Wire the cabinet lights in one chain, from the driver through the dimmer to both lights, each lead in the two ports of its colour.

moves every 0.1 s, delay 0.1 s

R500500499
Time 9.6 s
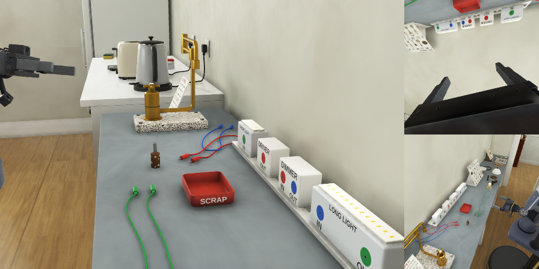C516 R421532487599507489510521597110e344453461

B501504500
B504513500
B508525500
B512537500
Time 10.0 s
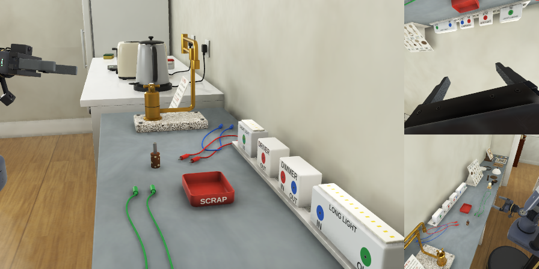C516 R422532490599507489510521597110e345453463

B515547501
B517554501
B518558501
B518558500
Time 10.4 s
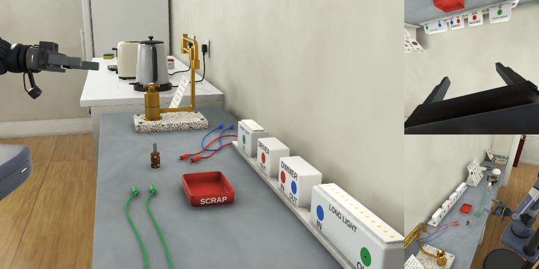C516 R432532512599507489509521597110e354453482

B517556500
B516551500
B514543501
B511533501
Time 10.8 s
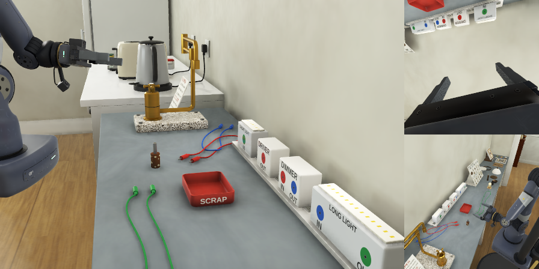C516 R442532535599507489509521597110e364453505

B507521500
B503509500
R499499498
hold
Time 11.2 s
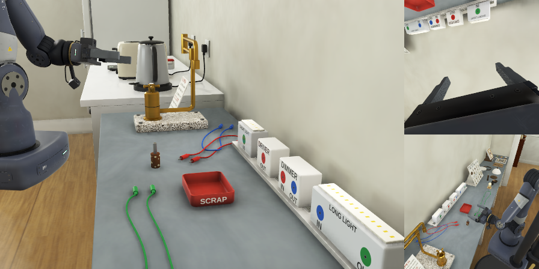C516 R446532542599507489509521597110e369453515

hold
hold
R503501499503502498460
R505503498507504495460
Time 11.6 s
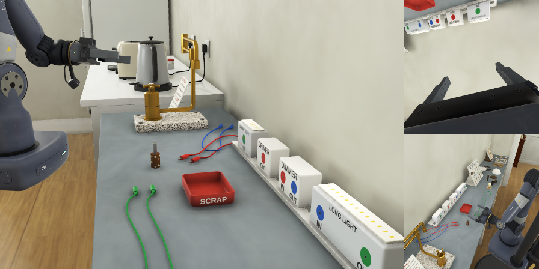C516 R446532542599506489510521597109e369453515

R508505498511507493460
R509506497513508491460
R510507496513509490460
R510507496513509490460
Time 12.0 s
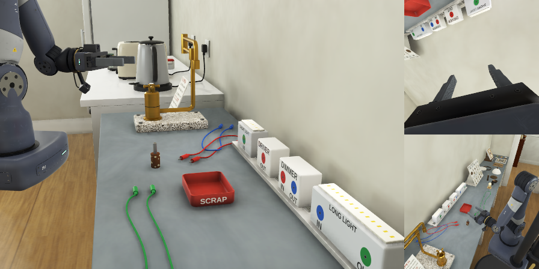C516 R449534541598497479521503598073e378454530

R509507496514509489460
R509506496513509489466
R509506496513509489500
R508506496513509489500
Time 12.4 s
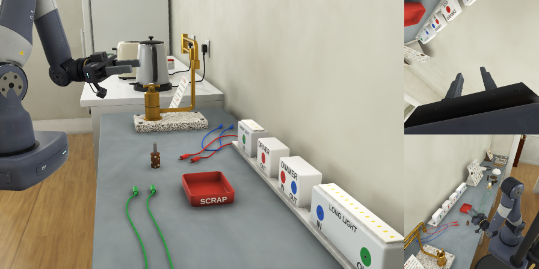C516 R454537540592487464533479592037e390461547

R508506496513509489500
R508506496513508489500
R507506496512508488500
R507506495512509488500
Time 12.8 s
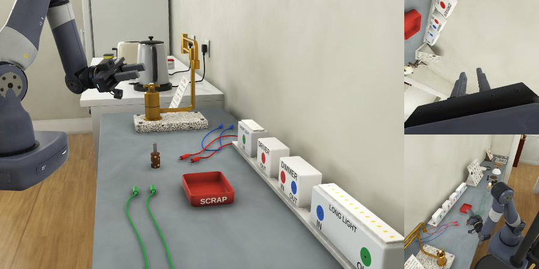C516 R457539539584480450538456581026e399468556

R507507496512509488500
R507506496512509488500
R506506496512509488500
R506507496512509487500
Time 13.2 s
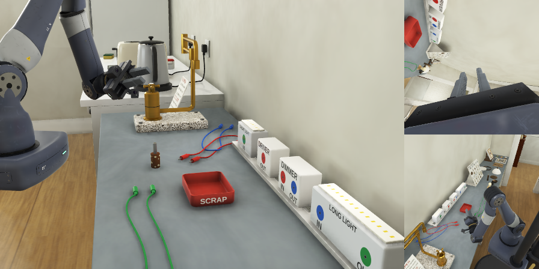C516 R460542538571476434538435566026e407474561

R506506496511509487500
R506506496511509487500
R505506496511509488500
R506507497511509488500
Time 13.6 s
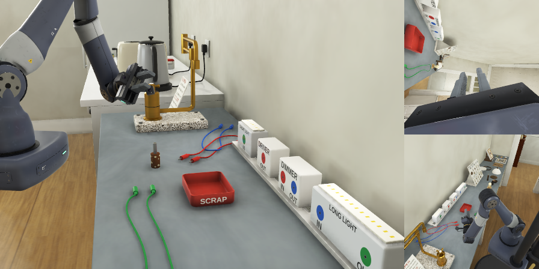C516 R463545536556475421531418548026e413479564

R506507497510509487500
R505507497510509487500
R505507497511509487500
R505507497510509486500
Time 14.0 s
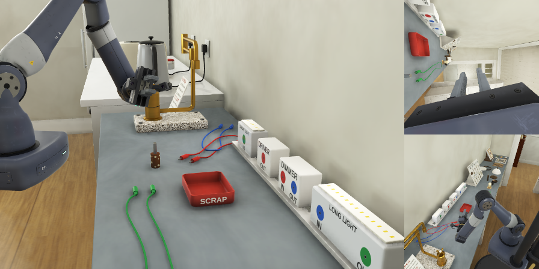C516 R465548536540479411519407531026e419484564

R505507497510509486500
R504507497510510487500
R504508497510510487500
R505508498509509487500
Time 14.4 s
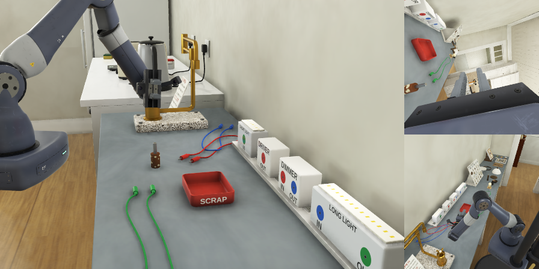C516 R468552535522486403502401515026e424487563

R505508498509509486500
R505508498509510486500
R505507498509510486500
R505508499509510486500
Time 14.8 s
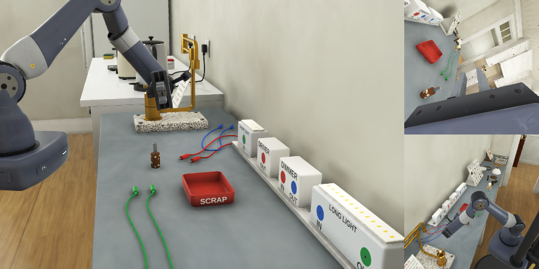C516 R470556535505497400482402502026e428490562

R505508499509510486500
R505508499508510487500
R505508499508510486500
R505509499508510486500
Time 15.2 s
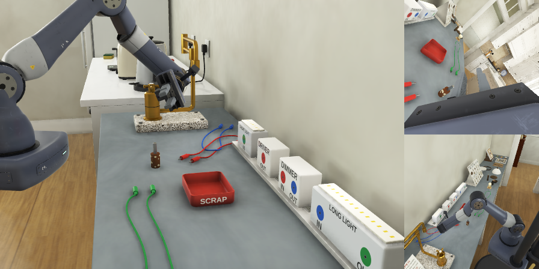C516 R473559535490510401462408495026e432493559

R506509499508511486500
R506509499508511486500
R506508500508511486500
R506508500508511487500
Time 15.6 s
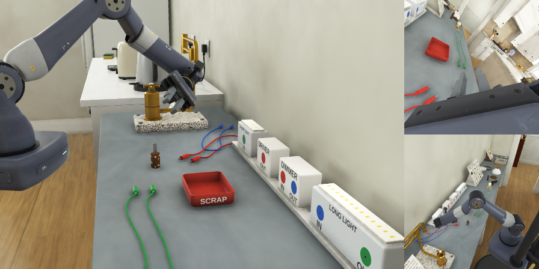C516 R476564535478525406441419493026e435495556

R506509500508511487500
R506509500507511486500
R506509500507511486500
R507509500507511486500
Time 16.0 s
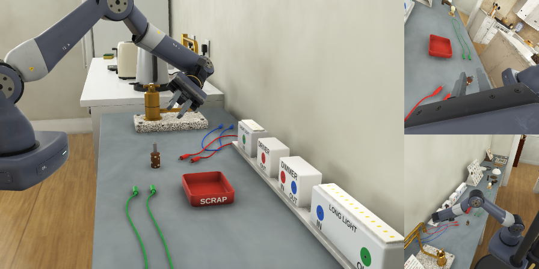C516 R479568536469540414425434496026e438495553

R507509501507512486500
R507509501507512486500
R508509500507512487500
R508508501507512487500
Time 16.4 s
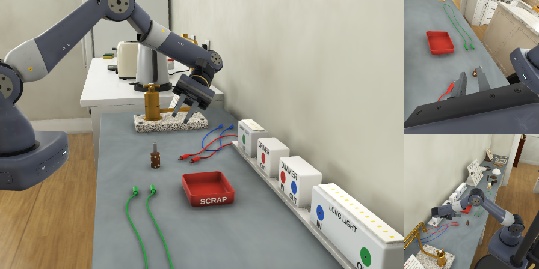C516 R483572536464555425413451505026e440495549

R508509501507512487500
R508509501506512486500
R509509501506512486500
R509508501507512487500
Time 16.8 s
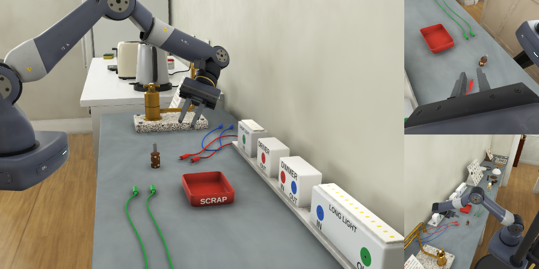C516 R487576537464569437407469519026e441495545

R509508501507513487500
R510509501506513487500
R510509501506513487500
R510508501506513487500
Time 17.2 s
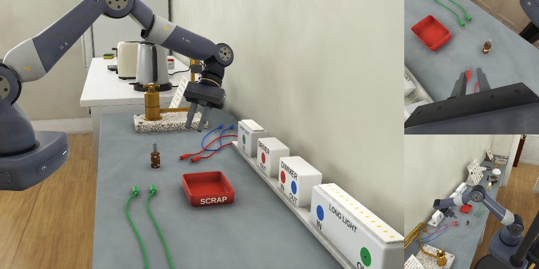C516 R492581538468581451408485535026e441493542

R510508501506512488500
R509508501506512489500
R507506500505510491500
R505503500503507493500
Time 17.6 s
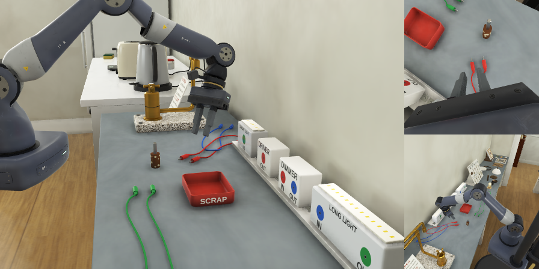C516 R496585539475590464414497552026e441492538

hold
hold
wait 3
R498499498
hold
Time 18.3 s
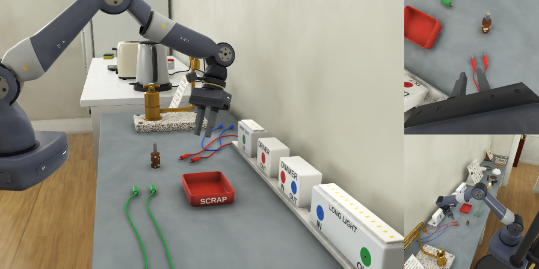C516 R497585539477591466417500555026e441491537

hold
hold
R495508497500501499500
R492518494500503499500
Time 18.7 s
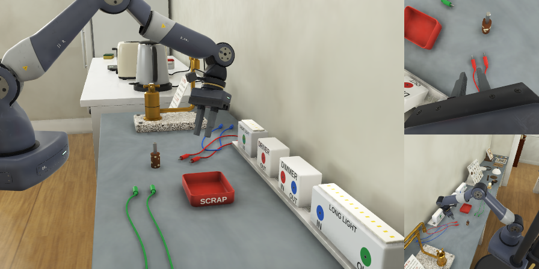C516 R497586539478591466417500555026e441491537

R491523493500503500500
R491522493500502500500
R492519493
R494515494
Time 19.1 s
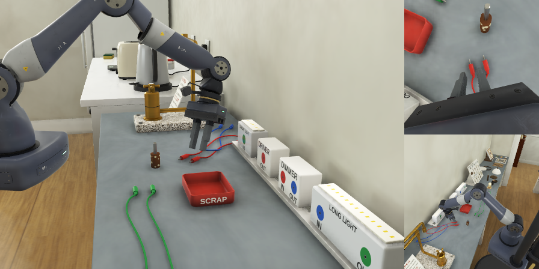C516 R494596536476591467419500558026e442492536

R495513495500501500500
R496511495
R497506496
hold
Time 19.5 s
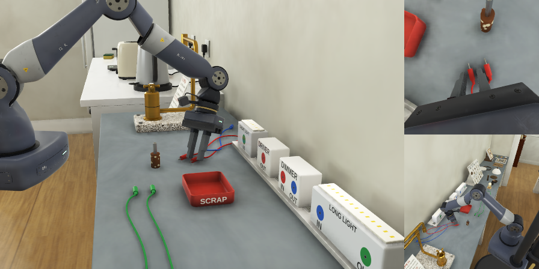C516 R492601534476591467419500559026e444494535

R499499500
R499499500501500500474
hold
hold
hold
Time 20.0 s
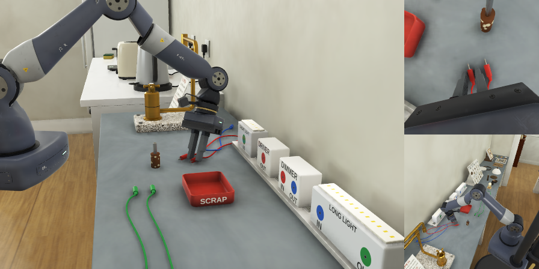C516 R492601534476592468419500559014e444494535

hold
hold
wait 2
R500487499500499499500
R501474498500496499500
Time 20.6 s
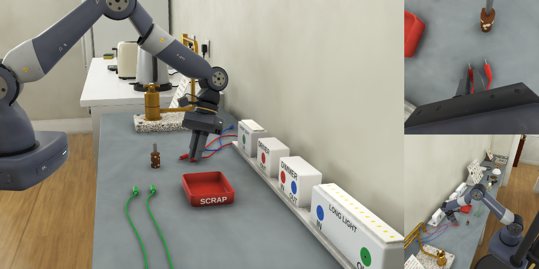C516 R492601534476592468419500559011e444494535

R503472497500490500500
R505477496500485501500
R506483495499482500500
R507488495499481500500
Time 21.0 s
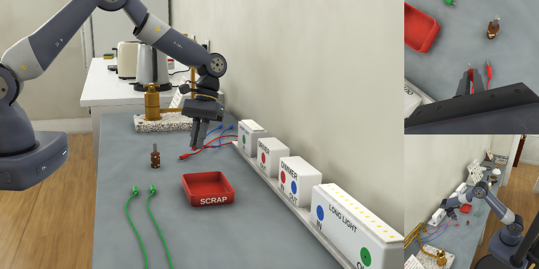C516 R494591533481592465412500547011e439488535

R507491495500481500500
R507493495500481500500
R506494495500481500500
R506495495500481500500
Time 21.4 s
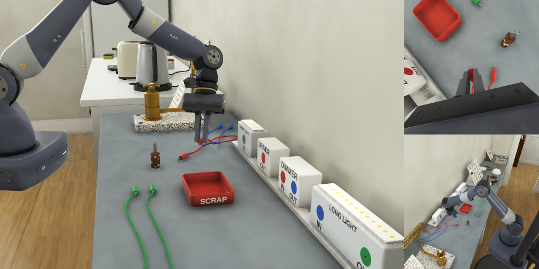C516 R497587531492591460402500520011e436485535

R507495495500481499500
R507496495500481499500
R507497496500481500500
R506498496500482500500
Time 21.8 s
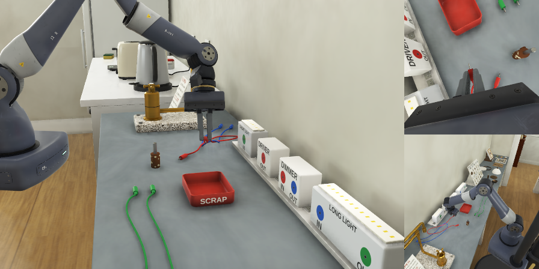C516 R501585529506591460401501487011e433481533

R506497496500481500500
R506497496500481500500
R507498496501481500500
R507498496501481500500
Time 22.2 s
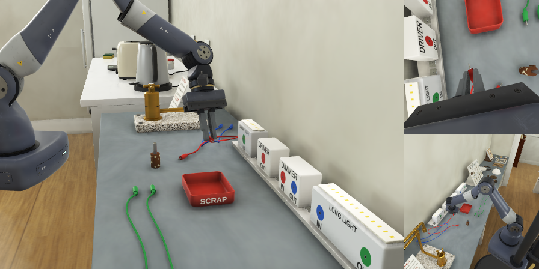C516 R503585528515592463407500462011e431479532

R506498497500481500500
R506499497500482500500
R506499497500481500500
R506499497500481500500
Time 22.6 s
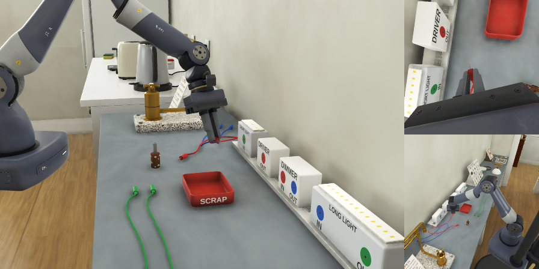C516 R507585526525592469422500437011e430477529

R506498497500481500500
R506499497500481500500
R506499496500481500500
R506499497500481500500
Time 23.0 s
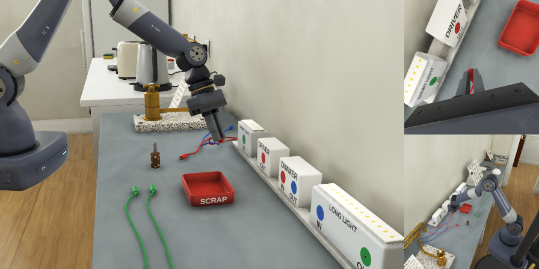C516 R510585525533592478444500417011e429475526

R505499497500482500500
R505499497500482500500
R505498497500481500500
R505498497500481500500
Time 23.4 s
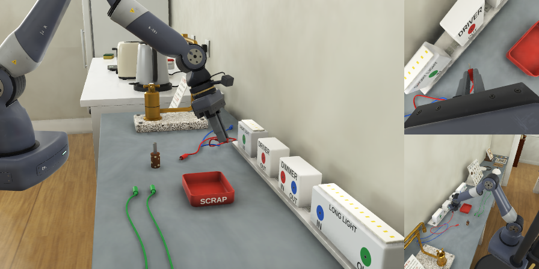C516 R513585524538592488469500405011e429475523

R505499497500481500500
R505499497500481500500
R504499498500481500500
R504499498500483500500
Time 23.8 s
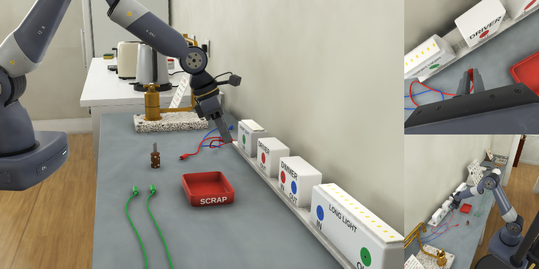C516 R516584523539592500498501400011e429475519

R503499498500486500500
R501499498500490500500
R500499499500495499500
hold
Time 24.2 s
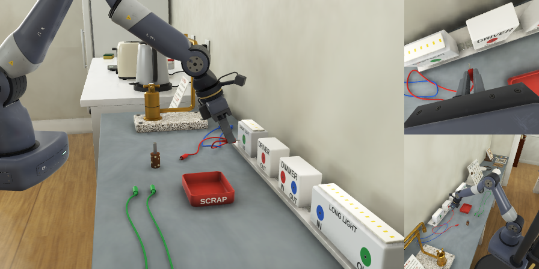C516 R517584523538592509519501402011e431476516

hold
hold
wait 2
R504503489499499500500
R510508479
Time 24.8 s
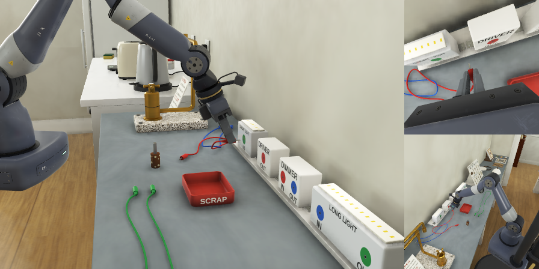C516 R518584522539592509521501402011e431476516

R513511474
R513511473
R513510474
R512509478499500500500
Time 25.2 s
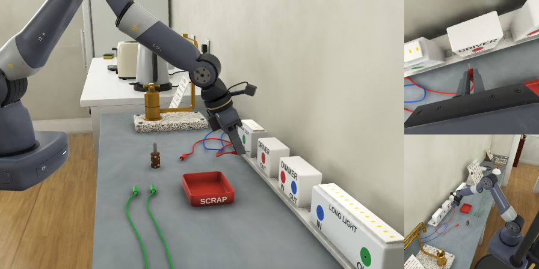C516 R524589511539592509521500402011e436481511

R510506487
R508502495
R507499500
R506499501
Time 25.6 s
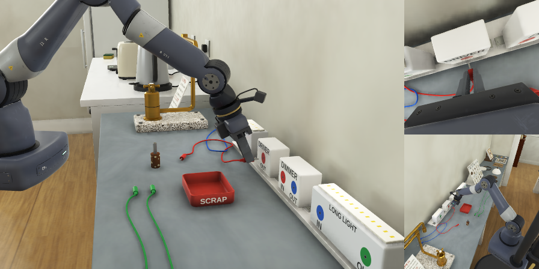C516 R528591506538592508521500402011e440486508

R506499502
R507499502
R507499502
R507499501
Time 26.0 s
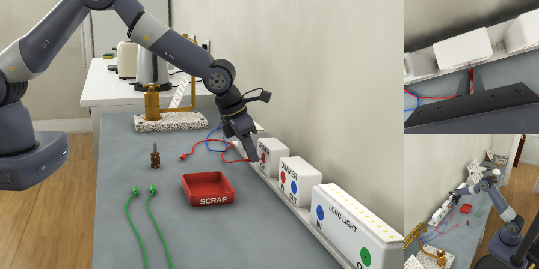C516 R531591507538592508521500402010e441488508

R510499502
R508500501
hold
hold
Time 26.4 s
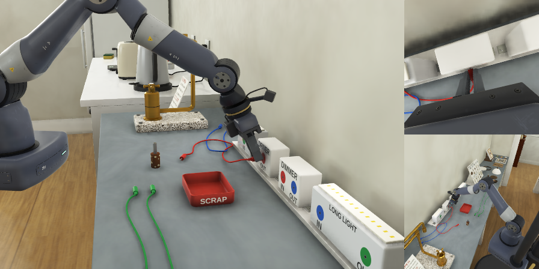C516 R534591508538592508521500402011e443490509

R503500500
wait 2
R504500500
R505500500
hold
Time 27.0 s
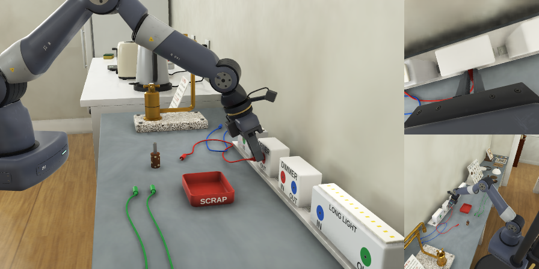C516 R534591508538592508521500402011e443491509

hold
R502500500
R500500499
R499500499
R497500499
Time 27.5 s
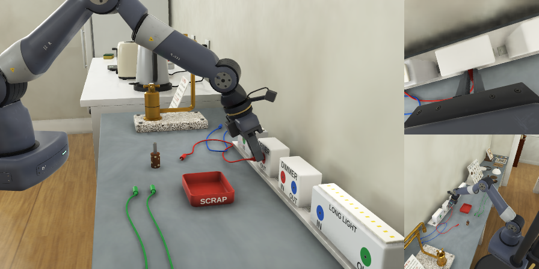C516 R534591508538592508521500402011e443490509

hold
R497500499
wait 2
R497500499500500500515
hold
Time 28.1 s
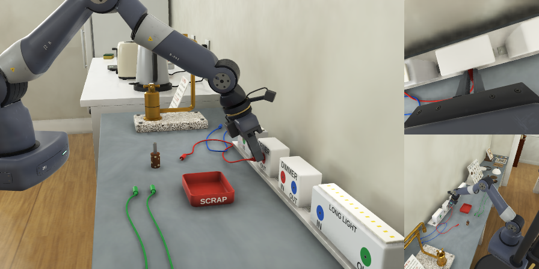C516 R534591508539592508521499402011e443490509

hold
hold
hold
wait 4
R500499500
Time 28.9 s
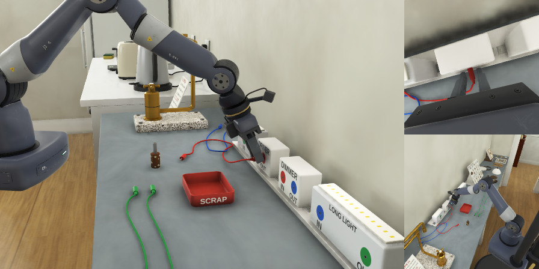C516 R534591508539592508521499402026e442490509

hold
R499499500
hold
R498497500
R493489500500499501500
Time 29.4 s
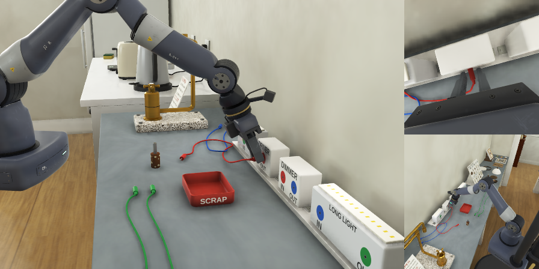C516 R534591508539592508521499402026e442490509

R486481501500497501500
R479480506500491501500
R473485512499485502500
R472491514499483503500
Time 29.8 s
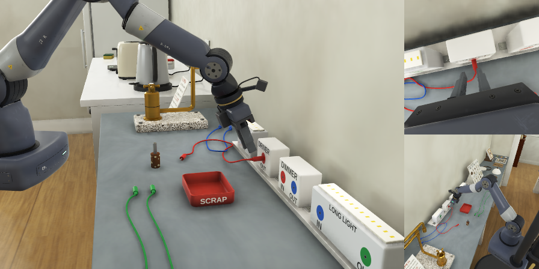C516 R525584511536593512534499406026e436482509

R473496515499482503500
R473499516499482503500
R473500516499482502500
R474500516499482502500
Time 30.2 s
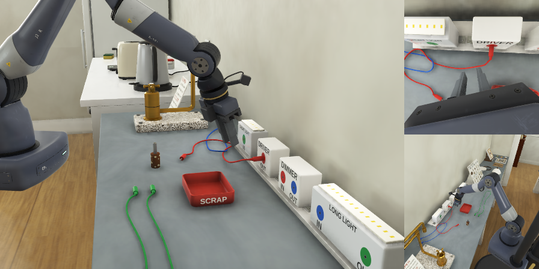C516 R514583518528594519558499419026e431477511

R474500516498482503500
R474500515498482503500
R474500515498482502500
R475500515498482502500
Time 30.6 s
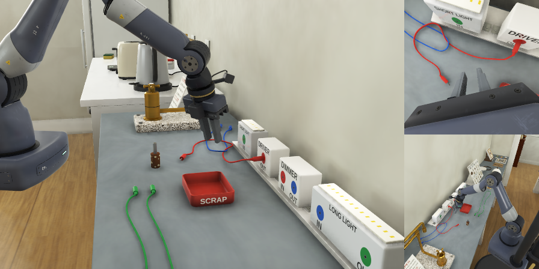C516 R504584524520595523576500435026e429475513

R474500515498482502500
R474500514498483502500
R474499514497483501500
R475500514497483501500
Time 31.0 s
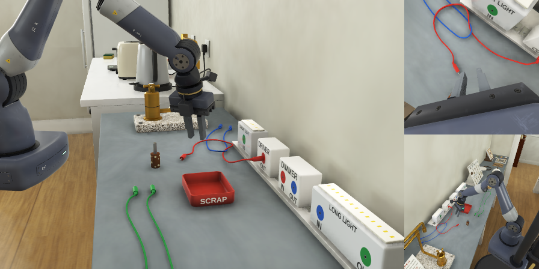C516 R493584531511597524591500458026e425472515

R477500513498484501500
R482500510499487501500
R487499507499491501500
R493499503
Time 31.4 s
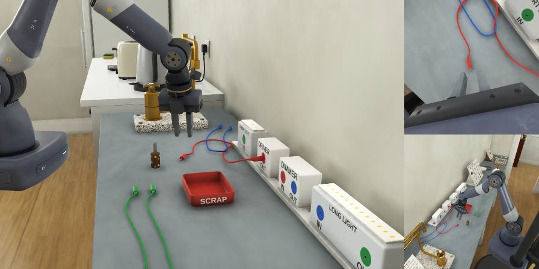C516 R484584536505597522598500479026e421469518

R497500500500499500500
R499500499
R500500500500500500500
hold
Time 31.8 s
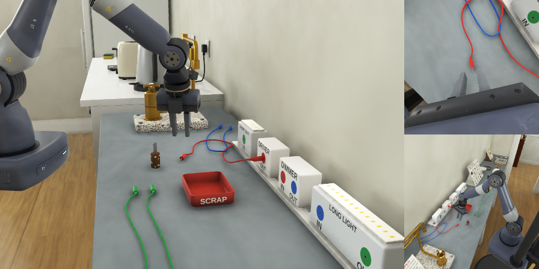C516 R483584537504597522598500481026e421469519

R500499500500504500500
R500499501501509500500
R500499502502514499500
R501500503502517499500
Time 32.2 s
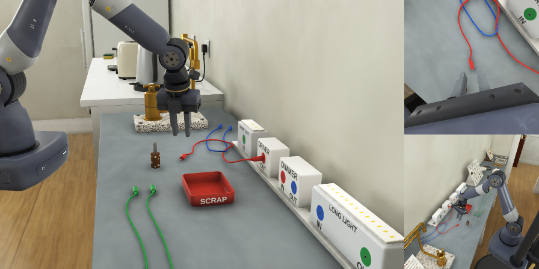C516 R484584537506597522596500472026e421469519

R501500503502518499500
R502499503502519499500
R502499503502519499500
R501499503501519499500
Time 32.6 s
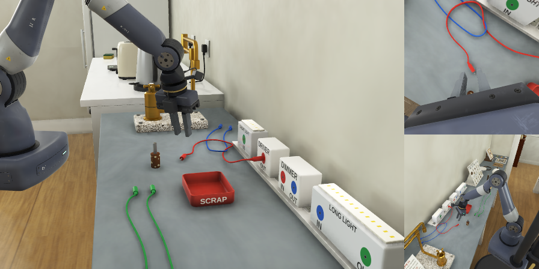C516 R485584539514597522584500446026e419467520

R501500503501519499500
R501500503502519498500
R501499503502519498500
R501499503501519499500
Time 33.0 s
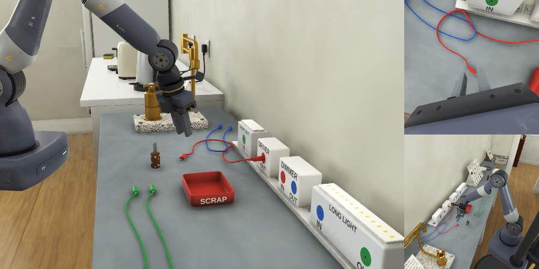C516 R485584540522596519565500424026e417466521

R502499502501519499500
R501500502501519498500
R501500502501519498500
R501499502501519498500
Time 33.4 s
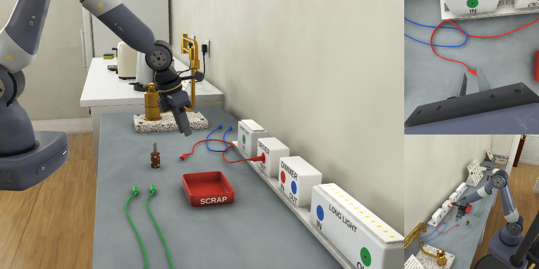C516 R486585541528595513540500408026e416466524

R501499502501519498500
R501500502501519498500
R501500502501519498500
R501500502500519498500
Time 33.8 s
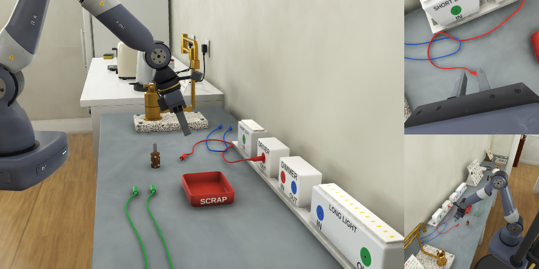C516 R487585542534594504512500401026e415466526

R500500502500519498500
R500500502500519498500
R500499501500519498500
R500499501500520498500
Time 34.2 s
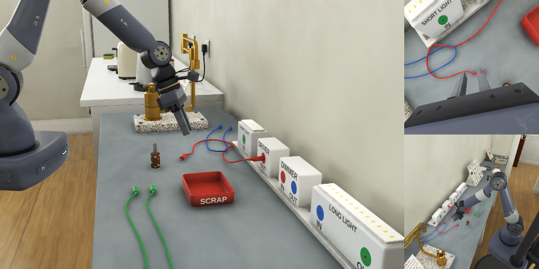C516 R487585543536593494484500401026e415466530

R500500502500520498500
R500500501500519498500
R500500501500519499500
R500500501500519499500
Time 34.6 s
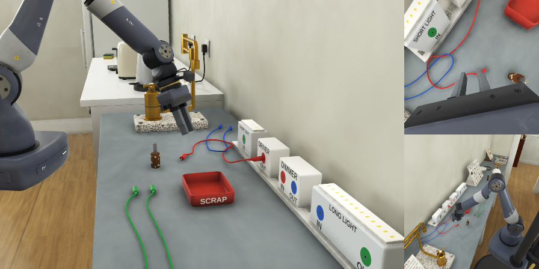C516 R488585544535592482456500410026e416467533

R499500501499519498500
R499500501499519498500
R499500501499519499500
R499499501499519499500
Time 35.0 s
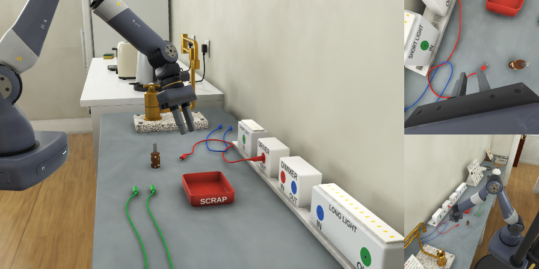C516 R488585545530591471432500427026e418470537

R498500502499519498500
R498500501499519498500
R499500501499519499500
R499500501499519500500
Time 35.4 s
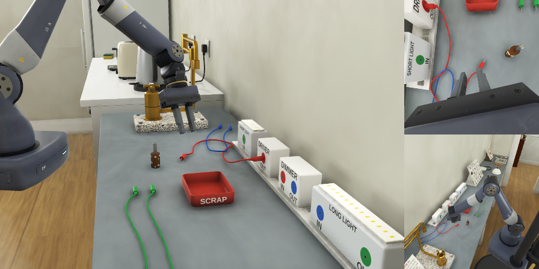C516 R487585545522590462413500450026e421473541

R498500501498519500500
R498499502498519499500
R498500502498519499500
R498500501499519499500
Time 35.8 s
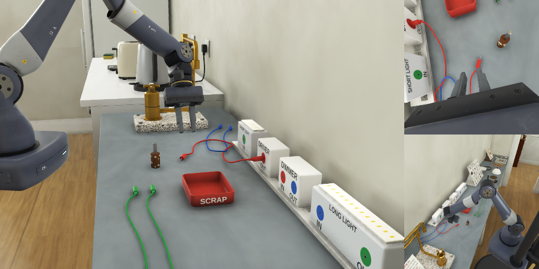C516 R487585547510588455403500477026e425477544

R497500501499519500500
R498499502498519500500
R498500502498518500500
R497500502499516500500
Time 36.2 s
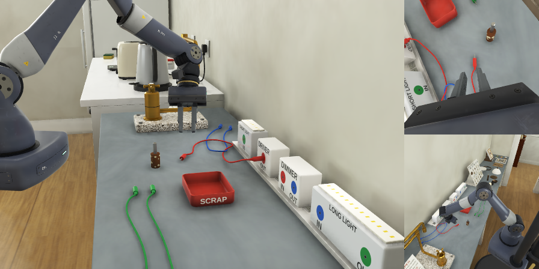C516 R486585548497587451400500507026e429482546

R498499501499513500500
R498499501499510500500
hold
R499500499500501500500
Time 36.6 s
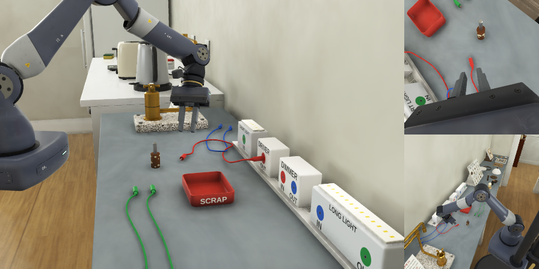C516 R486585549488586451403500525026e433485547

hold
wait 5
R499499498
hold
R499499499
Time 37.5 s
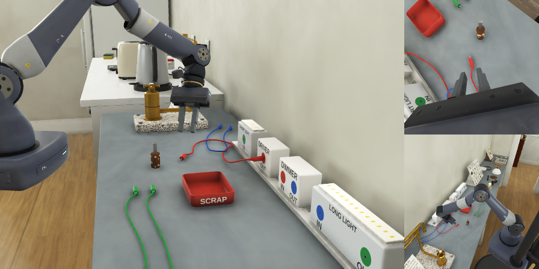C516 R486585549487586451403500525026e433486547

hold
R498504496
R497513490
R496520485
R495522484
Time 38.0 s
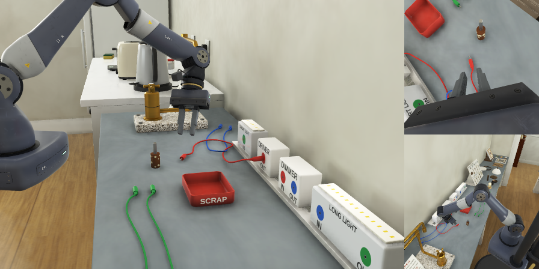C516 R485588547487586451403500525026e434486546

R496521485
R497516489
R497513491
R497512492
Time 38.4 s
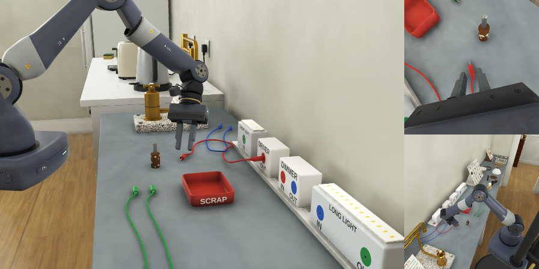C516 R484597541487586451403500525026e436489545

R497509493
hold
R499500499
R499499499501501500474
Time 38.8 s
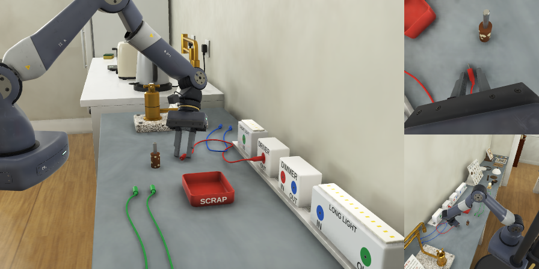C516 R483601539487586451403500525026e438490544

hold
hold
hold
hold
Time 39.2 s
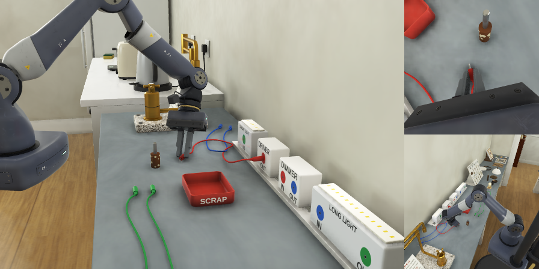C516 R483601539487587452403500526012e438490544

hold
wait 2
R500487499500499499500
R501474498500498499500
R505467493500493500500
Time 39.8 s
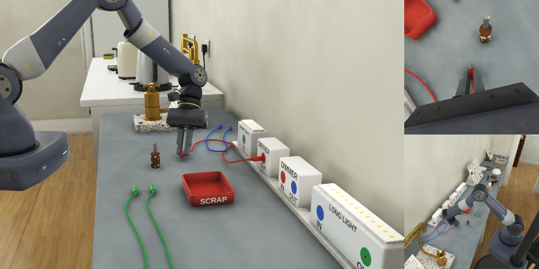C516 R484598539488587452403500525011e437489544

R509468487499487500500
R512475483499483500500
R514485483500482500500
R514493482500482500500
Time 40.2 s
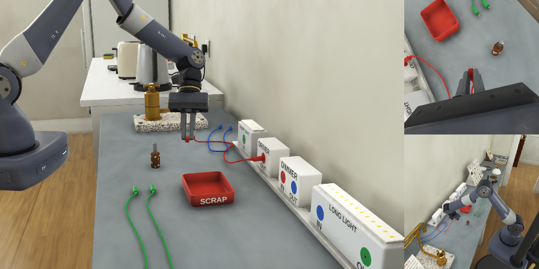C516 R488586533498586450400500504011e431481540

R514496483500481500500
R514498483500481500500
R514498483500482500500
R514498483500482500500
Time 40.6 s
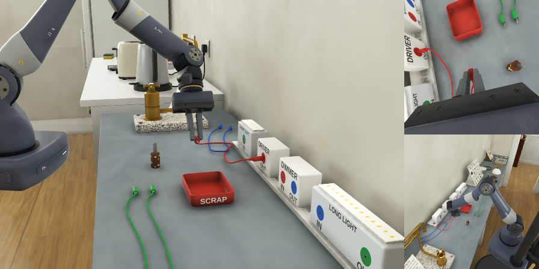C516 R495585526512587451403500476011e429478535

R514499484500481499500
R514499484500481499500
R513498484500482500500
R513498483500482500500
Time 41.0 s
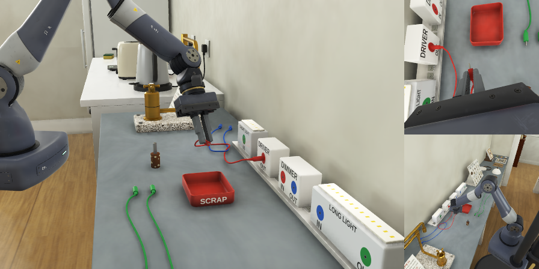C516 R501585519525587457414500450011e428476530

R513499484500481500500
R513499484500481500500
R513498484500482499500
R513498484500482499500
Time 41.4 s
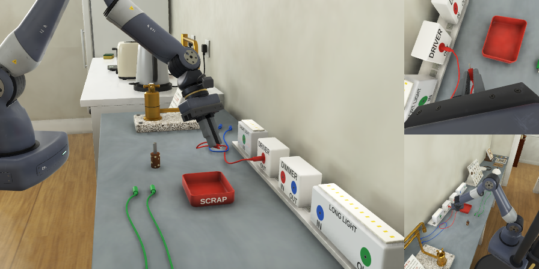C516 R507584512536587466431500427011e428474524

R513499485500482500500
R513499485500481500500
R512499484500481500500
R512498484500482500500
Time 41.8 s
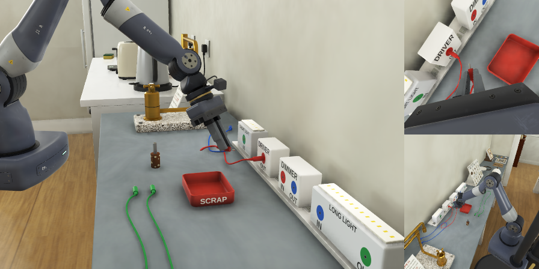C516 R513584506545587478454501411011e428474518

R512498485500481500500
R512499485499481500500
R512499485499482499500
R511499485500481500500
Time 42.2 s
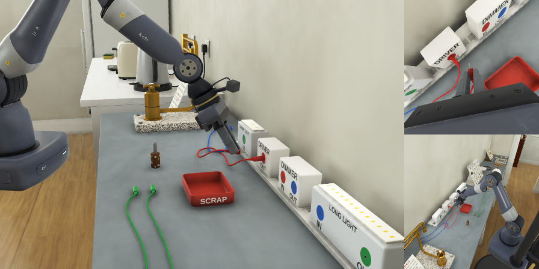C516 R519584499549587491481500402011e429476511

R510499485500481500500
R510499486500482500500
R510499487499483500500
R508499489499486500500
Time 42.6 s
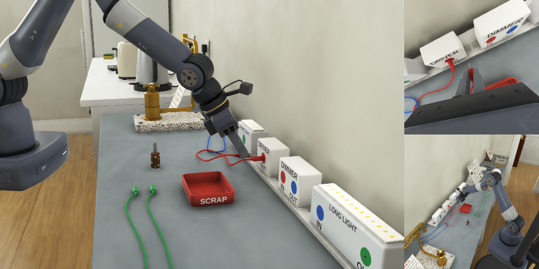C516 R524584493550587505508501400011e432479503

R505499492500490500500
hold
R499499499500498500500
hold
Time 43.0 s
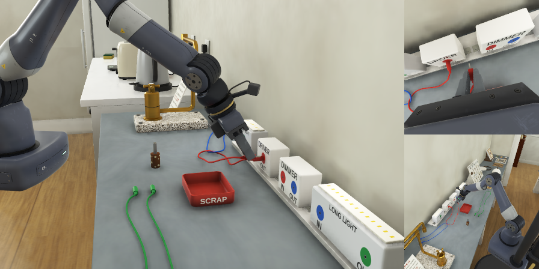C516 R527584490549587511521501402011e434482499

hold
hold
hold
R499499501
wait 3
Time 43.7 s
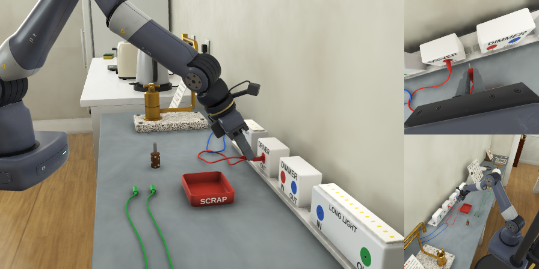C516 R527584490549587511521501402011e434482499

R503504490
R507509480
R510512474
R511512473499500499500
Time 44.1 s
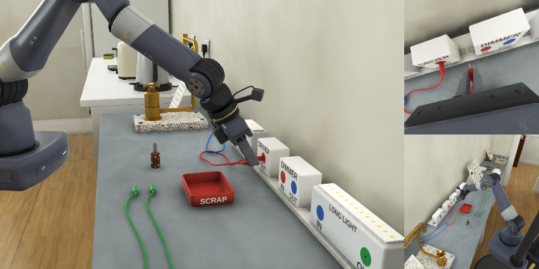C516 R529586485549587511521501402011e436484497

R510510476
R510507481
R508504490
R507502497
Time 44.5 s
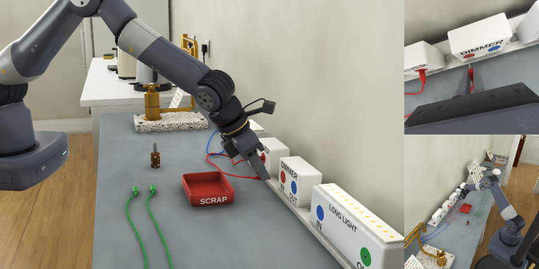C516 R534591475549586511521500402011e440492491

R507499501
R507499502
R506499502
R506499502
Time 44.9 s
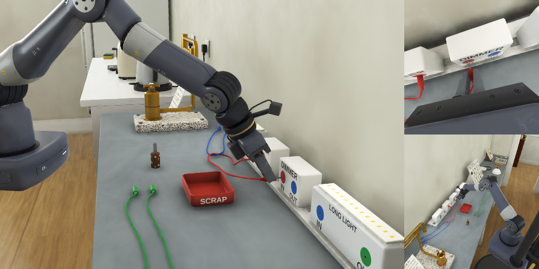C516 R537591476549586511521500402011e442494491

R507499502
R508499502
R509500502
R507500502
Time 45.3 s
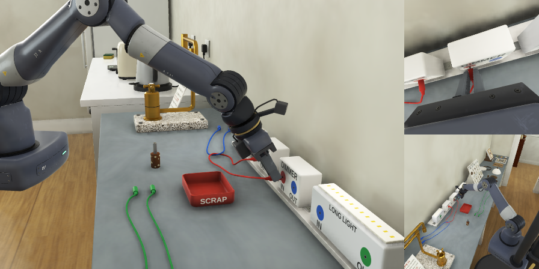C516 R540591476549587511521500402011e443497491

R506500502
R504500501
hold
hold
R504500501
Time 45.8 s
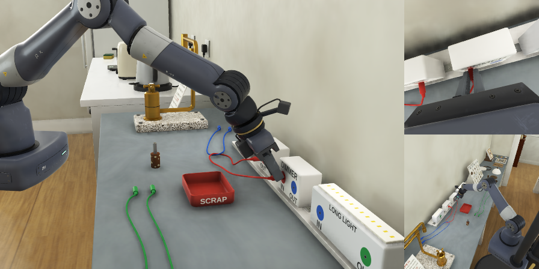C516 R541591476549587511521500402011e444498491

R505500501
hold
hold
R503500501
R502500501
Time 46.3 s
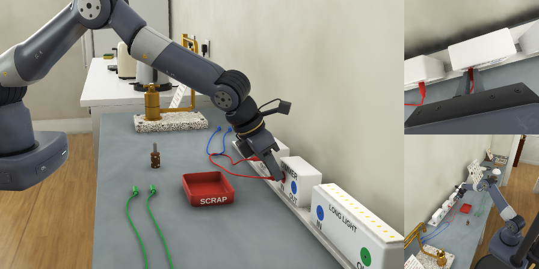C516 R542591476548587511521500402011e444498491

R500500500
R498500500
hold
hold
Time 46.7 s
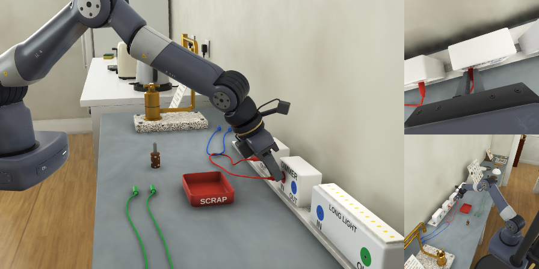C516 R541591476549586510521500402011e444497492

R498500500500500500515
hold
hold
R499499500
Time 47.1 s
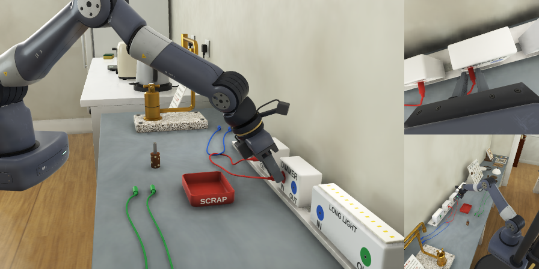C516 R541591476549586510521500402026e444497492

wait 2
R494489500
R488478503500498500500
R485472517500494500500
R486473533500489500500
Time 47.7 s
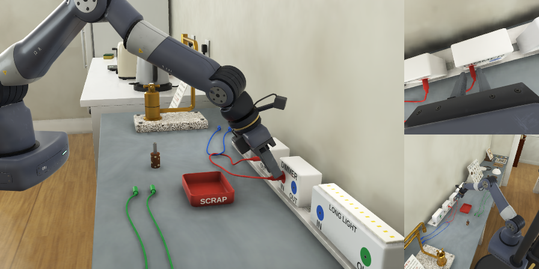C516 R539587477549586511522500403026e441493492

R490478544500486500500
R494484550500484501500
R495487552500484500500
R494487551501484500500
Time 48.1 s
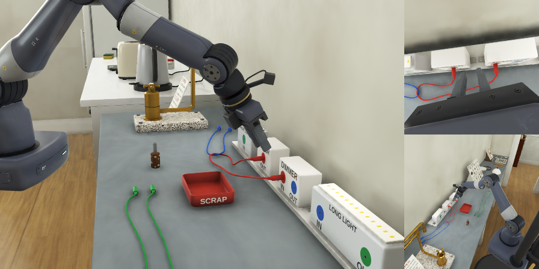C516 R534577495546587520541500409026e437485499

R494487551501484500500
R494489553500483500500
R493491553500483500500
R493494552500483500500
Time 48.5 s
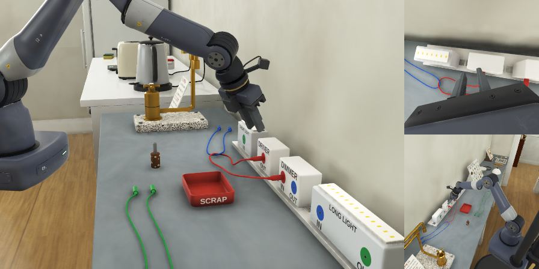C516 R532572518539587531562500422026e436482508

R494497553501483500500
R493499554501483500500
R493502552500483500500
R493504552500483500500
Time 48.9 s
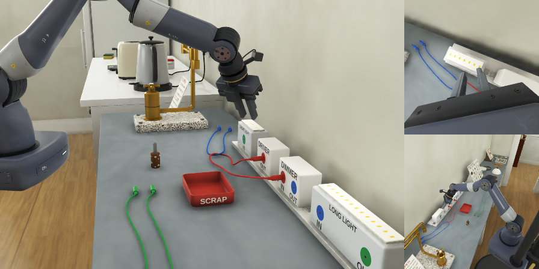C516 R530571541530586540580500440026e437483516

R493507551501483500500
R493508550501484500500
R493511550501484500500
R493512550500484500500
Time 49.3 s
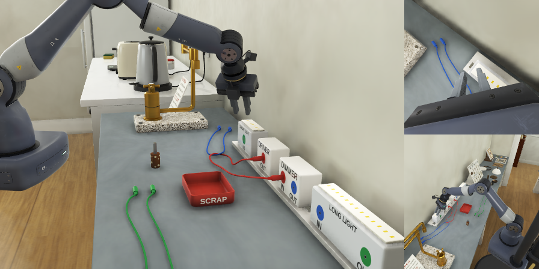C516 R527574564519586547593500463026e441488525

R493513549500484500500
R492514548501484500500
R493514547501484500500
R493512543501486499500
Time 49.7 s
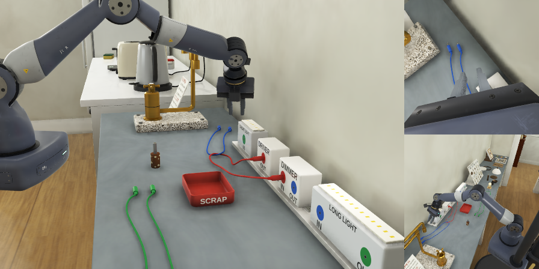C516 R525580587506586550599501487026e446498536

R494510534501489499500
R496506523500492500500
R498503511
hold
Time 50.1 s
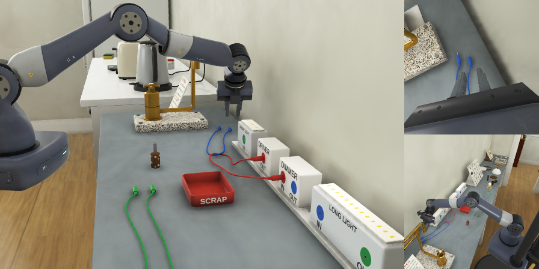C516 R523585602497586551600500505026e449509544

R499498499
hold
hold
hold
R499499498
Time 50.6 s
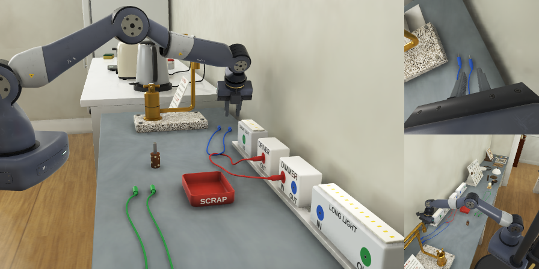C516 R523585603497586551600500506026e450510545

hold
R500498498
hold
R499499499
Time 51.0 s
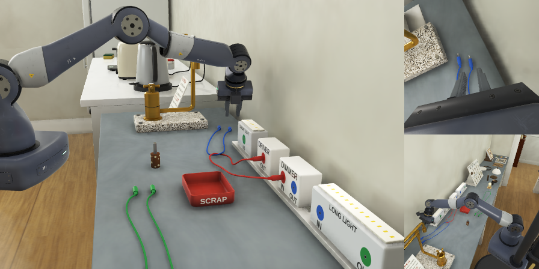C516 R523585603497586551600500506026e450510544

hold
R498504503
R497512509501502500500
R496519513501504499500
R496521514500504499500
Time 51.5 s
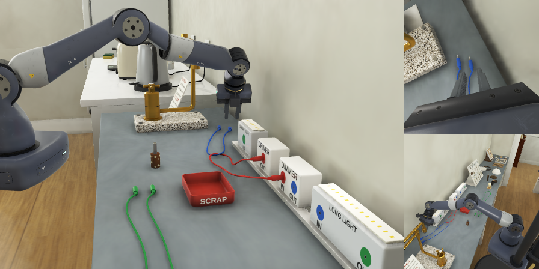C516 R523589606498586551600500504026e450511546

R496520513500503500500
R498516510
R498513508
R498512507
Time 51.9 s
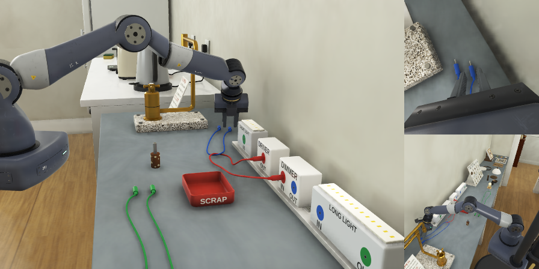C516 R522598611500586551600500500026e450516549

R499508505500501499500
R499502502
hold
R499499499
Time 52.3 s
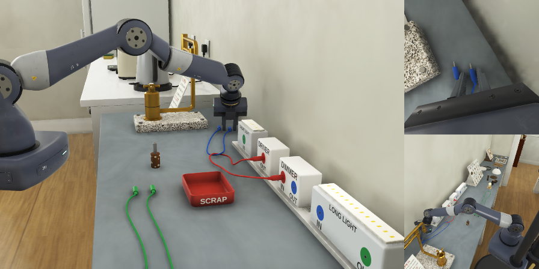C516 R521601613501586551600500499026e450518551

R500499499500500500474
hold
R499499499
hold
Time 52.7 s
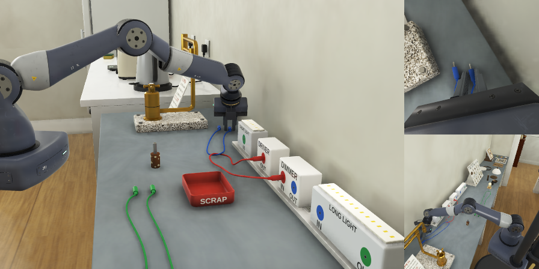C516 R522601613501586551600500499013e450518551

hold
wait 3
R499487499
R499473498
R498460494500501500500
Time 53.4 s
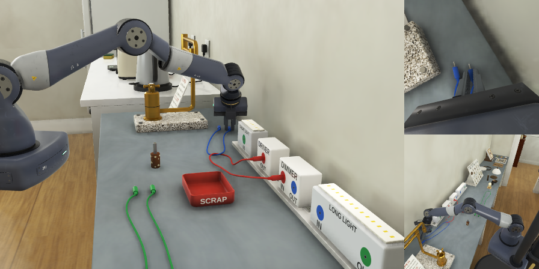C516 R522599613501586551600500499011e450517551

R495456487500503500500
R490463473500506500500
R486475461500509500500
R483485454500511500500
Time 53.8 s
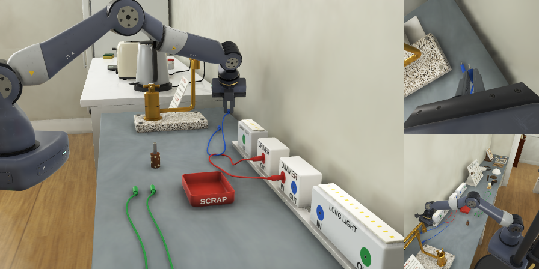C516 R520583607504586551600499494011e445502546

R482492451500511500500
R483495449500511501500
R485495448500512501500
R488496448500512500500
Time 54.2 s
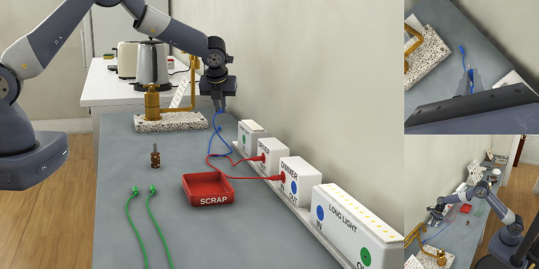C516 R512579586512586550597500477011e436485535

R491496447499512500500
R495496446499512500500
R499497446500512500500
R503497446500512500500
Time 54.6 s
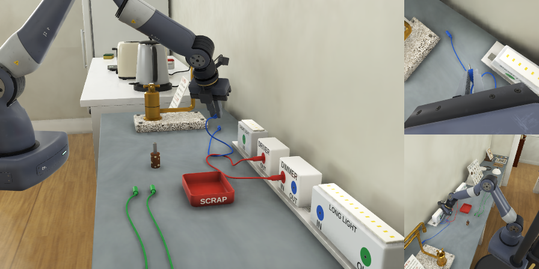C516 R508577563521586547591500459011e430476525

R505498446499512501500
R508498447499512501500
R510499447500512500500
R512499447500512499500
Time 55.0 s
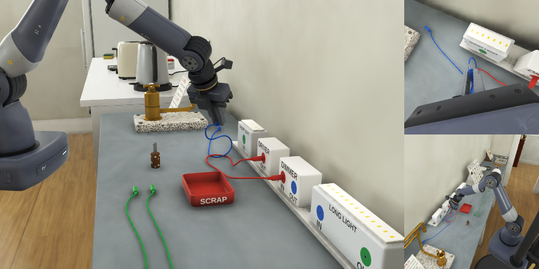C516 R511576539529586542582500443011e428474515

R513499447500512500500
R514499448499512500500
R514499448499512500500
R514499448500512500500
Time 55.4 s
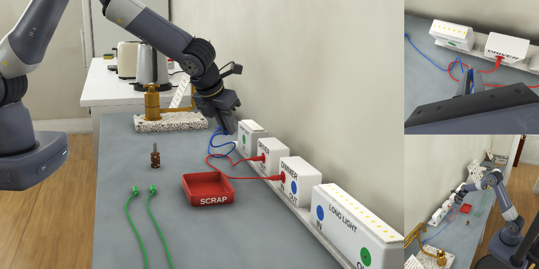C516 R518576513537586535569500427011e430477503

R514499448500512500500
R514500447500512500500
R513499448499512499500
R513499448499512499500
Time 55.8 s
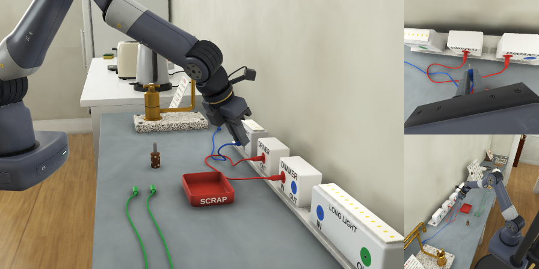C516 R523576493541586529556501417011e432480496

R513499448500512500500
R514500448500513500500
R514502448499513500500
R512509452499512500500
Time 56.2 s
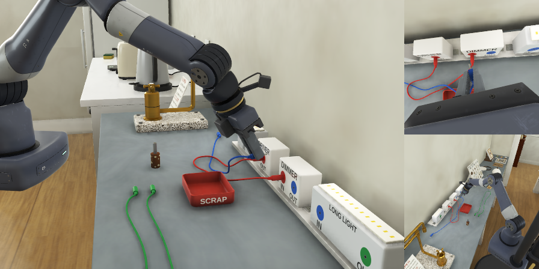C516 R531577467547586519537500407011e435489485

R510516456500512499500
R507518468500509499500
R504515481500506500500
R502508492499503500500
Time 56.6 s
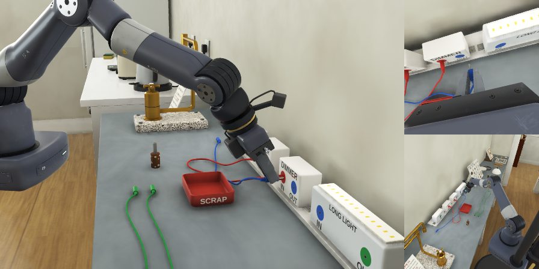C516 R535583451549586513524501403011e438497479

hold
R499499501
hold
hold
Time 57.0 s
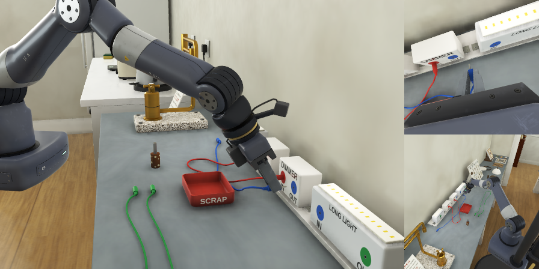C516 R535585449549587510521500402011e439499478

hold
R499499501
hold
R499499501
R499499501
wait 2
R501504511
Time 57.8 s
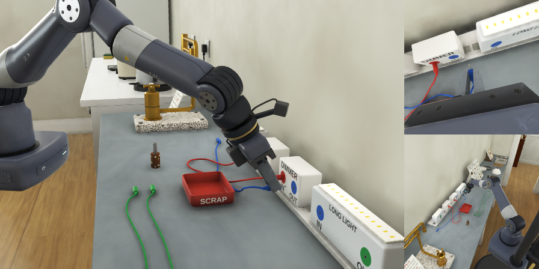C516 R535585449549587511521500402011e439499478

R503510522
R504511525500501499500
R504510522
R506505514
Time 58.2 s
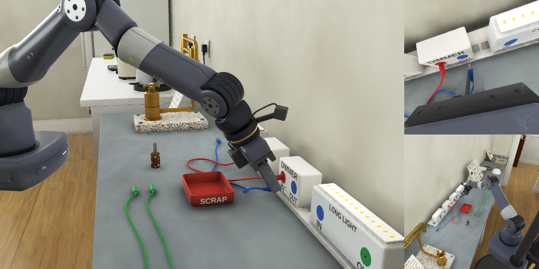C516 R537589458550586510521500402011e441498482

R506503507
R506500503
R507499503
R507499502
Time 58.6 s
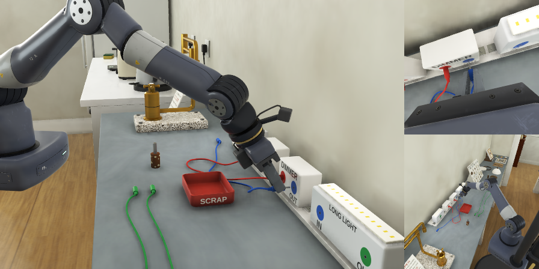C516 R540590461550586510520500402011e442500484

R507500502
R507499501
R508498503
R509498503
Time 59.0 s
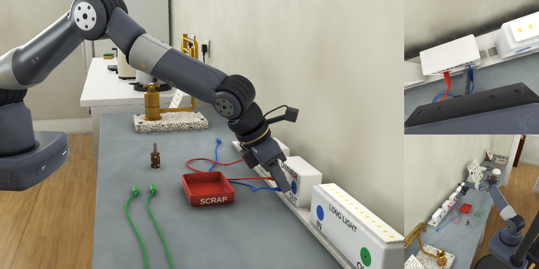C516 R543591461549587510520500402011e444503484

R509498503
R508498503
hold
hold
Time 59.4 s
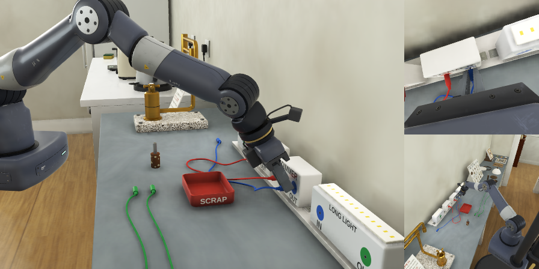C516 R544591462548587510521500402011e445505484

R509498503
R512498504
R513499504
R512498504
hold
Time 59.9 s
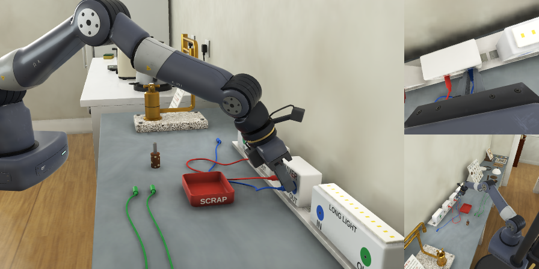C516 R545591462547587510521500402011e446506484

hold
R506498503
R501498501
R498498501501500497500
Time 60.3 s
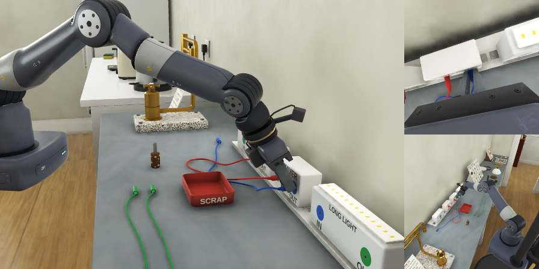C516 R545591462547588510521500402011e446506484

R497498501
hold
hold
R497498501500499500515
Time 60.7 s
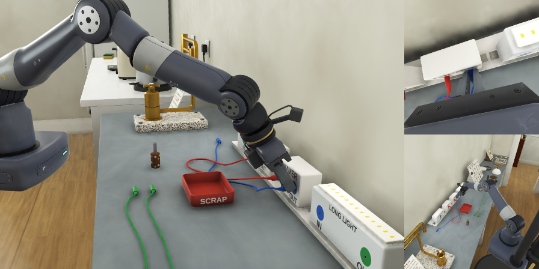C516 R545591462549586510520500402011e445505484

hold
hold
hold
hold
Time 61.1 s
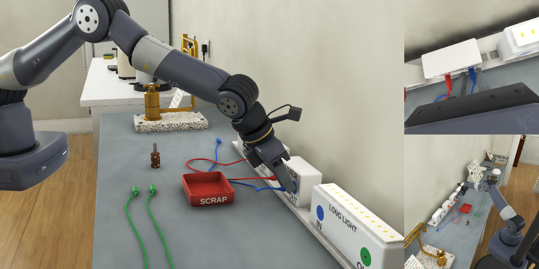C516 R545590462549586510521500402026e445504484

hold
R493489501
R487479505500498500500
R483478520500492501500
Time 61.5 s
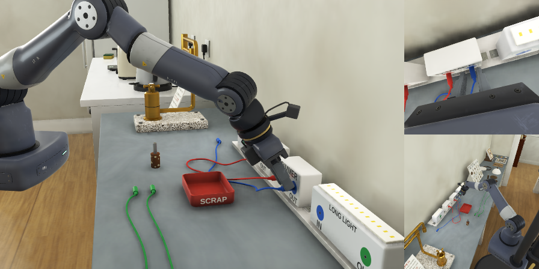C516 R543588462549586511522500402026e444503484

R481485537499486503500
R483492547499483504500
R486497550499482503500
R487500551499482503500
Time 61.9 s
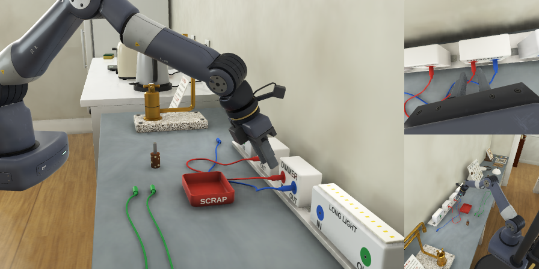C516 R536582479543588520542500409026e440493490

R487500550498482503500
R486500550498482503500
R486500550498482503500
R487500549498482503500
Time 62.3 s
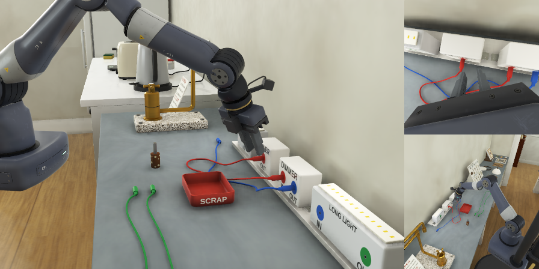C516 R530583501532591527565500424026e440489499

R487501549498482503500
R486500550497482502500
R486499549497482502500
R487499548497482502500
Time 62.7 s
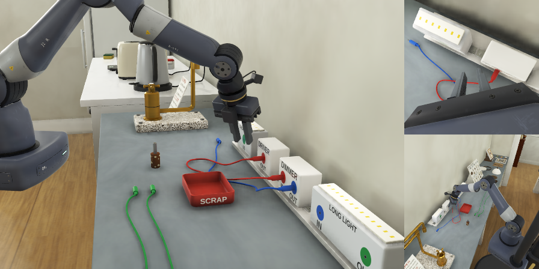C516 R525583523521593531583500445026e440487509

R487500547497482502500
R486500548498482502500
R487500548497482501500
R487500549497482501500
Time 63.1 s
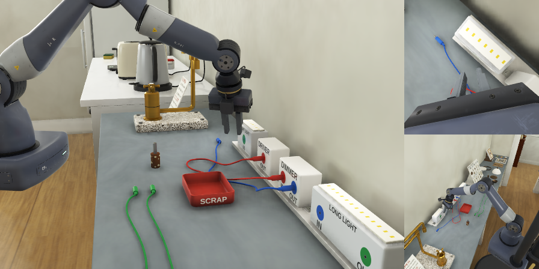C516 R519584544509595531595500470026e441487519

R486500548497482501500
R487500546497483500500
R488499543497484500500
R490499534498487500500
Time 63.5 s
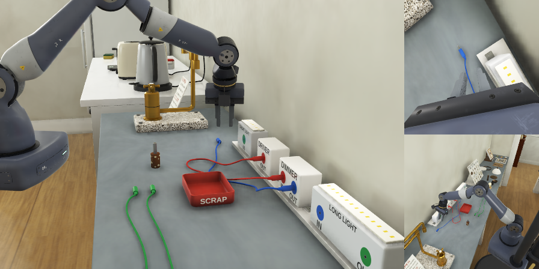C516 R514584566501596527600500496026e441489531

R493499523499491500500
R496499511
R498499502500499500500
R499499499
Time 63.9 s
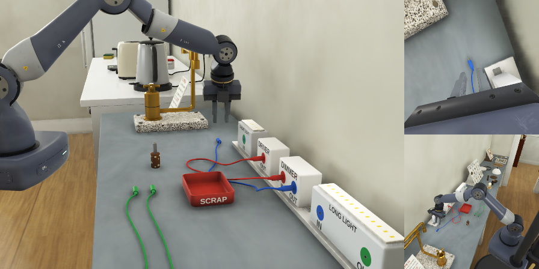C516 R512584574498597525600500507026e441491537

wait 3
R499499498
R499499497
hold
hold
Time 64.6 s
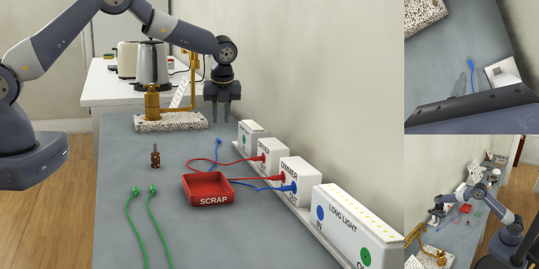C516 R512584574498597525600500507026e441491537

hold
R497509502500497500500
R496519505500495500500
R496524506500495500500
R497524506500495499500
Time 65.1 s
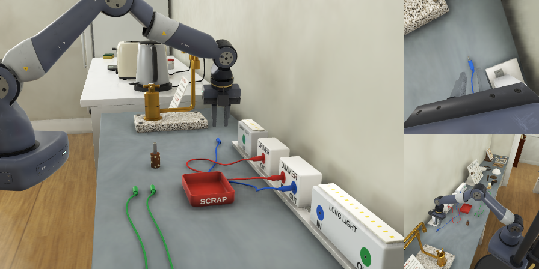C516 R511588575497597525599501511026e442493538

R497520505500496499500
R497517504
R498513503
R498512502
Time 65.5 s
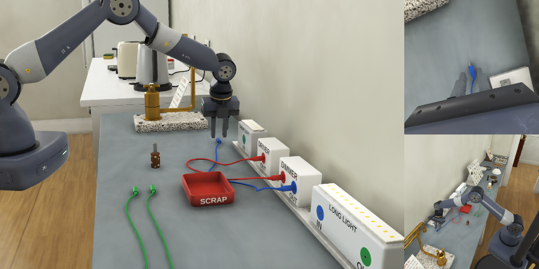C516 R510599578496597524599500517026e445499540

R499506501
hold
R499499499
R499499499500500500474
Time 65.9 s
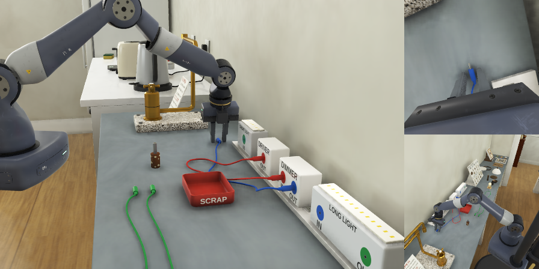C516 R510601579496597524599500516026e446500541

hold
hold
hold
hold
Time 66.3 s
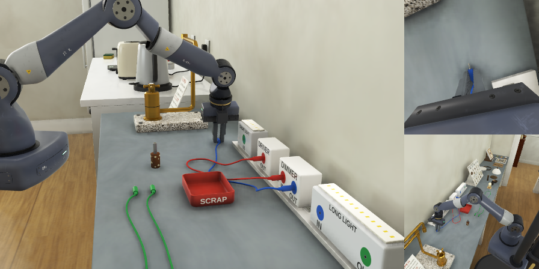C516 R510602579496597524599500516011e446500541

hold
R499488499
R498477498
R495466495
R490461490
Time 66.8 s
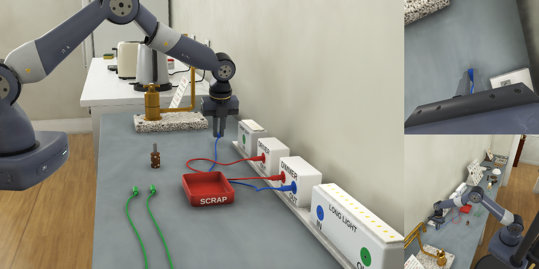C516 R510595578496597524599500516011e444497540

R484463482
R479471477
R480481479
R485489485
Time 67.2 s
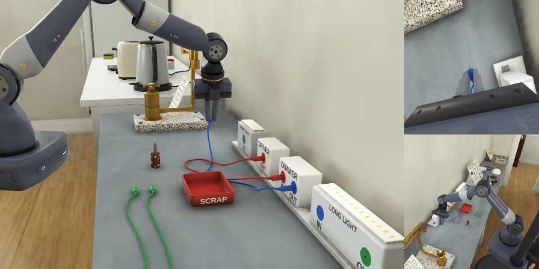C516 R503581571496597525599499516011e436485535

R493495492
R497498497
R499499499
hold
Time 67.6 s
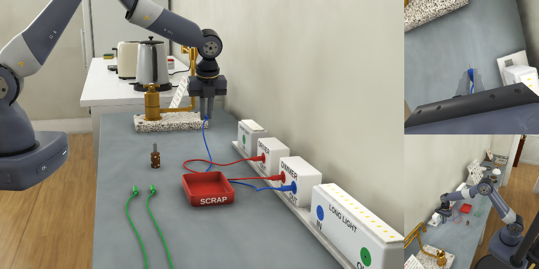C516 R500579568496597524599500517011e433481533

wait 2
B501497500
B504489500
B508477500
B512465500
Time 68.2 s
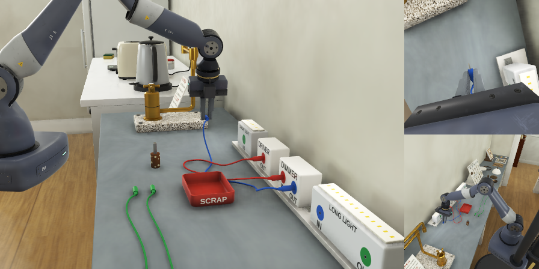C516 R501580565496597524599500517011e433481531

B515456500
B518449500
B520444500
B520441500
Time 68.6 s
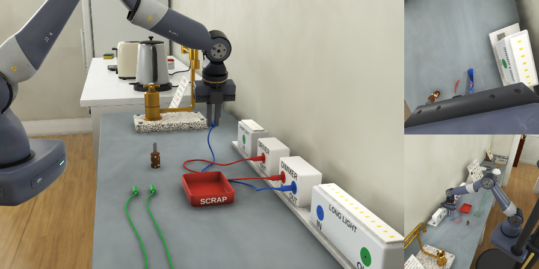C516 R506579543496597524599500516011e438480512

B520441500
B519444500
B518449500
B515456500
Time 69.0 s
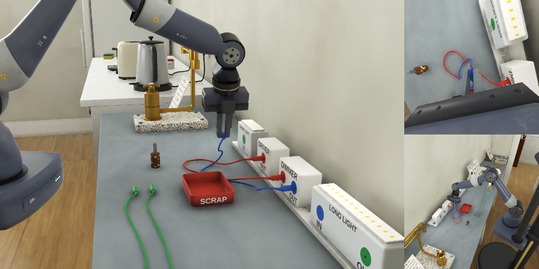C516 R511580517496597524599500516011e443481485

B512465500
B508476500
B504488500
hold
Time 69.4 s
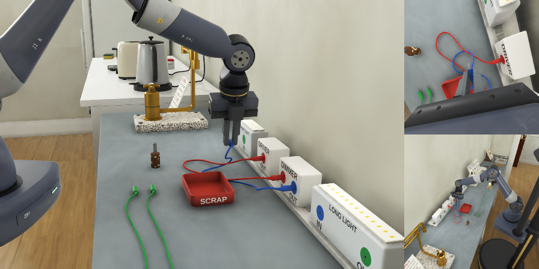C516 R514579502496597525599500516011e447480469

hold
R499499500
hold
hold
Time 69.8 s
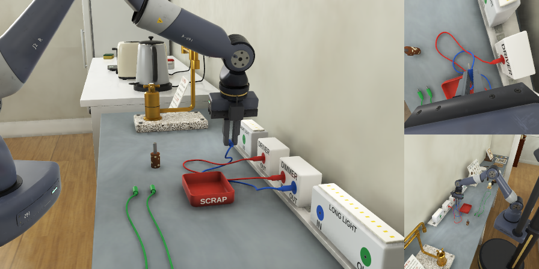C516 R514579503496597524599500517011e447481468

hold
R499499498500501500500
R501499494500504500500
R503500489500508500500
R506501484500513500500
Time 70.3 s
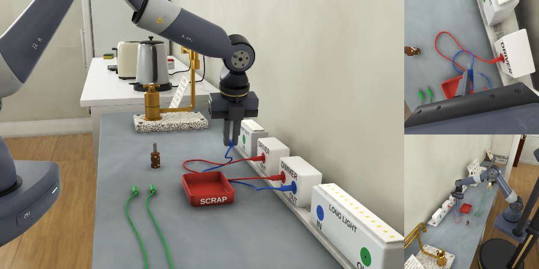C516 R515579502497597524599500514011e447480468

R507501479500517500500
R508501477500518499500
R508501477500518499500
R508501477500518500500
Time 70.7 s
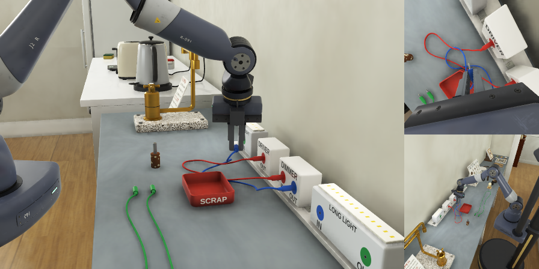C516 R518580494503597524600500490011e447479464

R509501477500518500500
R508501477500518500500
R508501477500518500500
R508501477500518500500
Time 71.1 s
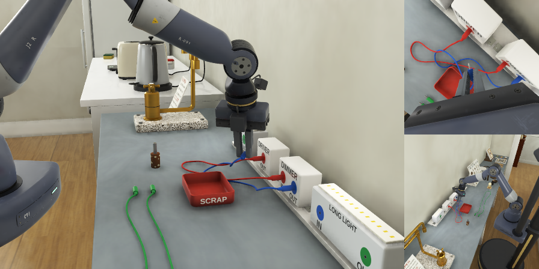C516 R522581484509597523593500463011e447479460

R508501477500518499500
R508501477500518499500
R508501477499518500500
R508501477500518500500
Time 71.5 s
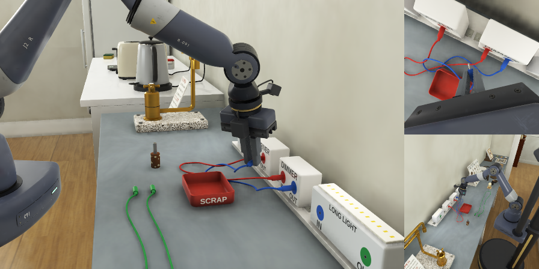C516 R526582474515597520579500439011e448479456

R507501477500518500500
R507502476500518500500
R508502477500518500500
R508501477500518500500
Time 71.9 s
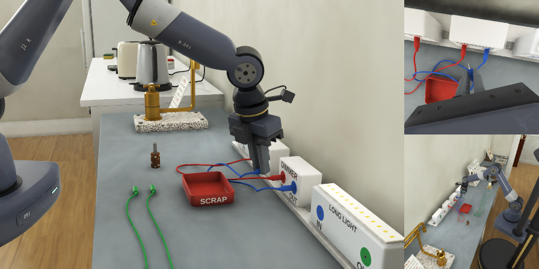C516 R530583464519597514559500420011e449480453

R507500477500518499500
R507501477499518499500
R507501479500517500500
R505501484500513500500
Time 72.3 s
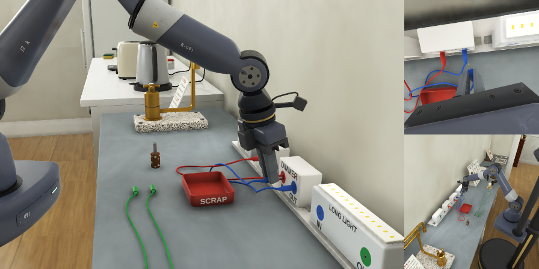C516 R533584454523597508535500406011e450481450

R503500488500509500500
R501499493
hold
hold
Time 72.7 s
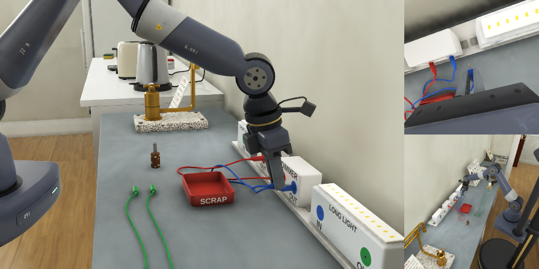C516 R536585449523597505521500402011e451483448

hold
hold
hold
R499499501
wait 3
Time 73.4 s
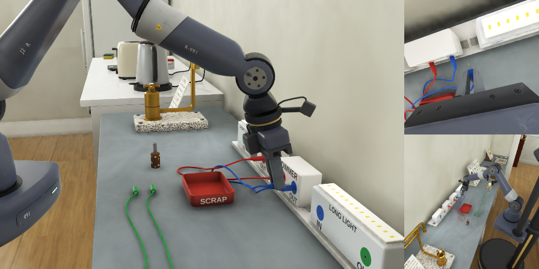C516 R535585449523597505521500402011e451483448

R502503489
R506507479
R508510473500501499500
R509510470
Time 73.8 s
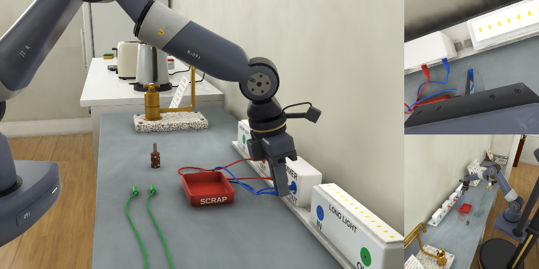C516 R538587443523597505521500402011e453485446

R509510471
R509509475
R508505484
R507501493
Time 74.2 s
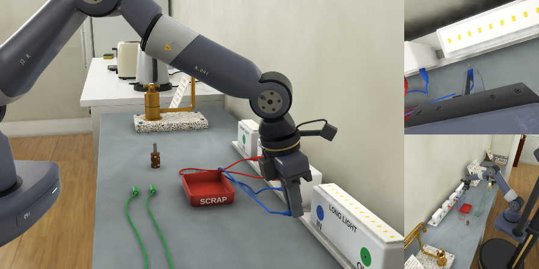C516 R542591431524597505521500402011e457491439

R507500498
R507500501
R507499502
R506499501
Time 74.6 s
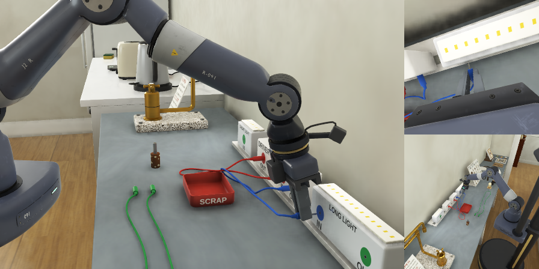C516 R545592431524597505521500402011e459494439

R507499501
R507499502
R509499502
R509500502
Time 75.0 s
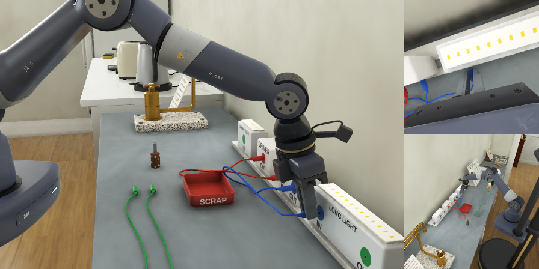C516 R548591432524597505520500402011e460496439

hold
hold
R507500502
R509500502
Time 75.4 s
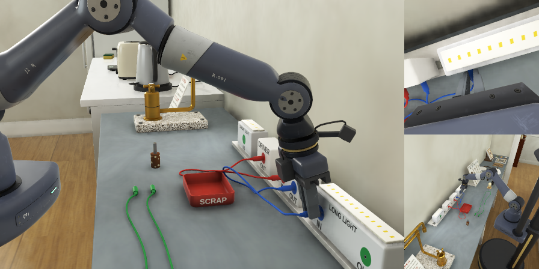C516 R549591432523597505521500402011e461498439

R511501502
R512501503
hold
hold
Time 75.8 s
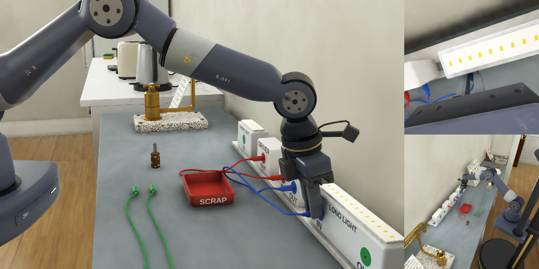C516 R550591432522597505521500402011e462499439

R505500501
R501500500
R498500500
R497500500
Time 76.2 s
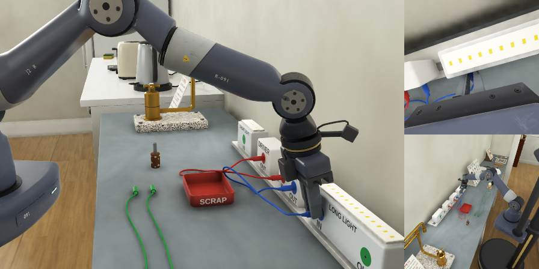C516 R550591432523597505521500402011e462498439

R497500500
hold
hold
R497500500501500500515
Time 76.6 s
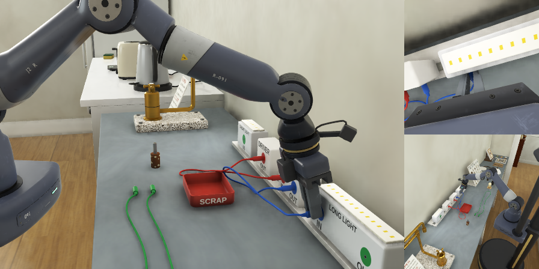C516 R550591432525597505520499402011e461497439

hold
hold
hold
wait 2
R494489500500499500500
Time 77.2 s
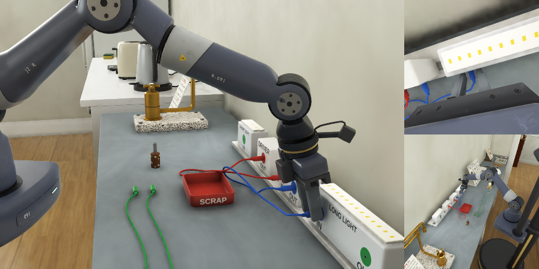C516 R549592432524597505520500402026e461497439

R488479501500496500500
R479478507500491498500
R472484513500486497500
R469491516501483497500
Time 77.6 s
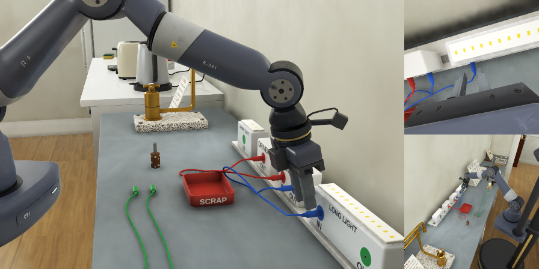C516 R545585433525597507527500404026e456490440

R469497516502482498500
R470500516502482498500
R470500517502482498500
R470500517502482498500
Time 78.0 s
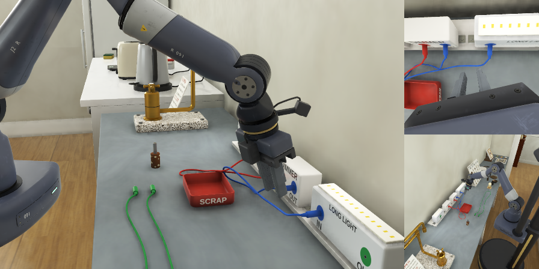C516 R531583441526595516552500414026e448480441

R469500517502482498500
R469500517502483497500
R469500517502483498500
R469500517502482498500
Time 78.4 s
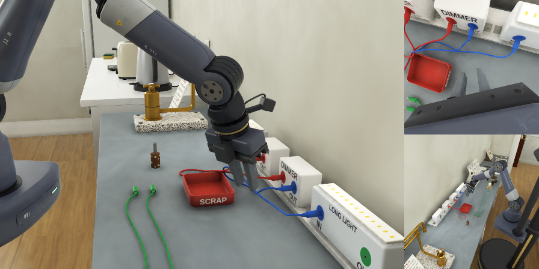C516 R518584449525593526573500431026e441474442

R469501517503482499500
R469501517503482499500
R469500516503482499500
R468500517503482499500
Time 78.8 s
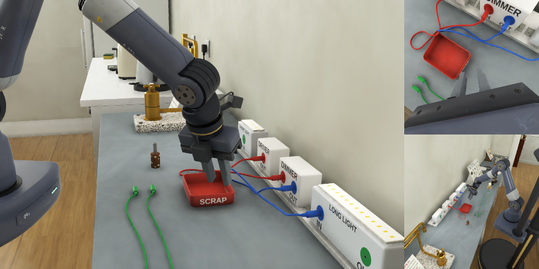C516 R505584456519592535588499453026e436470443

R469500517503482499500
R468501517503482500500
R468501516503482500500
R468500516504482500500
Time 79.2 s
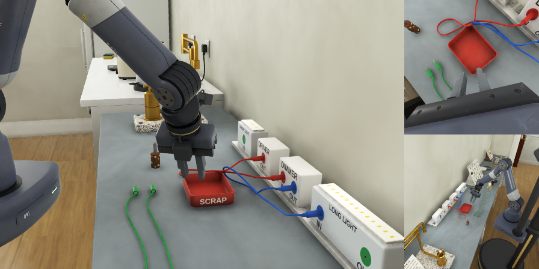C516 R491585464510590543598500479026e433467445

R468500516504483500500
R469500515503483500500
R471500514503484500500
R477500511502487501500
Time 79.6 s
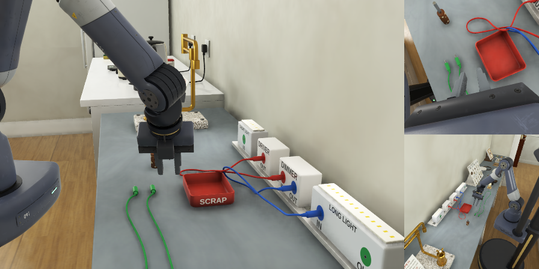C516 R477585471498587549600499506026e430466447

R484500507501491501500
R491500504
R497500501501499500500
hold
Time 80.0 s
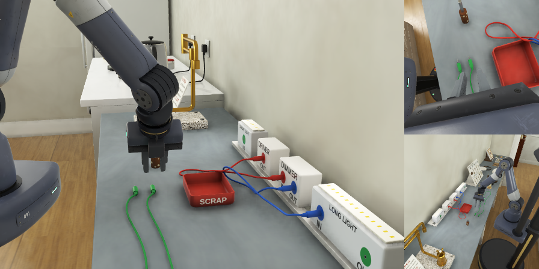C516 R470585475490586550598500519026e429465448

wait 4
R500500499
hold
hold
hold
R497509505500499500500
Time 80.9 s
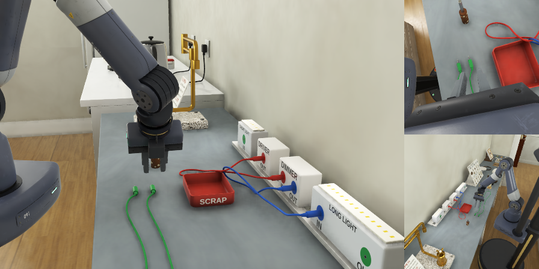C516 R470585475490586550598499520026e429465448

R495519511
R495523513500499500500
R495522513
R496519511
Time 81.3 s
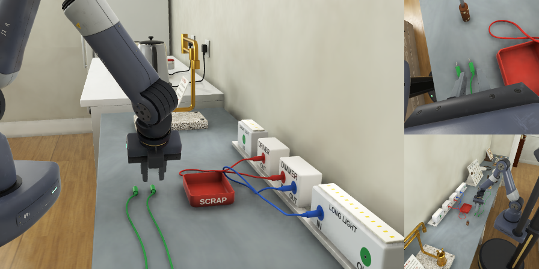C516 R469593479490586550598500521026e434468450

R497515509500500500500
R497513507
R498511506
R498507504
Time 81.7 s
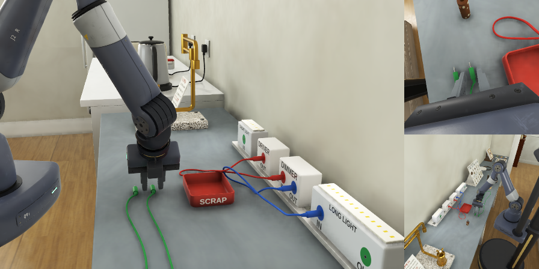C516 R468600483489586550598500521026e440473452

hold
hold
R500499499500500500474
hold
hold
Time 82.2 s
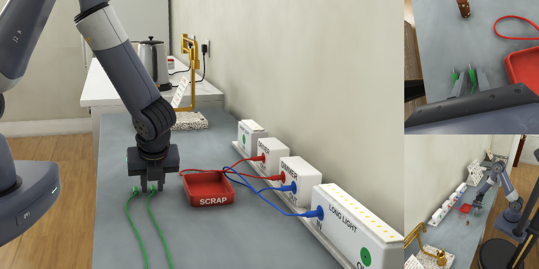C516 R468601484489586550598500521025e442474453

hold
hold
hold
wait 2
R499487500
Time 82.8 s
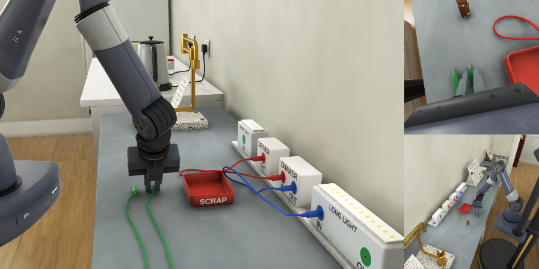C516 R468601484489586550598500521011e442474453

R500472499
R503458496500502500500
R509454491500505500500
R519463481500511500500
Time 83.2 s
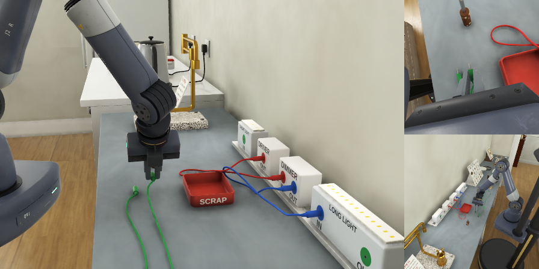C516 R468591483490586550598500520011e433467452

R528477473500517500500
R532488469500519500500
R533495469500519500500
R533498469500519500500
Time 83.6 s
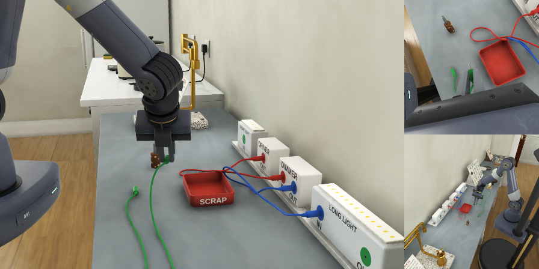C516 R479579473501586551600500498011e426464447

R533498468500519500500
R533498468500519499500
R532498468499519499500
R532497468499520500500
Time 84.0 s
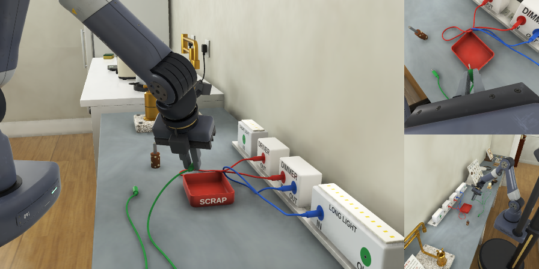C516 R494578459515586548595500469011e430466441

R533497468500520500500
R532498468500519499500
R532497467499519499500
R532497467500519500500
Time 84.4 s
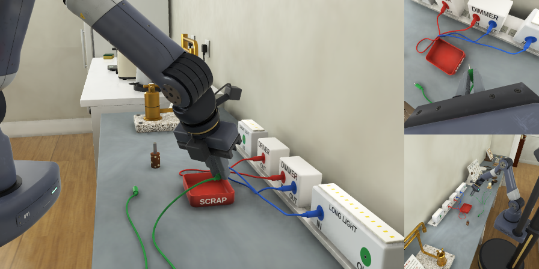C516 R509577445529586541582500442011e433469437

R532497467500520500500
R531498468499519499500
R531498468499519499500
R531498467500520500500
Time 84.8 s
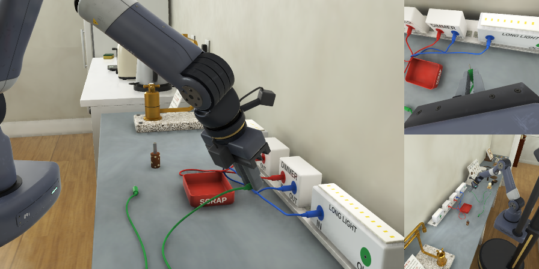C516 R523576430539587531562500421011e438473432

R530501468500519500500
R528507470500519499500
R525513472500518499500
R519516479499514500500
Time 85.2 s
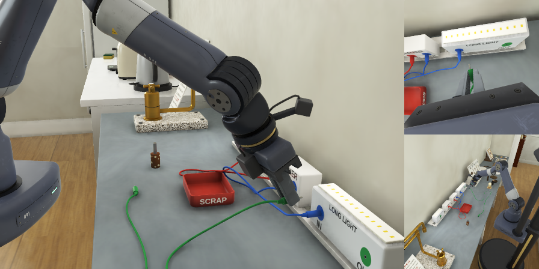C516 R537578416546587518536501407011e444480429

R512516486499510500500
R505509494
R501502498500501499500
R499499500
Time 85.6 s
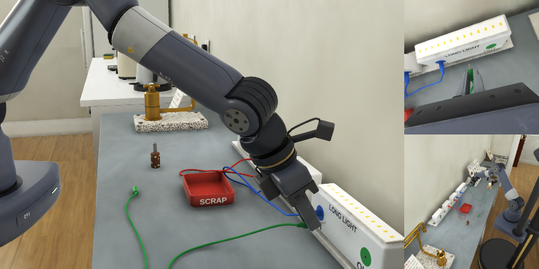C516 R543584409548587510521500402011e449486426

hold
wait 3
R498498501
hold
hold
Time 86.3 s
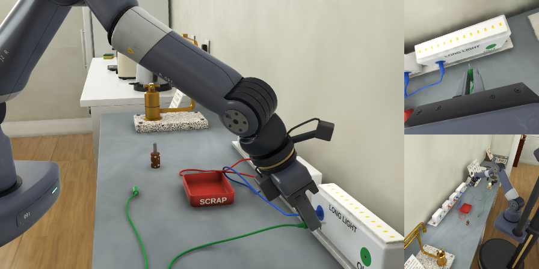C516 R543584409549587510521500402011e449486426

hold
R504504490
R508509480
R511512475
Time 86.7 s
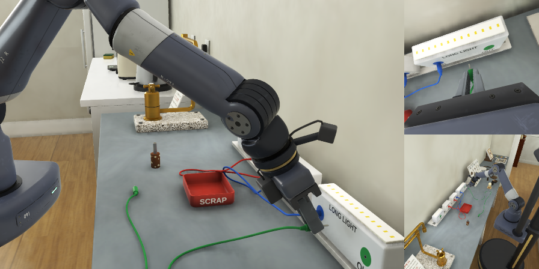C516 R545585407549587510521500402011e450487426

R512512473
R511511477
R510508483
R509504490
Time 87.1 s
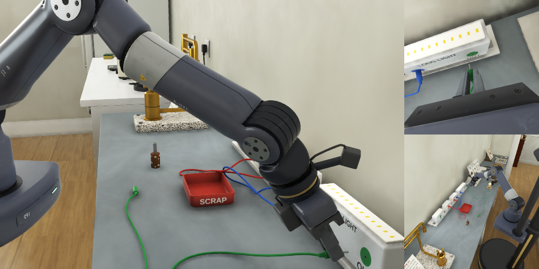C516 R550591396549587511521500402011e454496419

R508501497
R507499501
R507499502
R507499502
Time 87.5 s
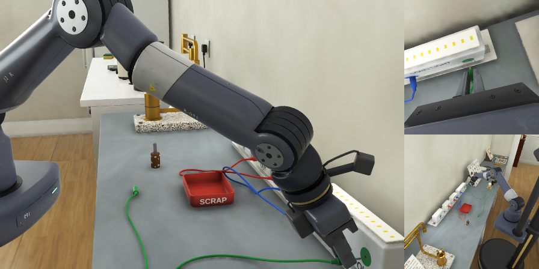C516 R554591395549587510521500402011e457501418

R506499502
R506499502
R508499503
R508500503
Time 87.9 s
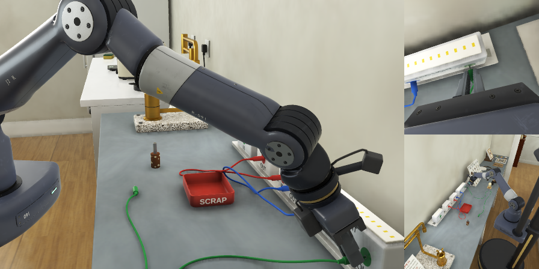C516 R557591395548587510521500402011e459504418

R510499503
hold
R508500502
hold
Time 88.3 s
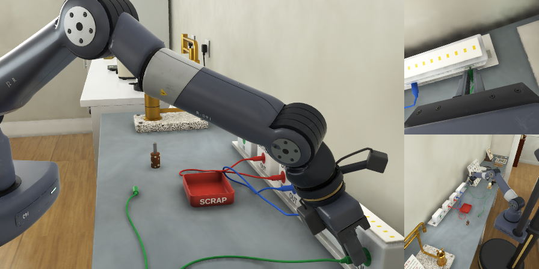C516 R558591395547588510521500402011e459505418

hold
R509501503
R512501503
R514501504
R514501504
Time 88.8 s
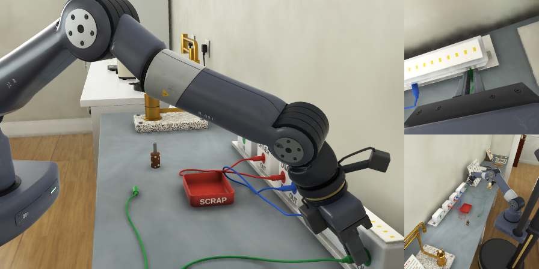C516 R559591396547588511521500402011e460507418

R511502503
R510502503
R506502502
R501502501
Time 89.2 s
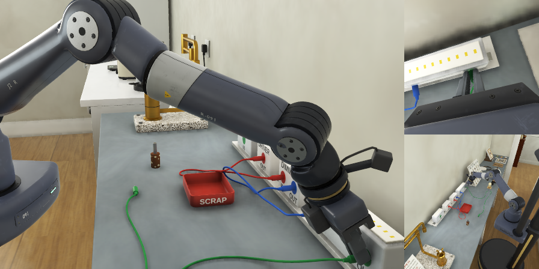C516 R559591396547588511521500402011e460507418

R498502501
R497502501
R497502501
hold
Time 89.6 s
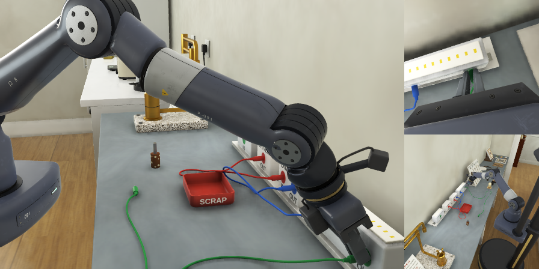C516 R559591396549586510521500402011e459505419

hold
R497502501500500501515
hold
hold
hold
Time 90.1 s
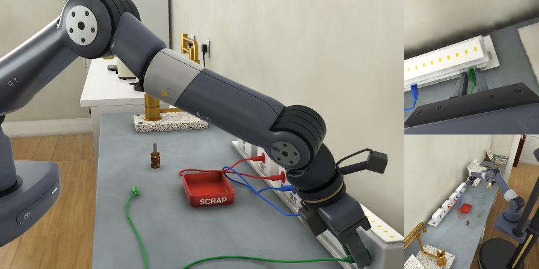C516 R559591396549587510521500402025e459505419

hold
hold
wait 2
R492489499500499500500
R484480501500498500500
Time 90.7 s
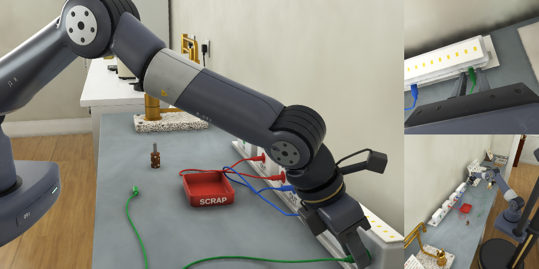C516 R558591396548587510521500402026e459505419

R473477510500493500500
R465482520500488500500
R461489527500484500500
R462497530500482501500
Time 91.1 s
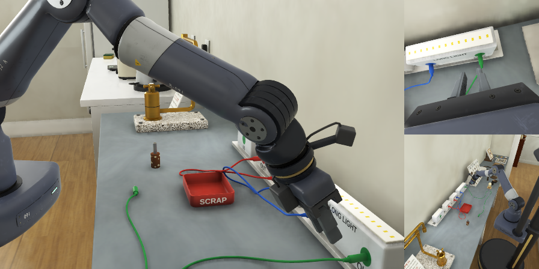C516 R546583402547587516533499406026e452492420

R463500532500482501500
R463500533501482500500
R462500533501481500500
R462501532500481501500
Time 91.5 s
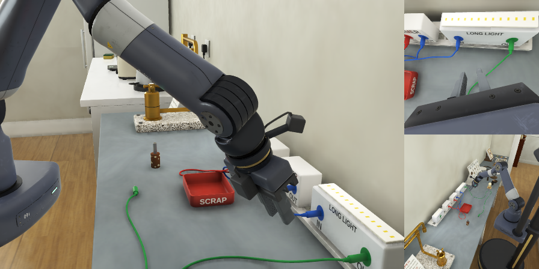C516 R529583416541587529558500419026e445482424

R462501532500482501500
R462501532500482500500
R461500532501482500500
R461500532501482501500
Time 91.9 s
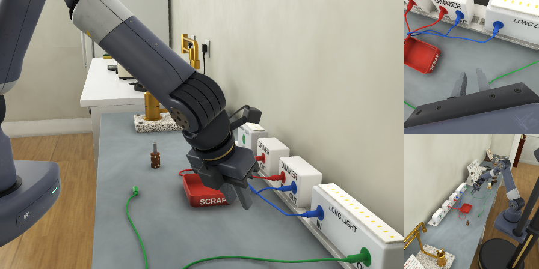C516 R513583430532587539578499438026e439475428

R462501531500481501500
R462501531500481500500
R462500531500482500500
R461500531500482501500
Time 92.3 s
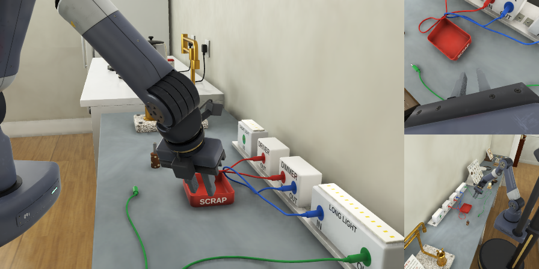C516 R496584444520587546592499462026e434470433

R461501531500482501500
R462501530501482500500
R462501530501482500500
R462500530500482501500
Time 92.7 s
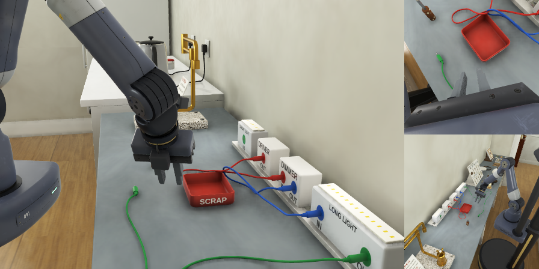C516 R477585460504586550600500492026e428465441

R463500528500482501500
R465500527500483500500
R473501521500487500500
R481500514501492500500
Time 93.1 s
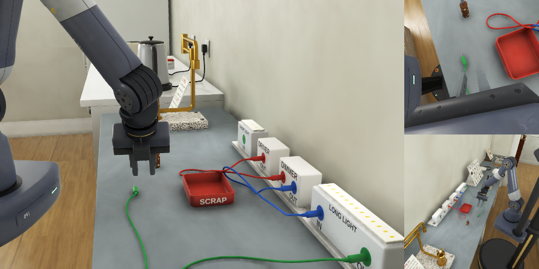C516 R464585470493587549599500514026e425463445

R489500507501496501500
hold
R500500500500500500500
hold
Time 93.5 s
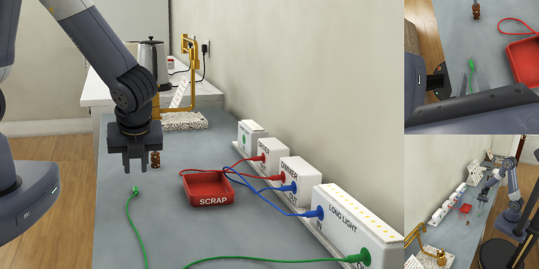C516 R460585473490586549598500520026e424462447

R499501500
R498509504500499500500
R497518509
R496523512
R496523512500499499500
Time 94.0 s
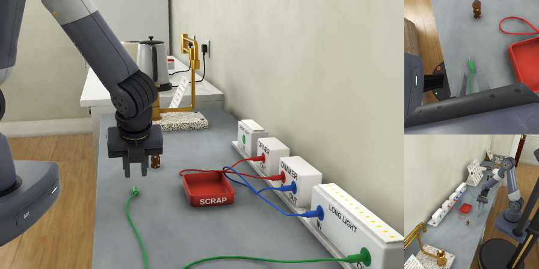C516 R460589475489586549598500520026e427464448

R497519510
R497515508
R497513507
R498511506
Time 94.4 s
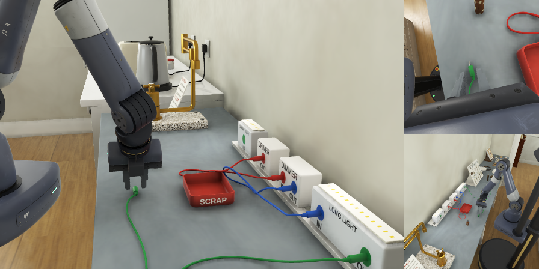C516 R458598480490587549598500521026e435469451

R499507503
hold
hold
R499499500500500500474
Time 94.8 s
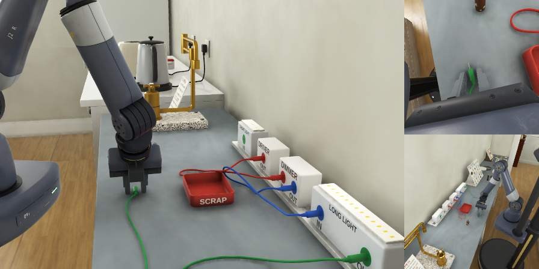C516 R458601482490587549598500521026e438471452

hold
hold
hold
hold
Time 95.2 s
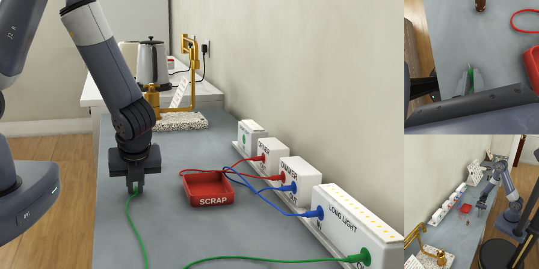C516 R458601482490587549598500521011e438471452

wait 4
R500499499
hold
R500500499
hold
hold
R500487500
R502475501500502500500
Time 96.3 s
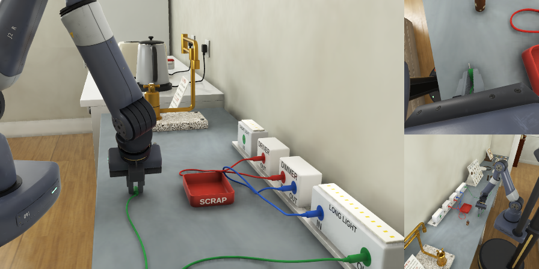C516 R458601482490587549598500521011e438471452

R508468508500507500500
R515467515500512500500
R520476520500516500500
R523488523500518500500
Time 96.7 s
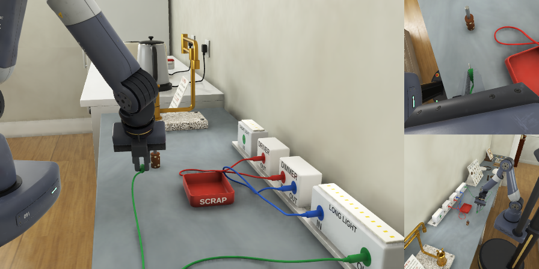C516 R463587486496587549600500508011e426464453

R524496523501518500500
R525498523501518499500
R524499522500518499500
R523499522500519499500
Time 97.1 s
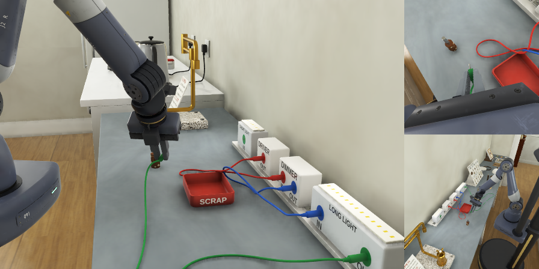C516 R474586496510587549598500481011e425463458

R524499522500519499500
R524499522500518500500
R523498522501518500500
R524498522501518499500
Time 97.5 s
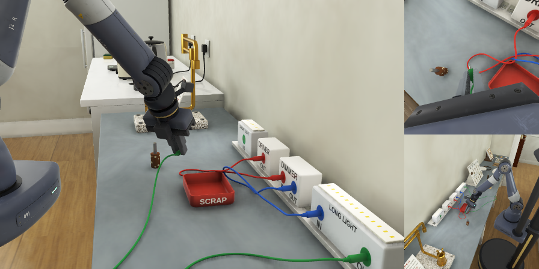C516 R485586506523587543589500454011e427465465

R523498522500518499500
R523499522500519500500
R523498521501519500500
R523498521501519500500
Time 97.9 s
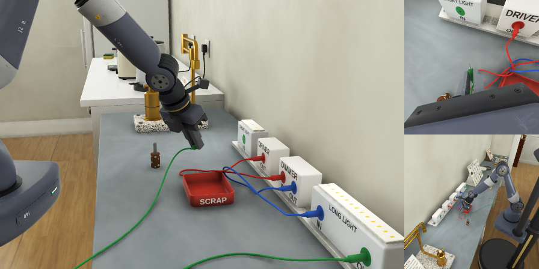C516 R495586516534587535572499431011e429468472

R522498521501518500500
R522499521501518500500
R522499520500519500500
R522499520500519500500
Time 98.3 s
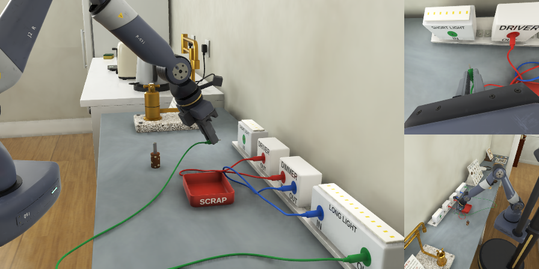C516 R506585526542587525551500414011e432472479

R521498519501519500500
R520498517501517500500
R516499514500513500500
R510499510500510500500
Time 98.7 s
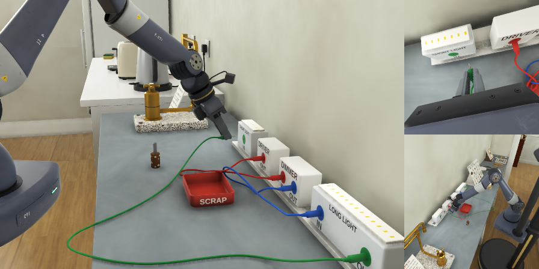C516 R515585534547588513527500404011e436479488

R504499504
R501499500
hold
R499499499
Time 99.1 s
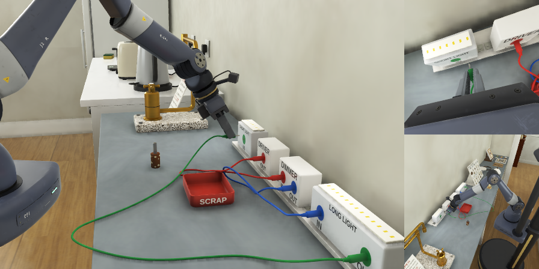C516 R517585536548587510521500402011e437481490

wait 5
R498505509
R498511518500500499500
R499513520
R501510517501500499500
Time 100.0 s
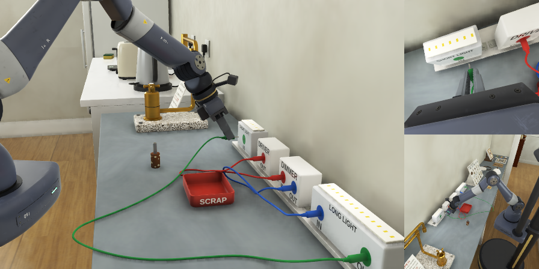C516 R517588540548587510521500402011e438484493

R503505511
R505502505
R506500502
R507500500
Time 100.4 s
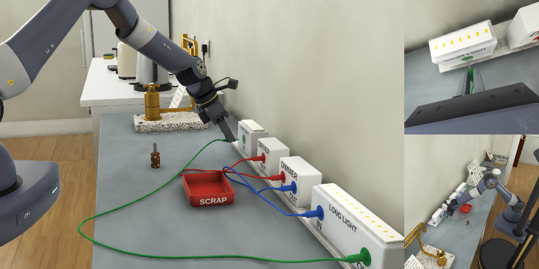C516 R519591546549587510521500402011e440488497

R507499500
R507498501
R507498501
R508499501
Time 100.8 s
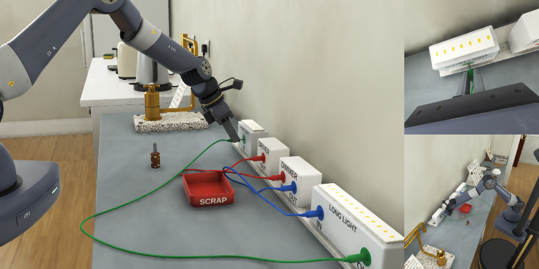C516 R522591546548587510521500402011e442490497

R508499501
R508499501
R507499500
hold
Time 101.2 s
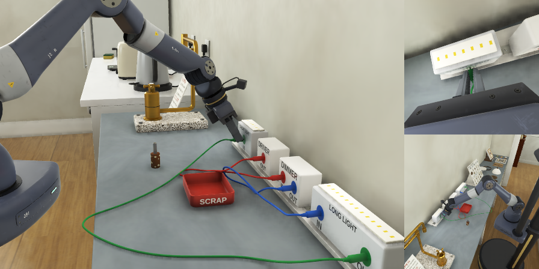C516 R524591547548587510521500402011e443492497

hold
R506499500
R508499501
R510499501
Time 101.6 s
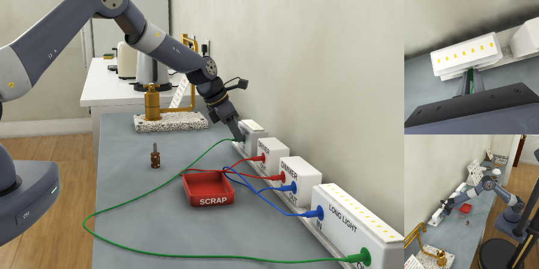C516 R525591547547588510521500402011e443493497

R511499501
R512499501
R511499501
R506498500
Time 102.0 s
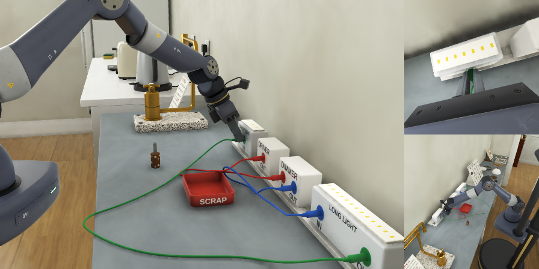C516 R525591547546588510521500402011e444494498

R501498499
R498498498
R497498498
hold
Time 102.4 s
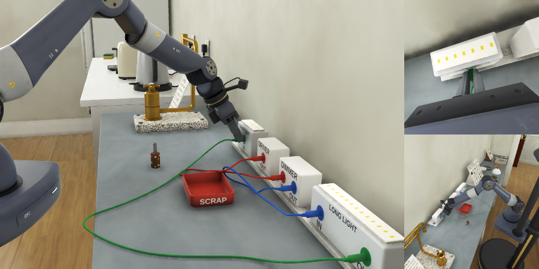C516 R525591547548587511521500402011e443492497

hold
R497498498500501500515
hold
hold
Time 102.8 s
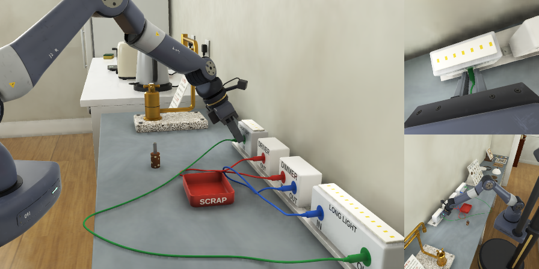C516 R525591547548587510520500402021e443492497

R499499499
hold
hold
R494489496
R490479491
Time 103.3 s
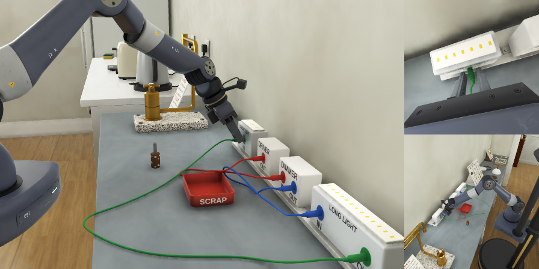C516 R524591547548587510520500402026e443492497

R492477476
R498482460
R505489450
R509495448499499500500
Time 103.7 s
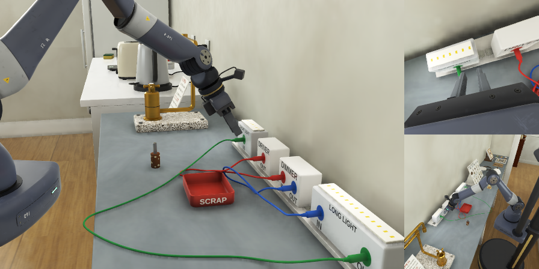C516 R522582531548587510520501402026e439481487

R510498447
R510498448500500499500
R510497448
R510498447
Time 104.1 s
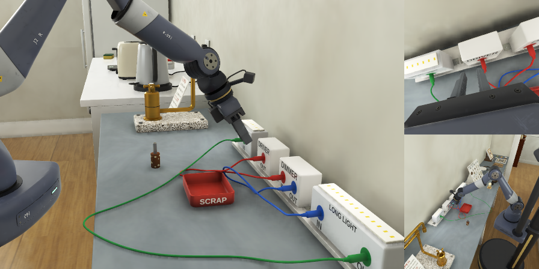C516 R526581511549586511521500402026e440477478

R511498447
R510498448
R510497447
R510497447
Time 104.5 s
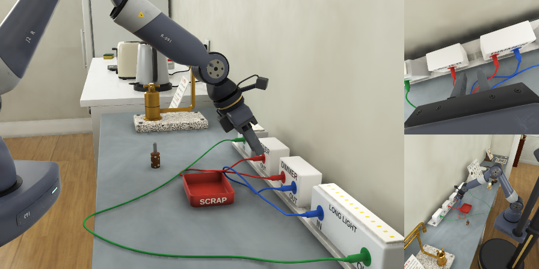C516 R531581489549586511521500402026e441475467

R510498447499500500500
R510498448
R510498447
R510498447
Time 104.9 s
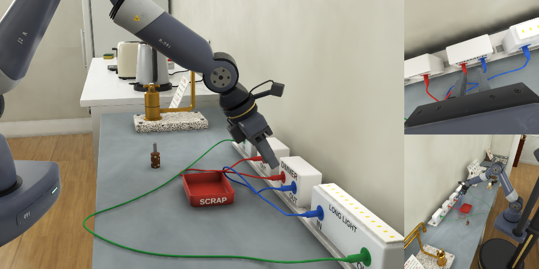C516 R536580466549586511521500402026e443475456

R509498448
R509498448
R509498448
R509498448
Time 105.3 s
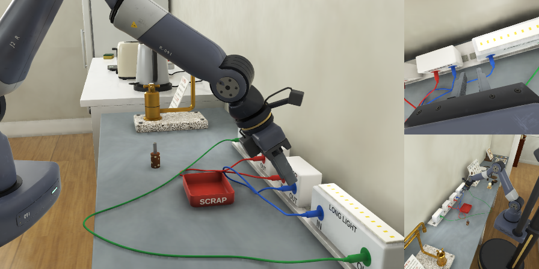C516 R541579443549586511521500402026e445477445

R509499449
R510498448499500499500
R510498448
R509498449
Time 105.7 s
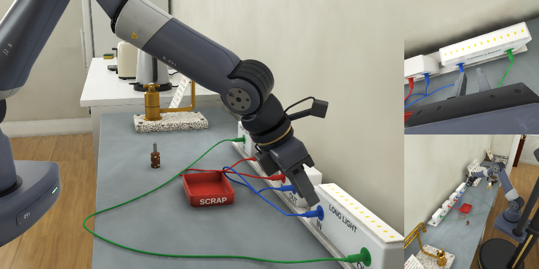C516 R545579420550586511522499402026e448482433

R509498450
R508498455
R506498464
R504499474
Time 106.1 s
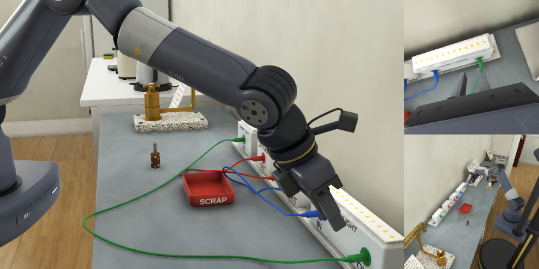C516 R549578399550586511522500402026e451489423

R502499487
R500499496
hold
hold
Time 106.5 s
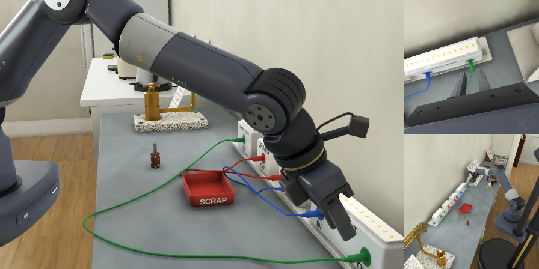C516 R550578394550586510522499402026e452493419

hold
hold
R499499501
R499499502
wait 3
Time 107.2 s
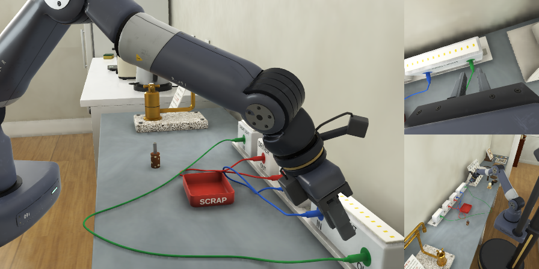C516 R550578394550586510521499402026e452492419

R504507501
R509515502501500500500
R510518503
R509516503
R507514502
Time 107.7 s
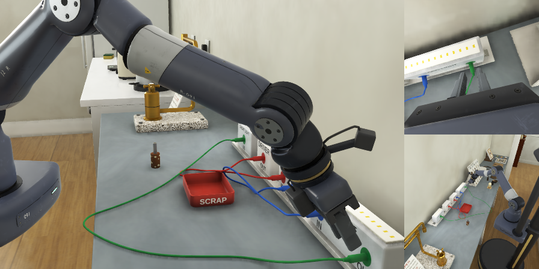C516 R554584395550586511521500402026e455497419

R506512502
R506511502
R506509501
R502506500
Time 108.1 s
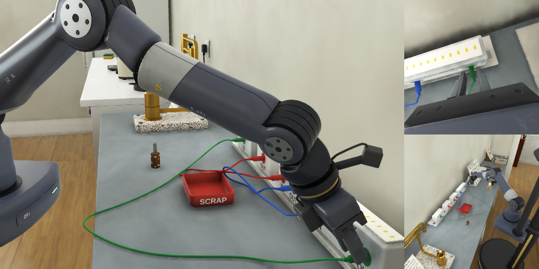C516 R557590396550586511522500402026e458503418

R500501500
hold
R499499500500500500474
hold
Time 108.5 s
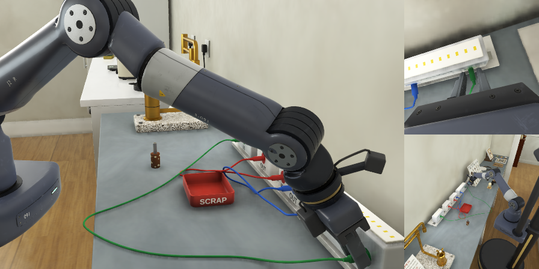C516 R558591396550586511522500402026e459505418

hold
hold
R499499501
hold
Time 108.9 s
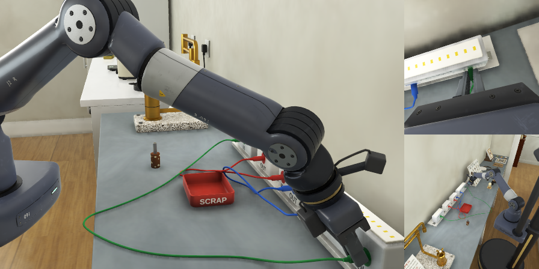C516 R558591396550586511521500402011e459505418

hold
R502499502
R506498502500501501500
R510498503
R513499504500500499500
hold
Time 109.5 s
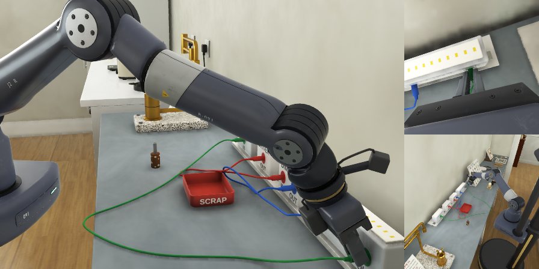C516 R558591396547588511521501402011e460507418

R511499503
R507499502
R502499501
R499499501
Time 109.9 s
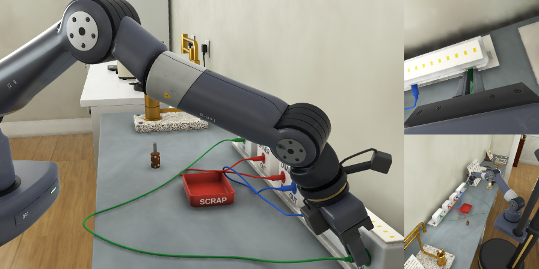C516 R559591396547588511521501402011e460507418

R498499501
hold
hold
R498499501500500500515
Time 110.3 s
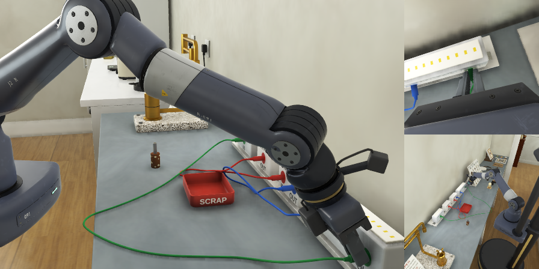C516 R559591396549587510521500402011e459505418

hold
hold
hold
hold
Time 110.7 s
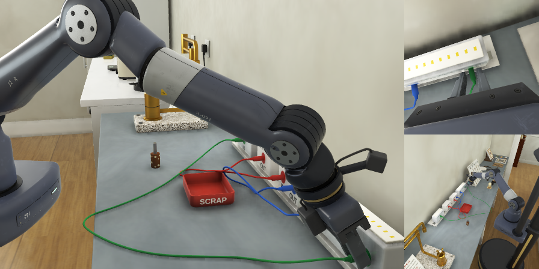C516 R558591396549587510521500402026e459505419

hold
hold
R493488499
R486476497500500500540
R477465495500500500540
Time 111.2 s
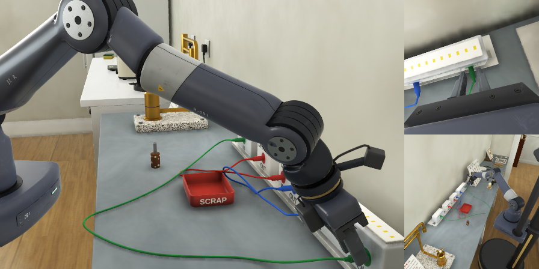C516 R556588395549587510521500402026e458503419

R471461494500500500540
R466460493500500500540
R465464492500500500540
R472473494500499500540
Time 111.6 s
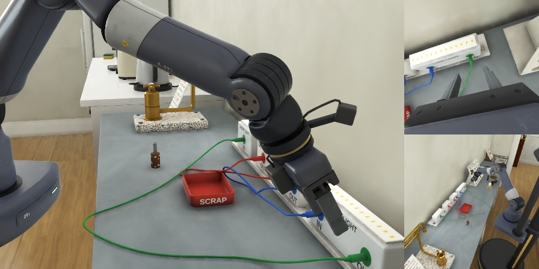C516 R543572393549587510520500402059e448487420

R481482496500499500540
R490490498500500501538
R496496500
R499500500500500500500
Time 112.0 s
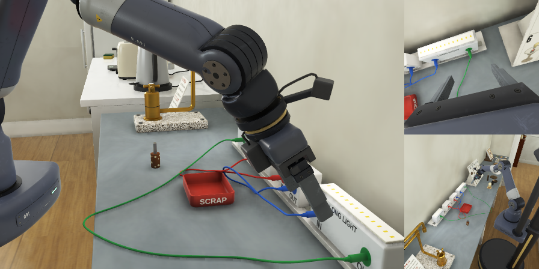C516 R536565391549587510521500402095e440480420

R499500500
hold
hold
hold
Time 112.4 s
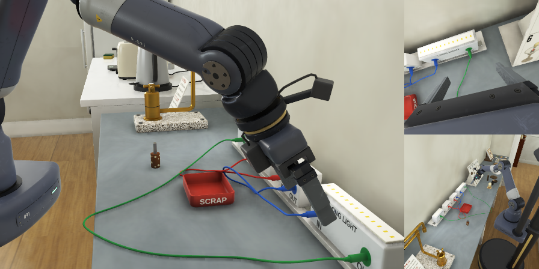C516 R536565391549587510521500402110e440479420

hold
hold
hold
hold
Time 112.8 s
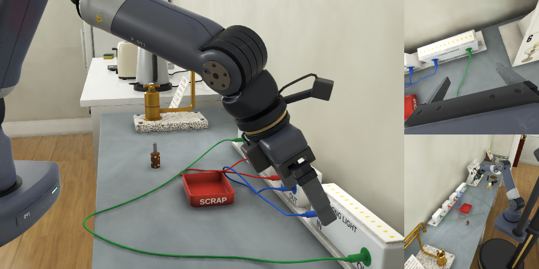C516 R536565391549587510521500402110e440479420

hold
hold
hold
hold
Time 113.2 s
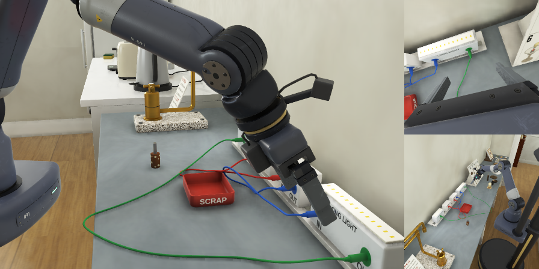C516 R536565391549587510521500402110e440480420

done
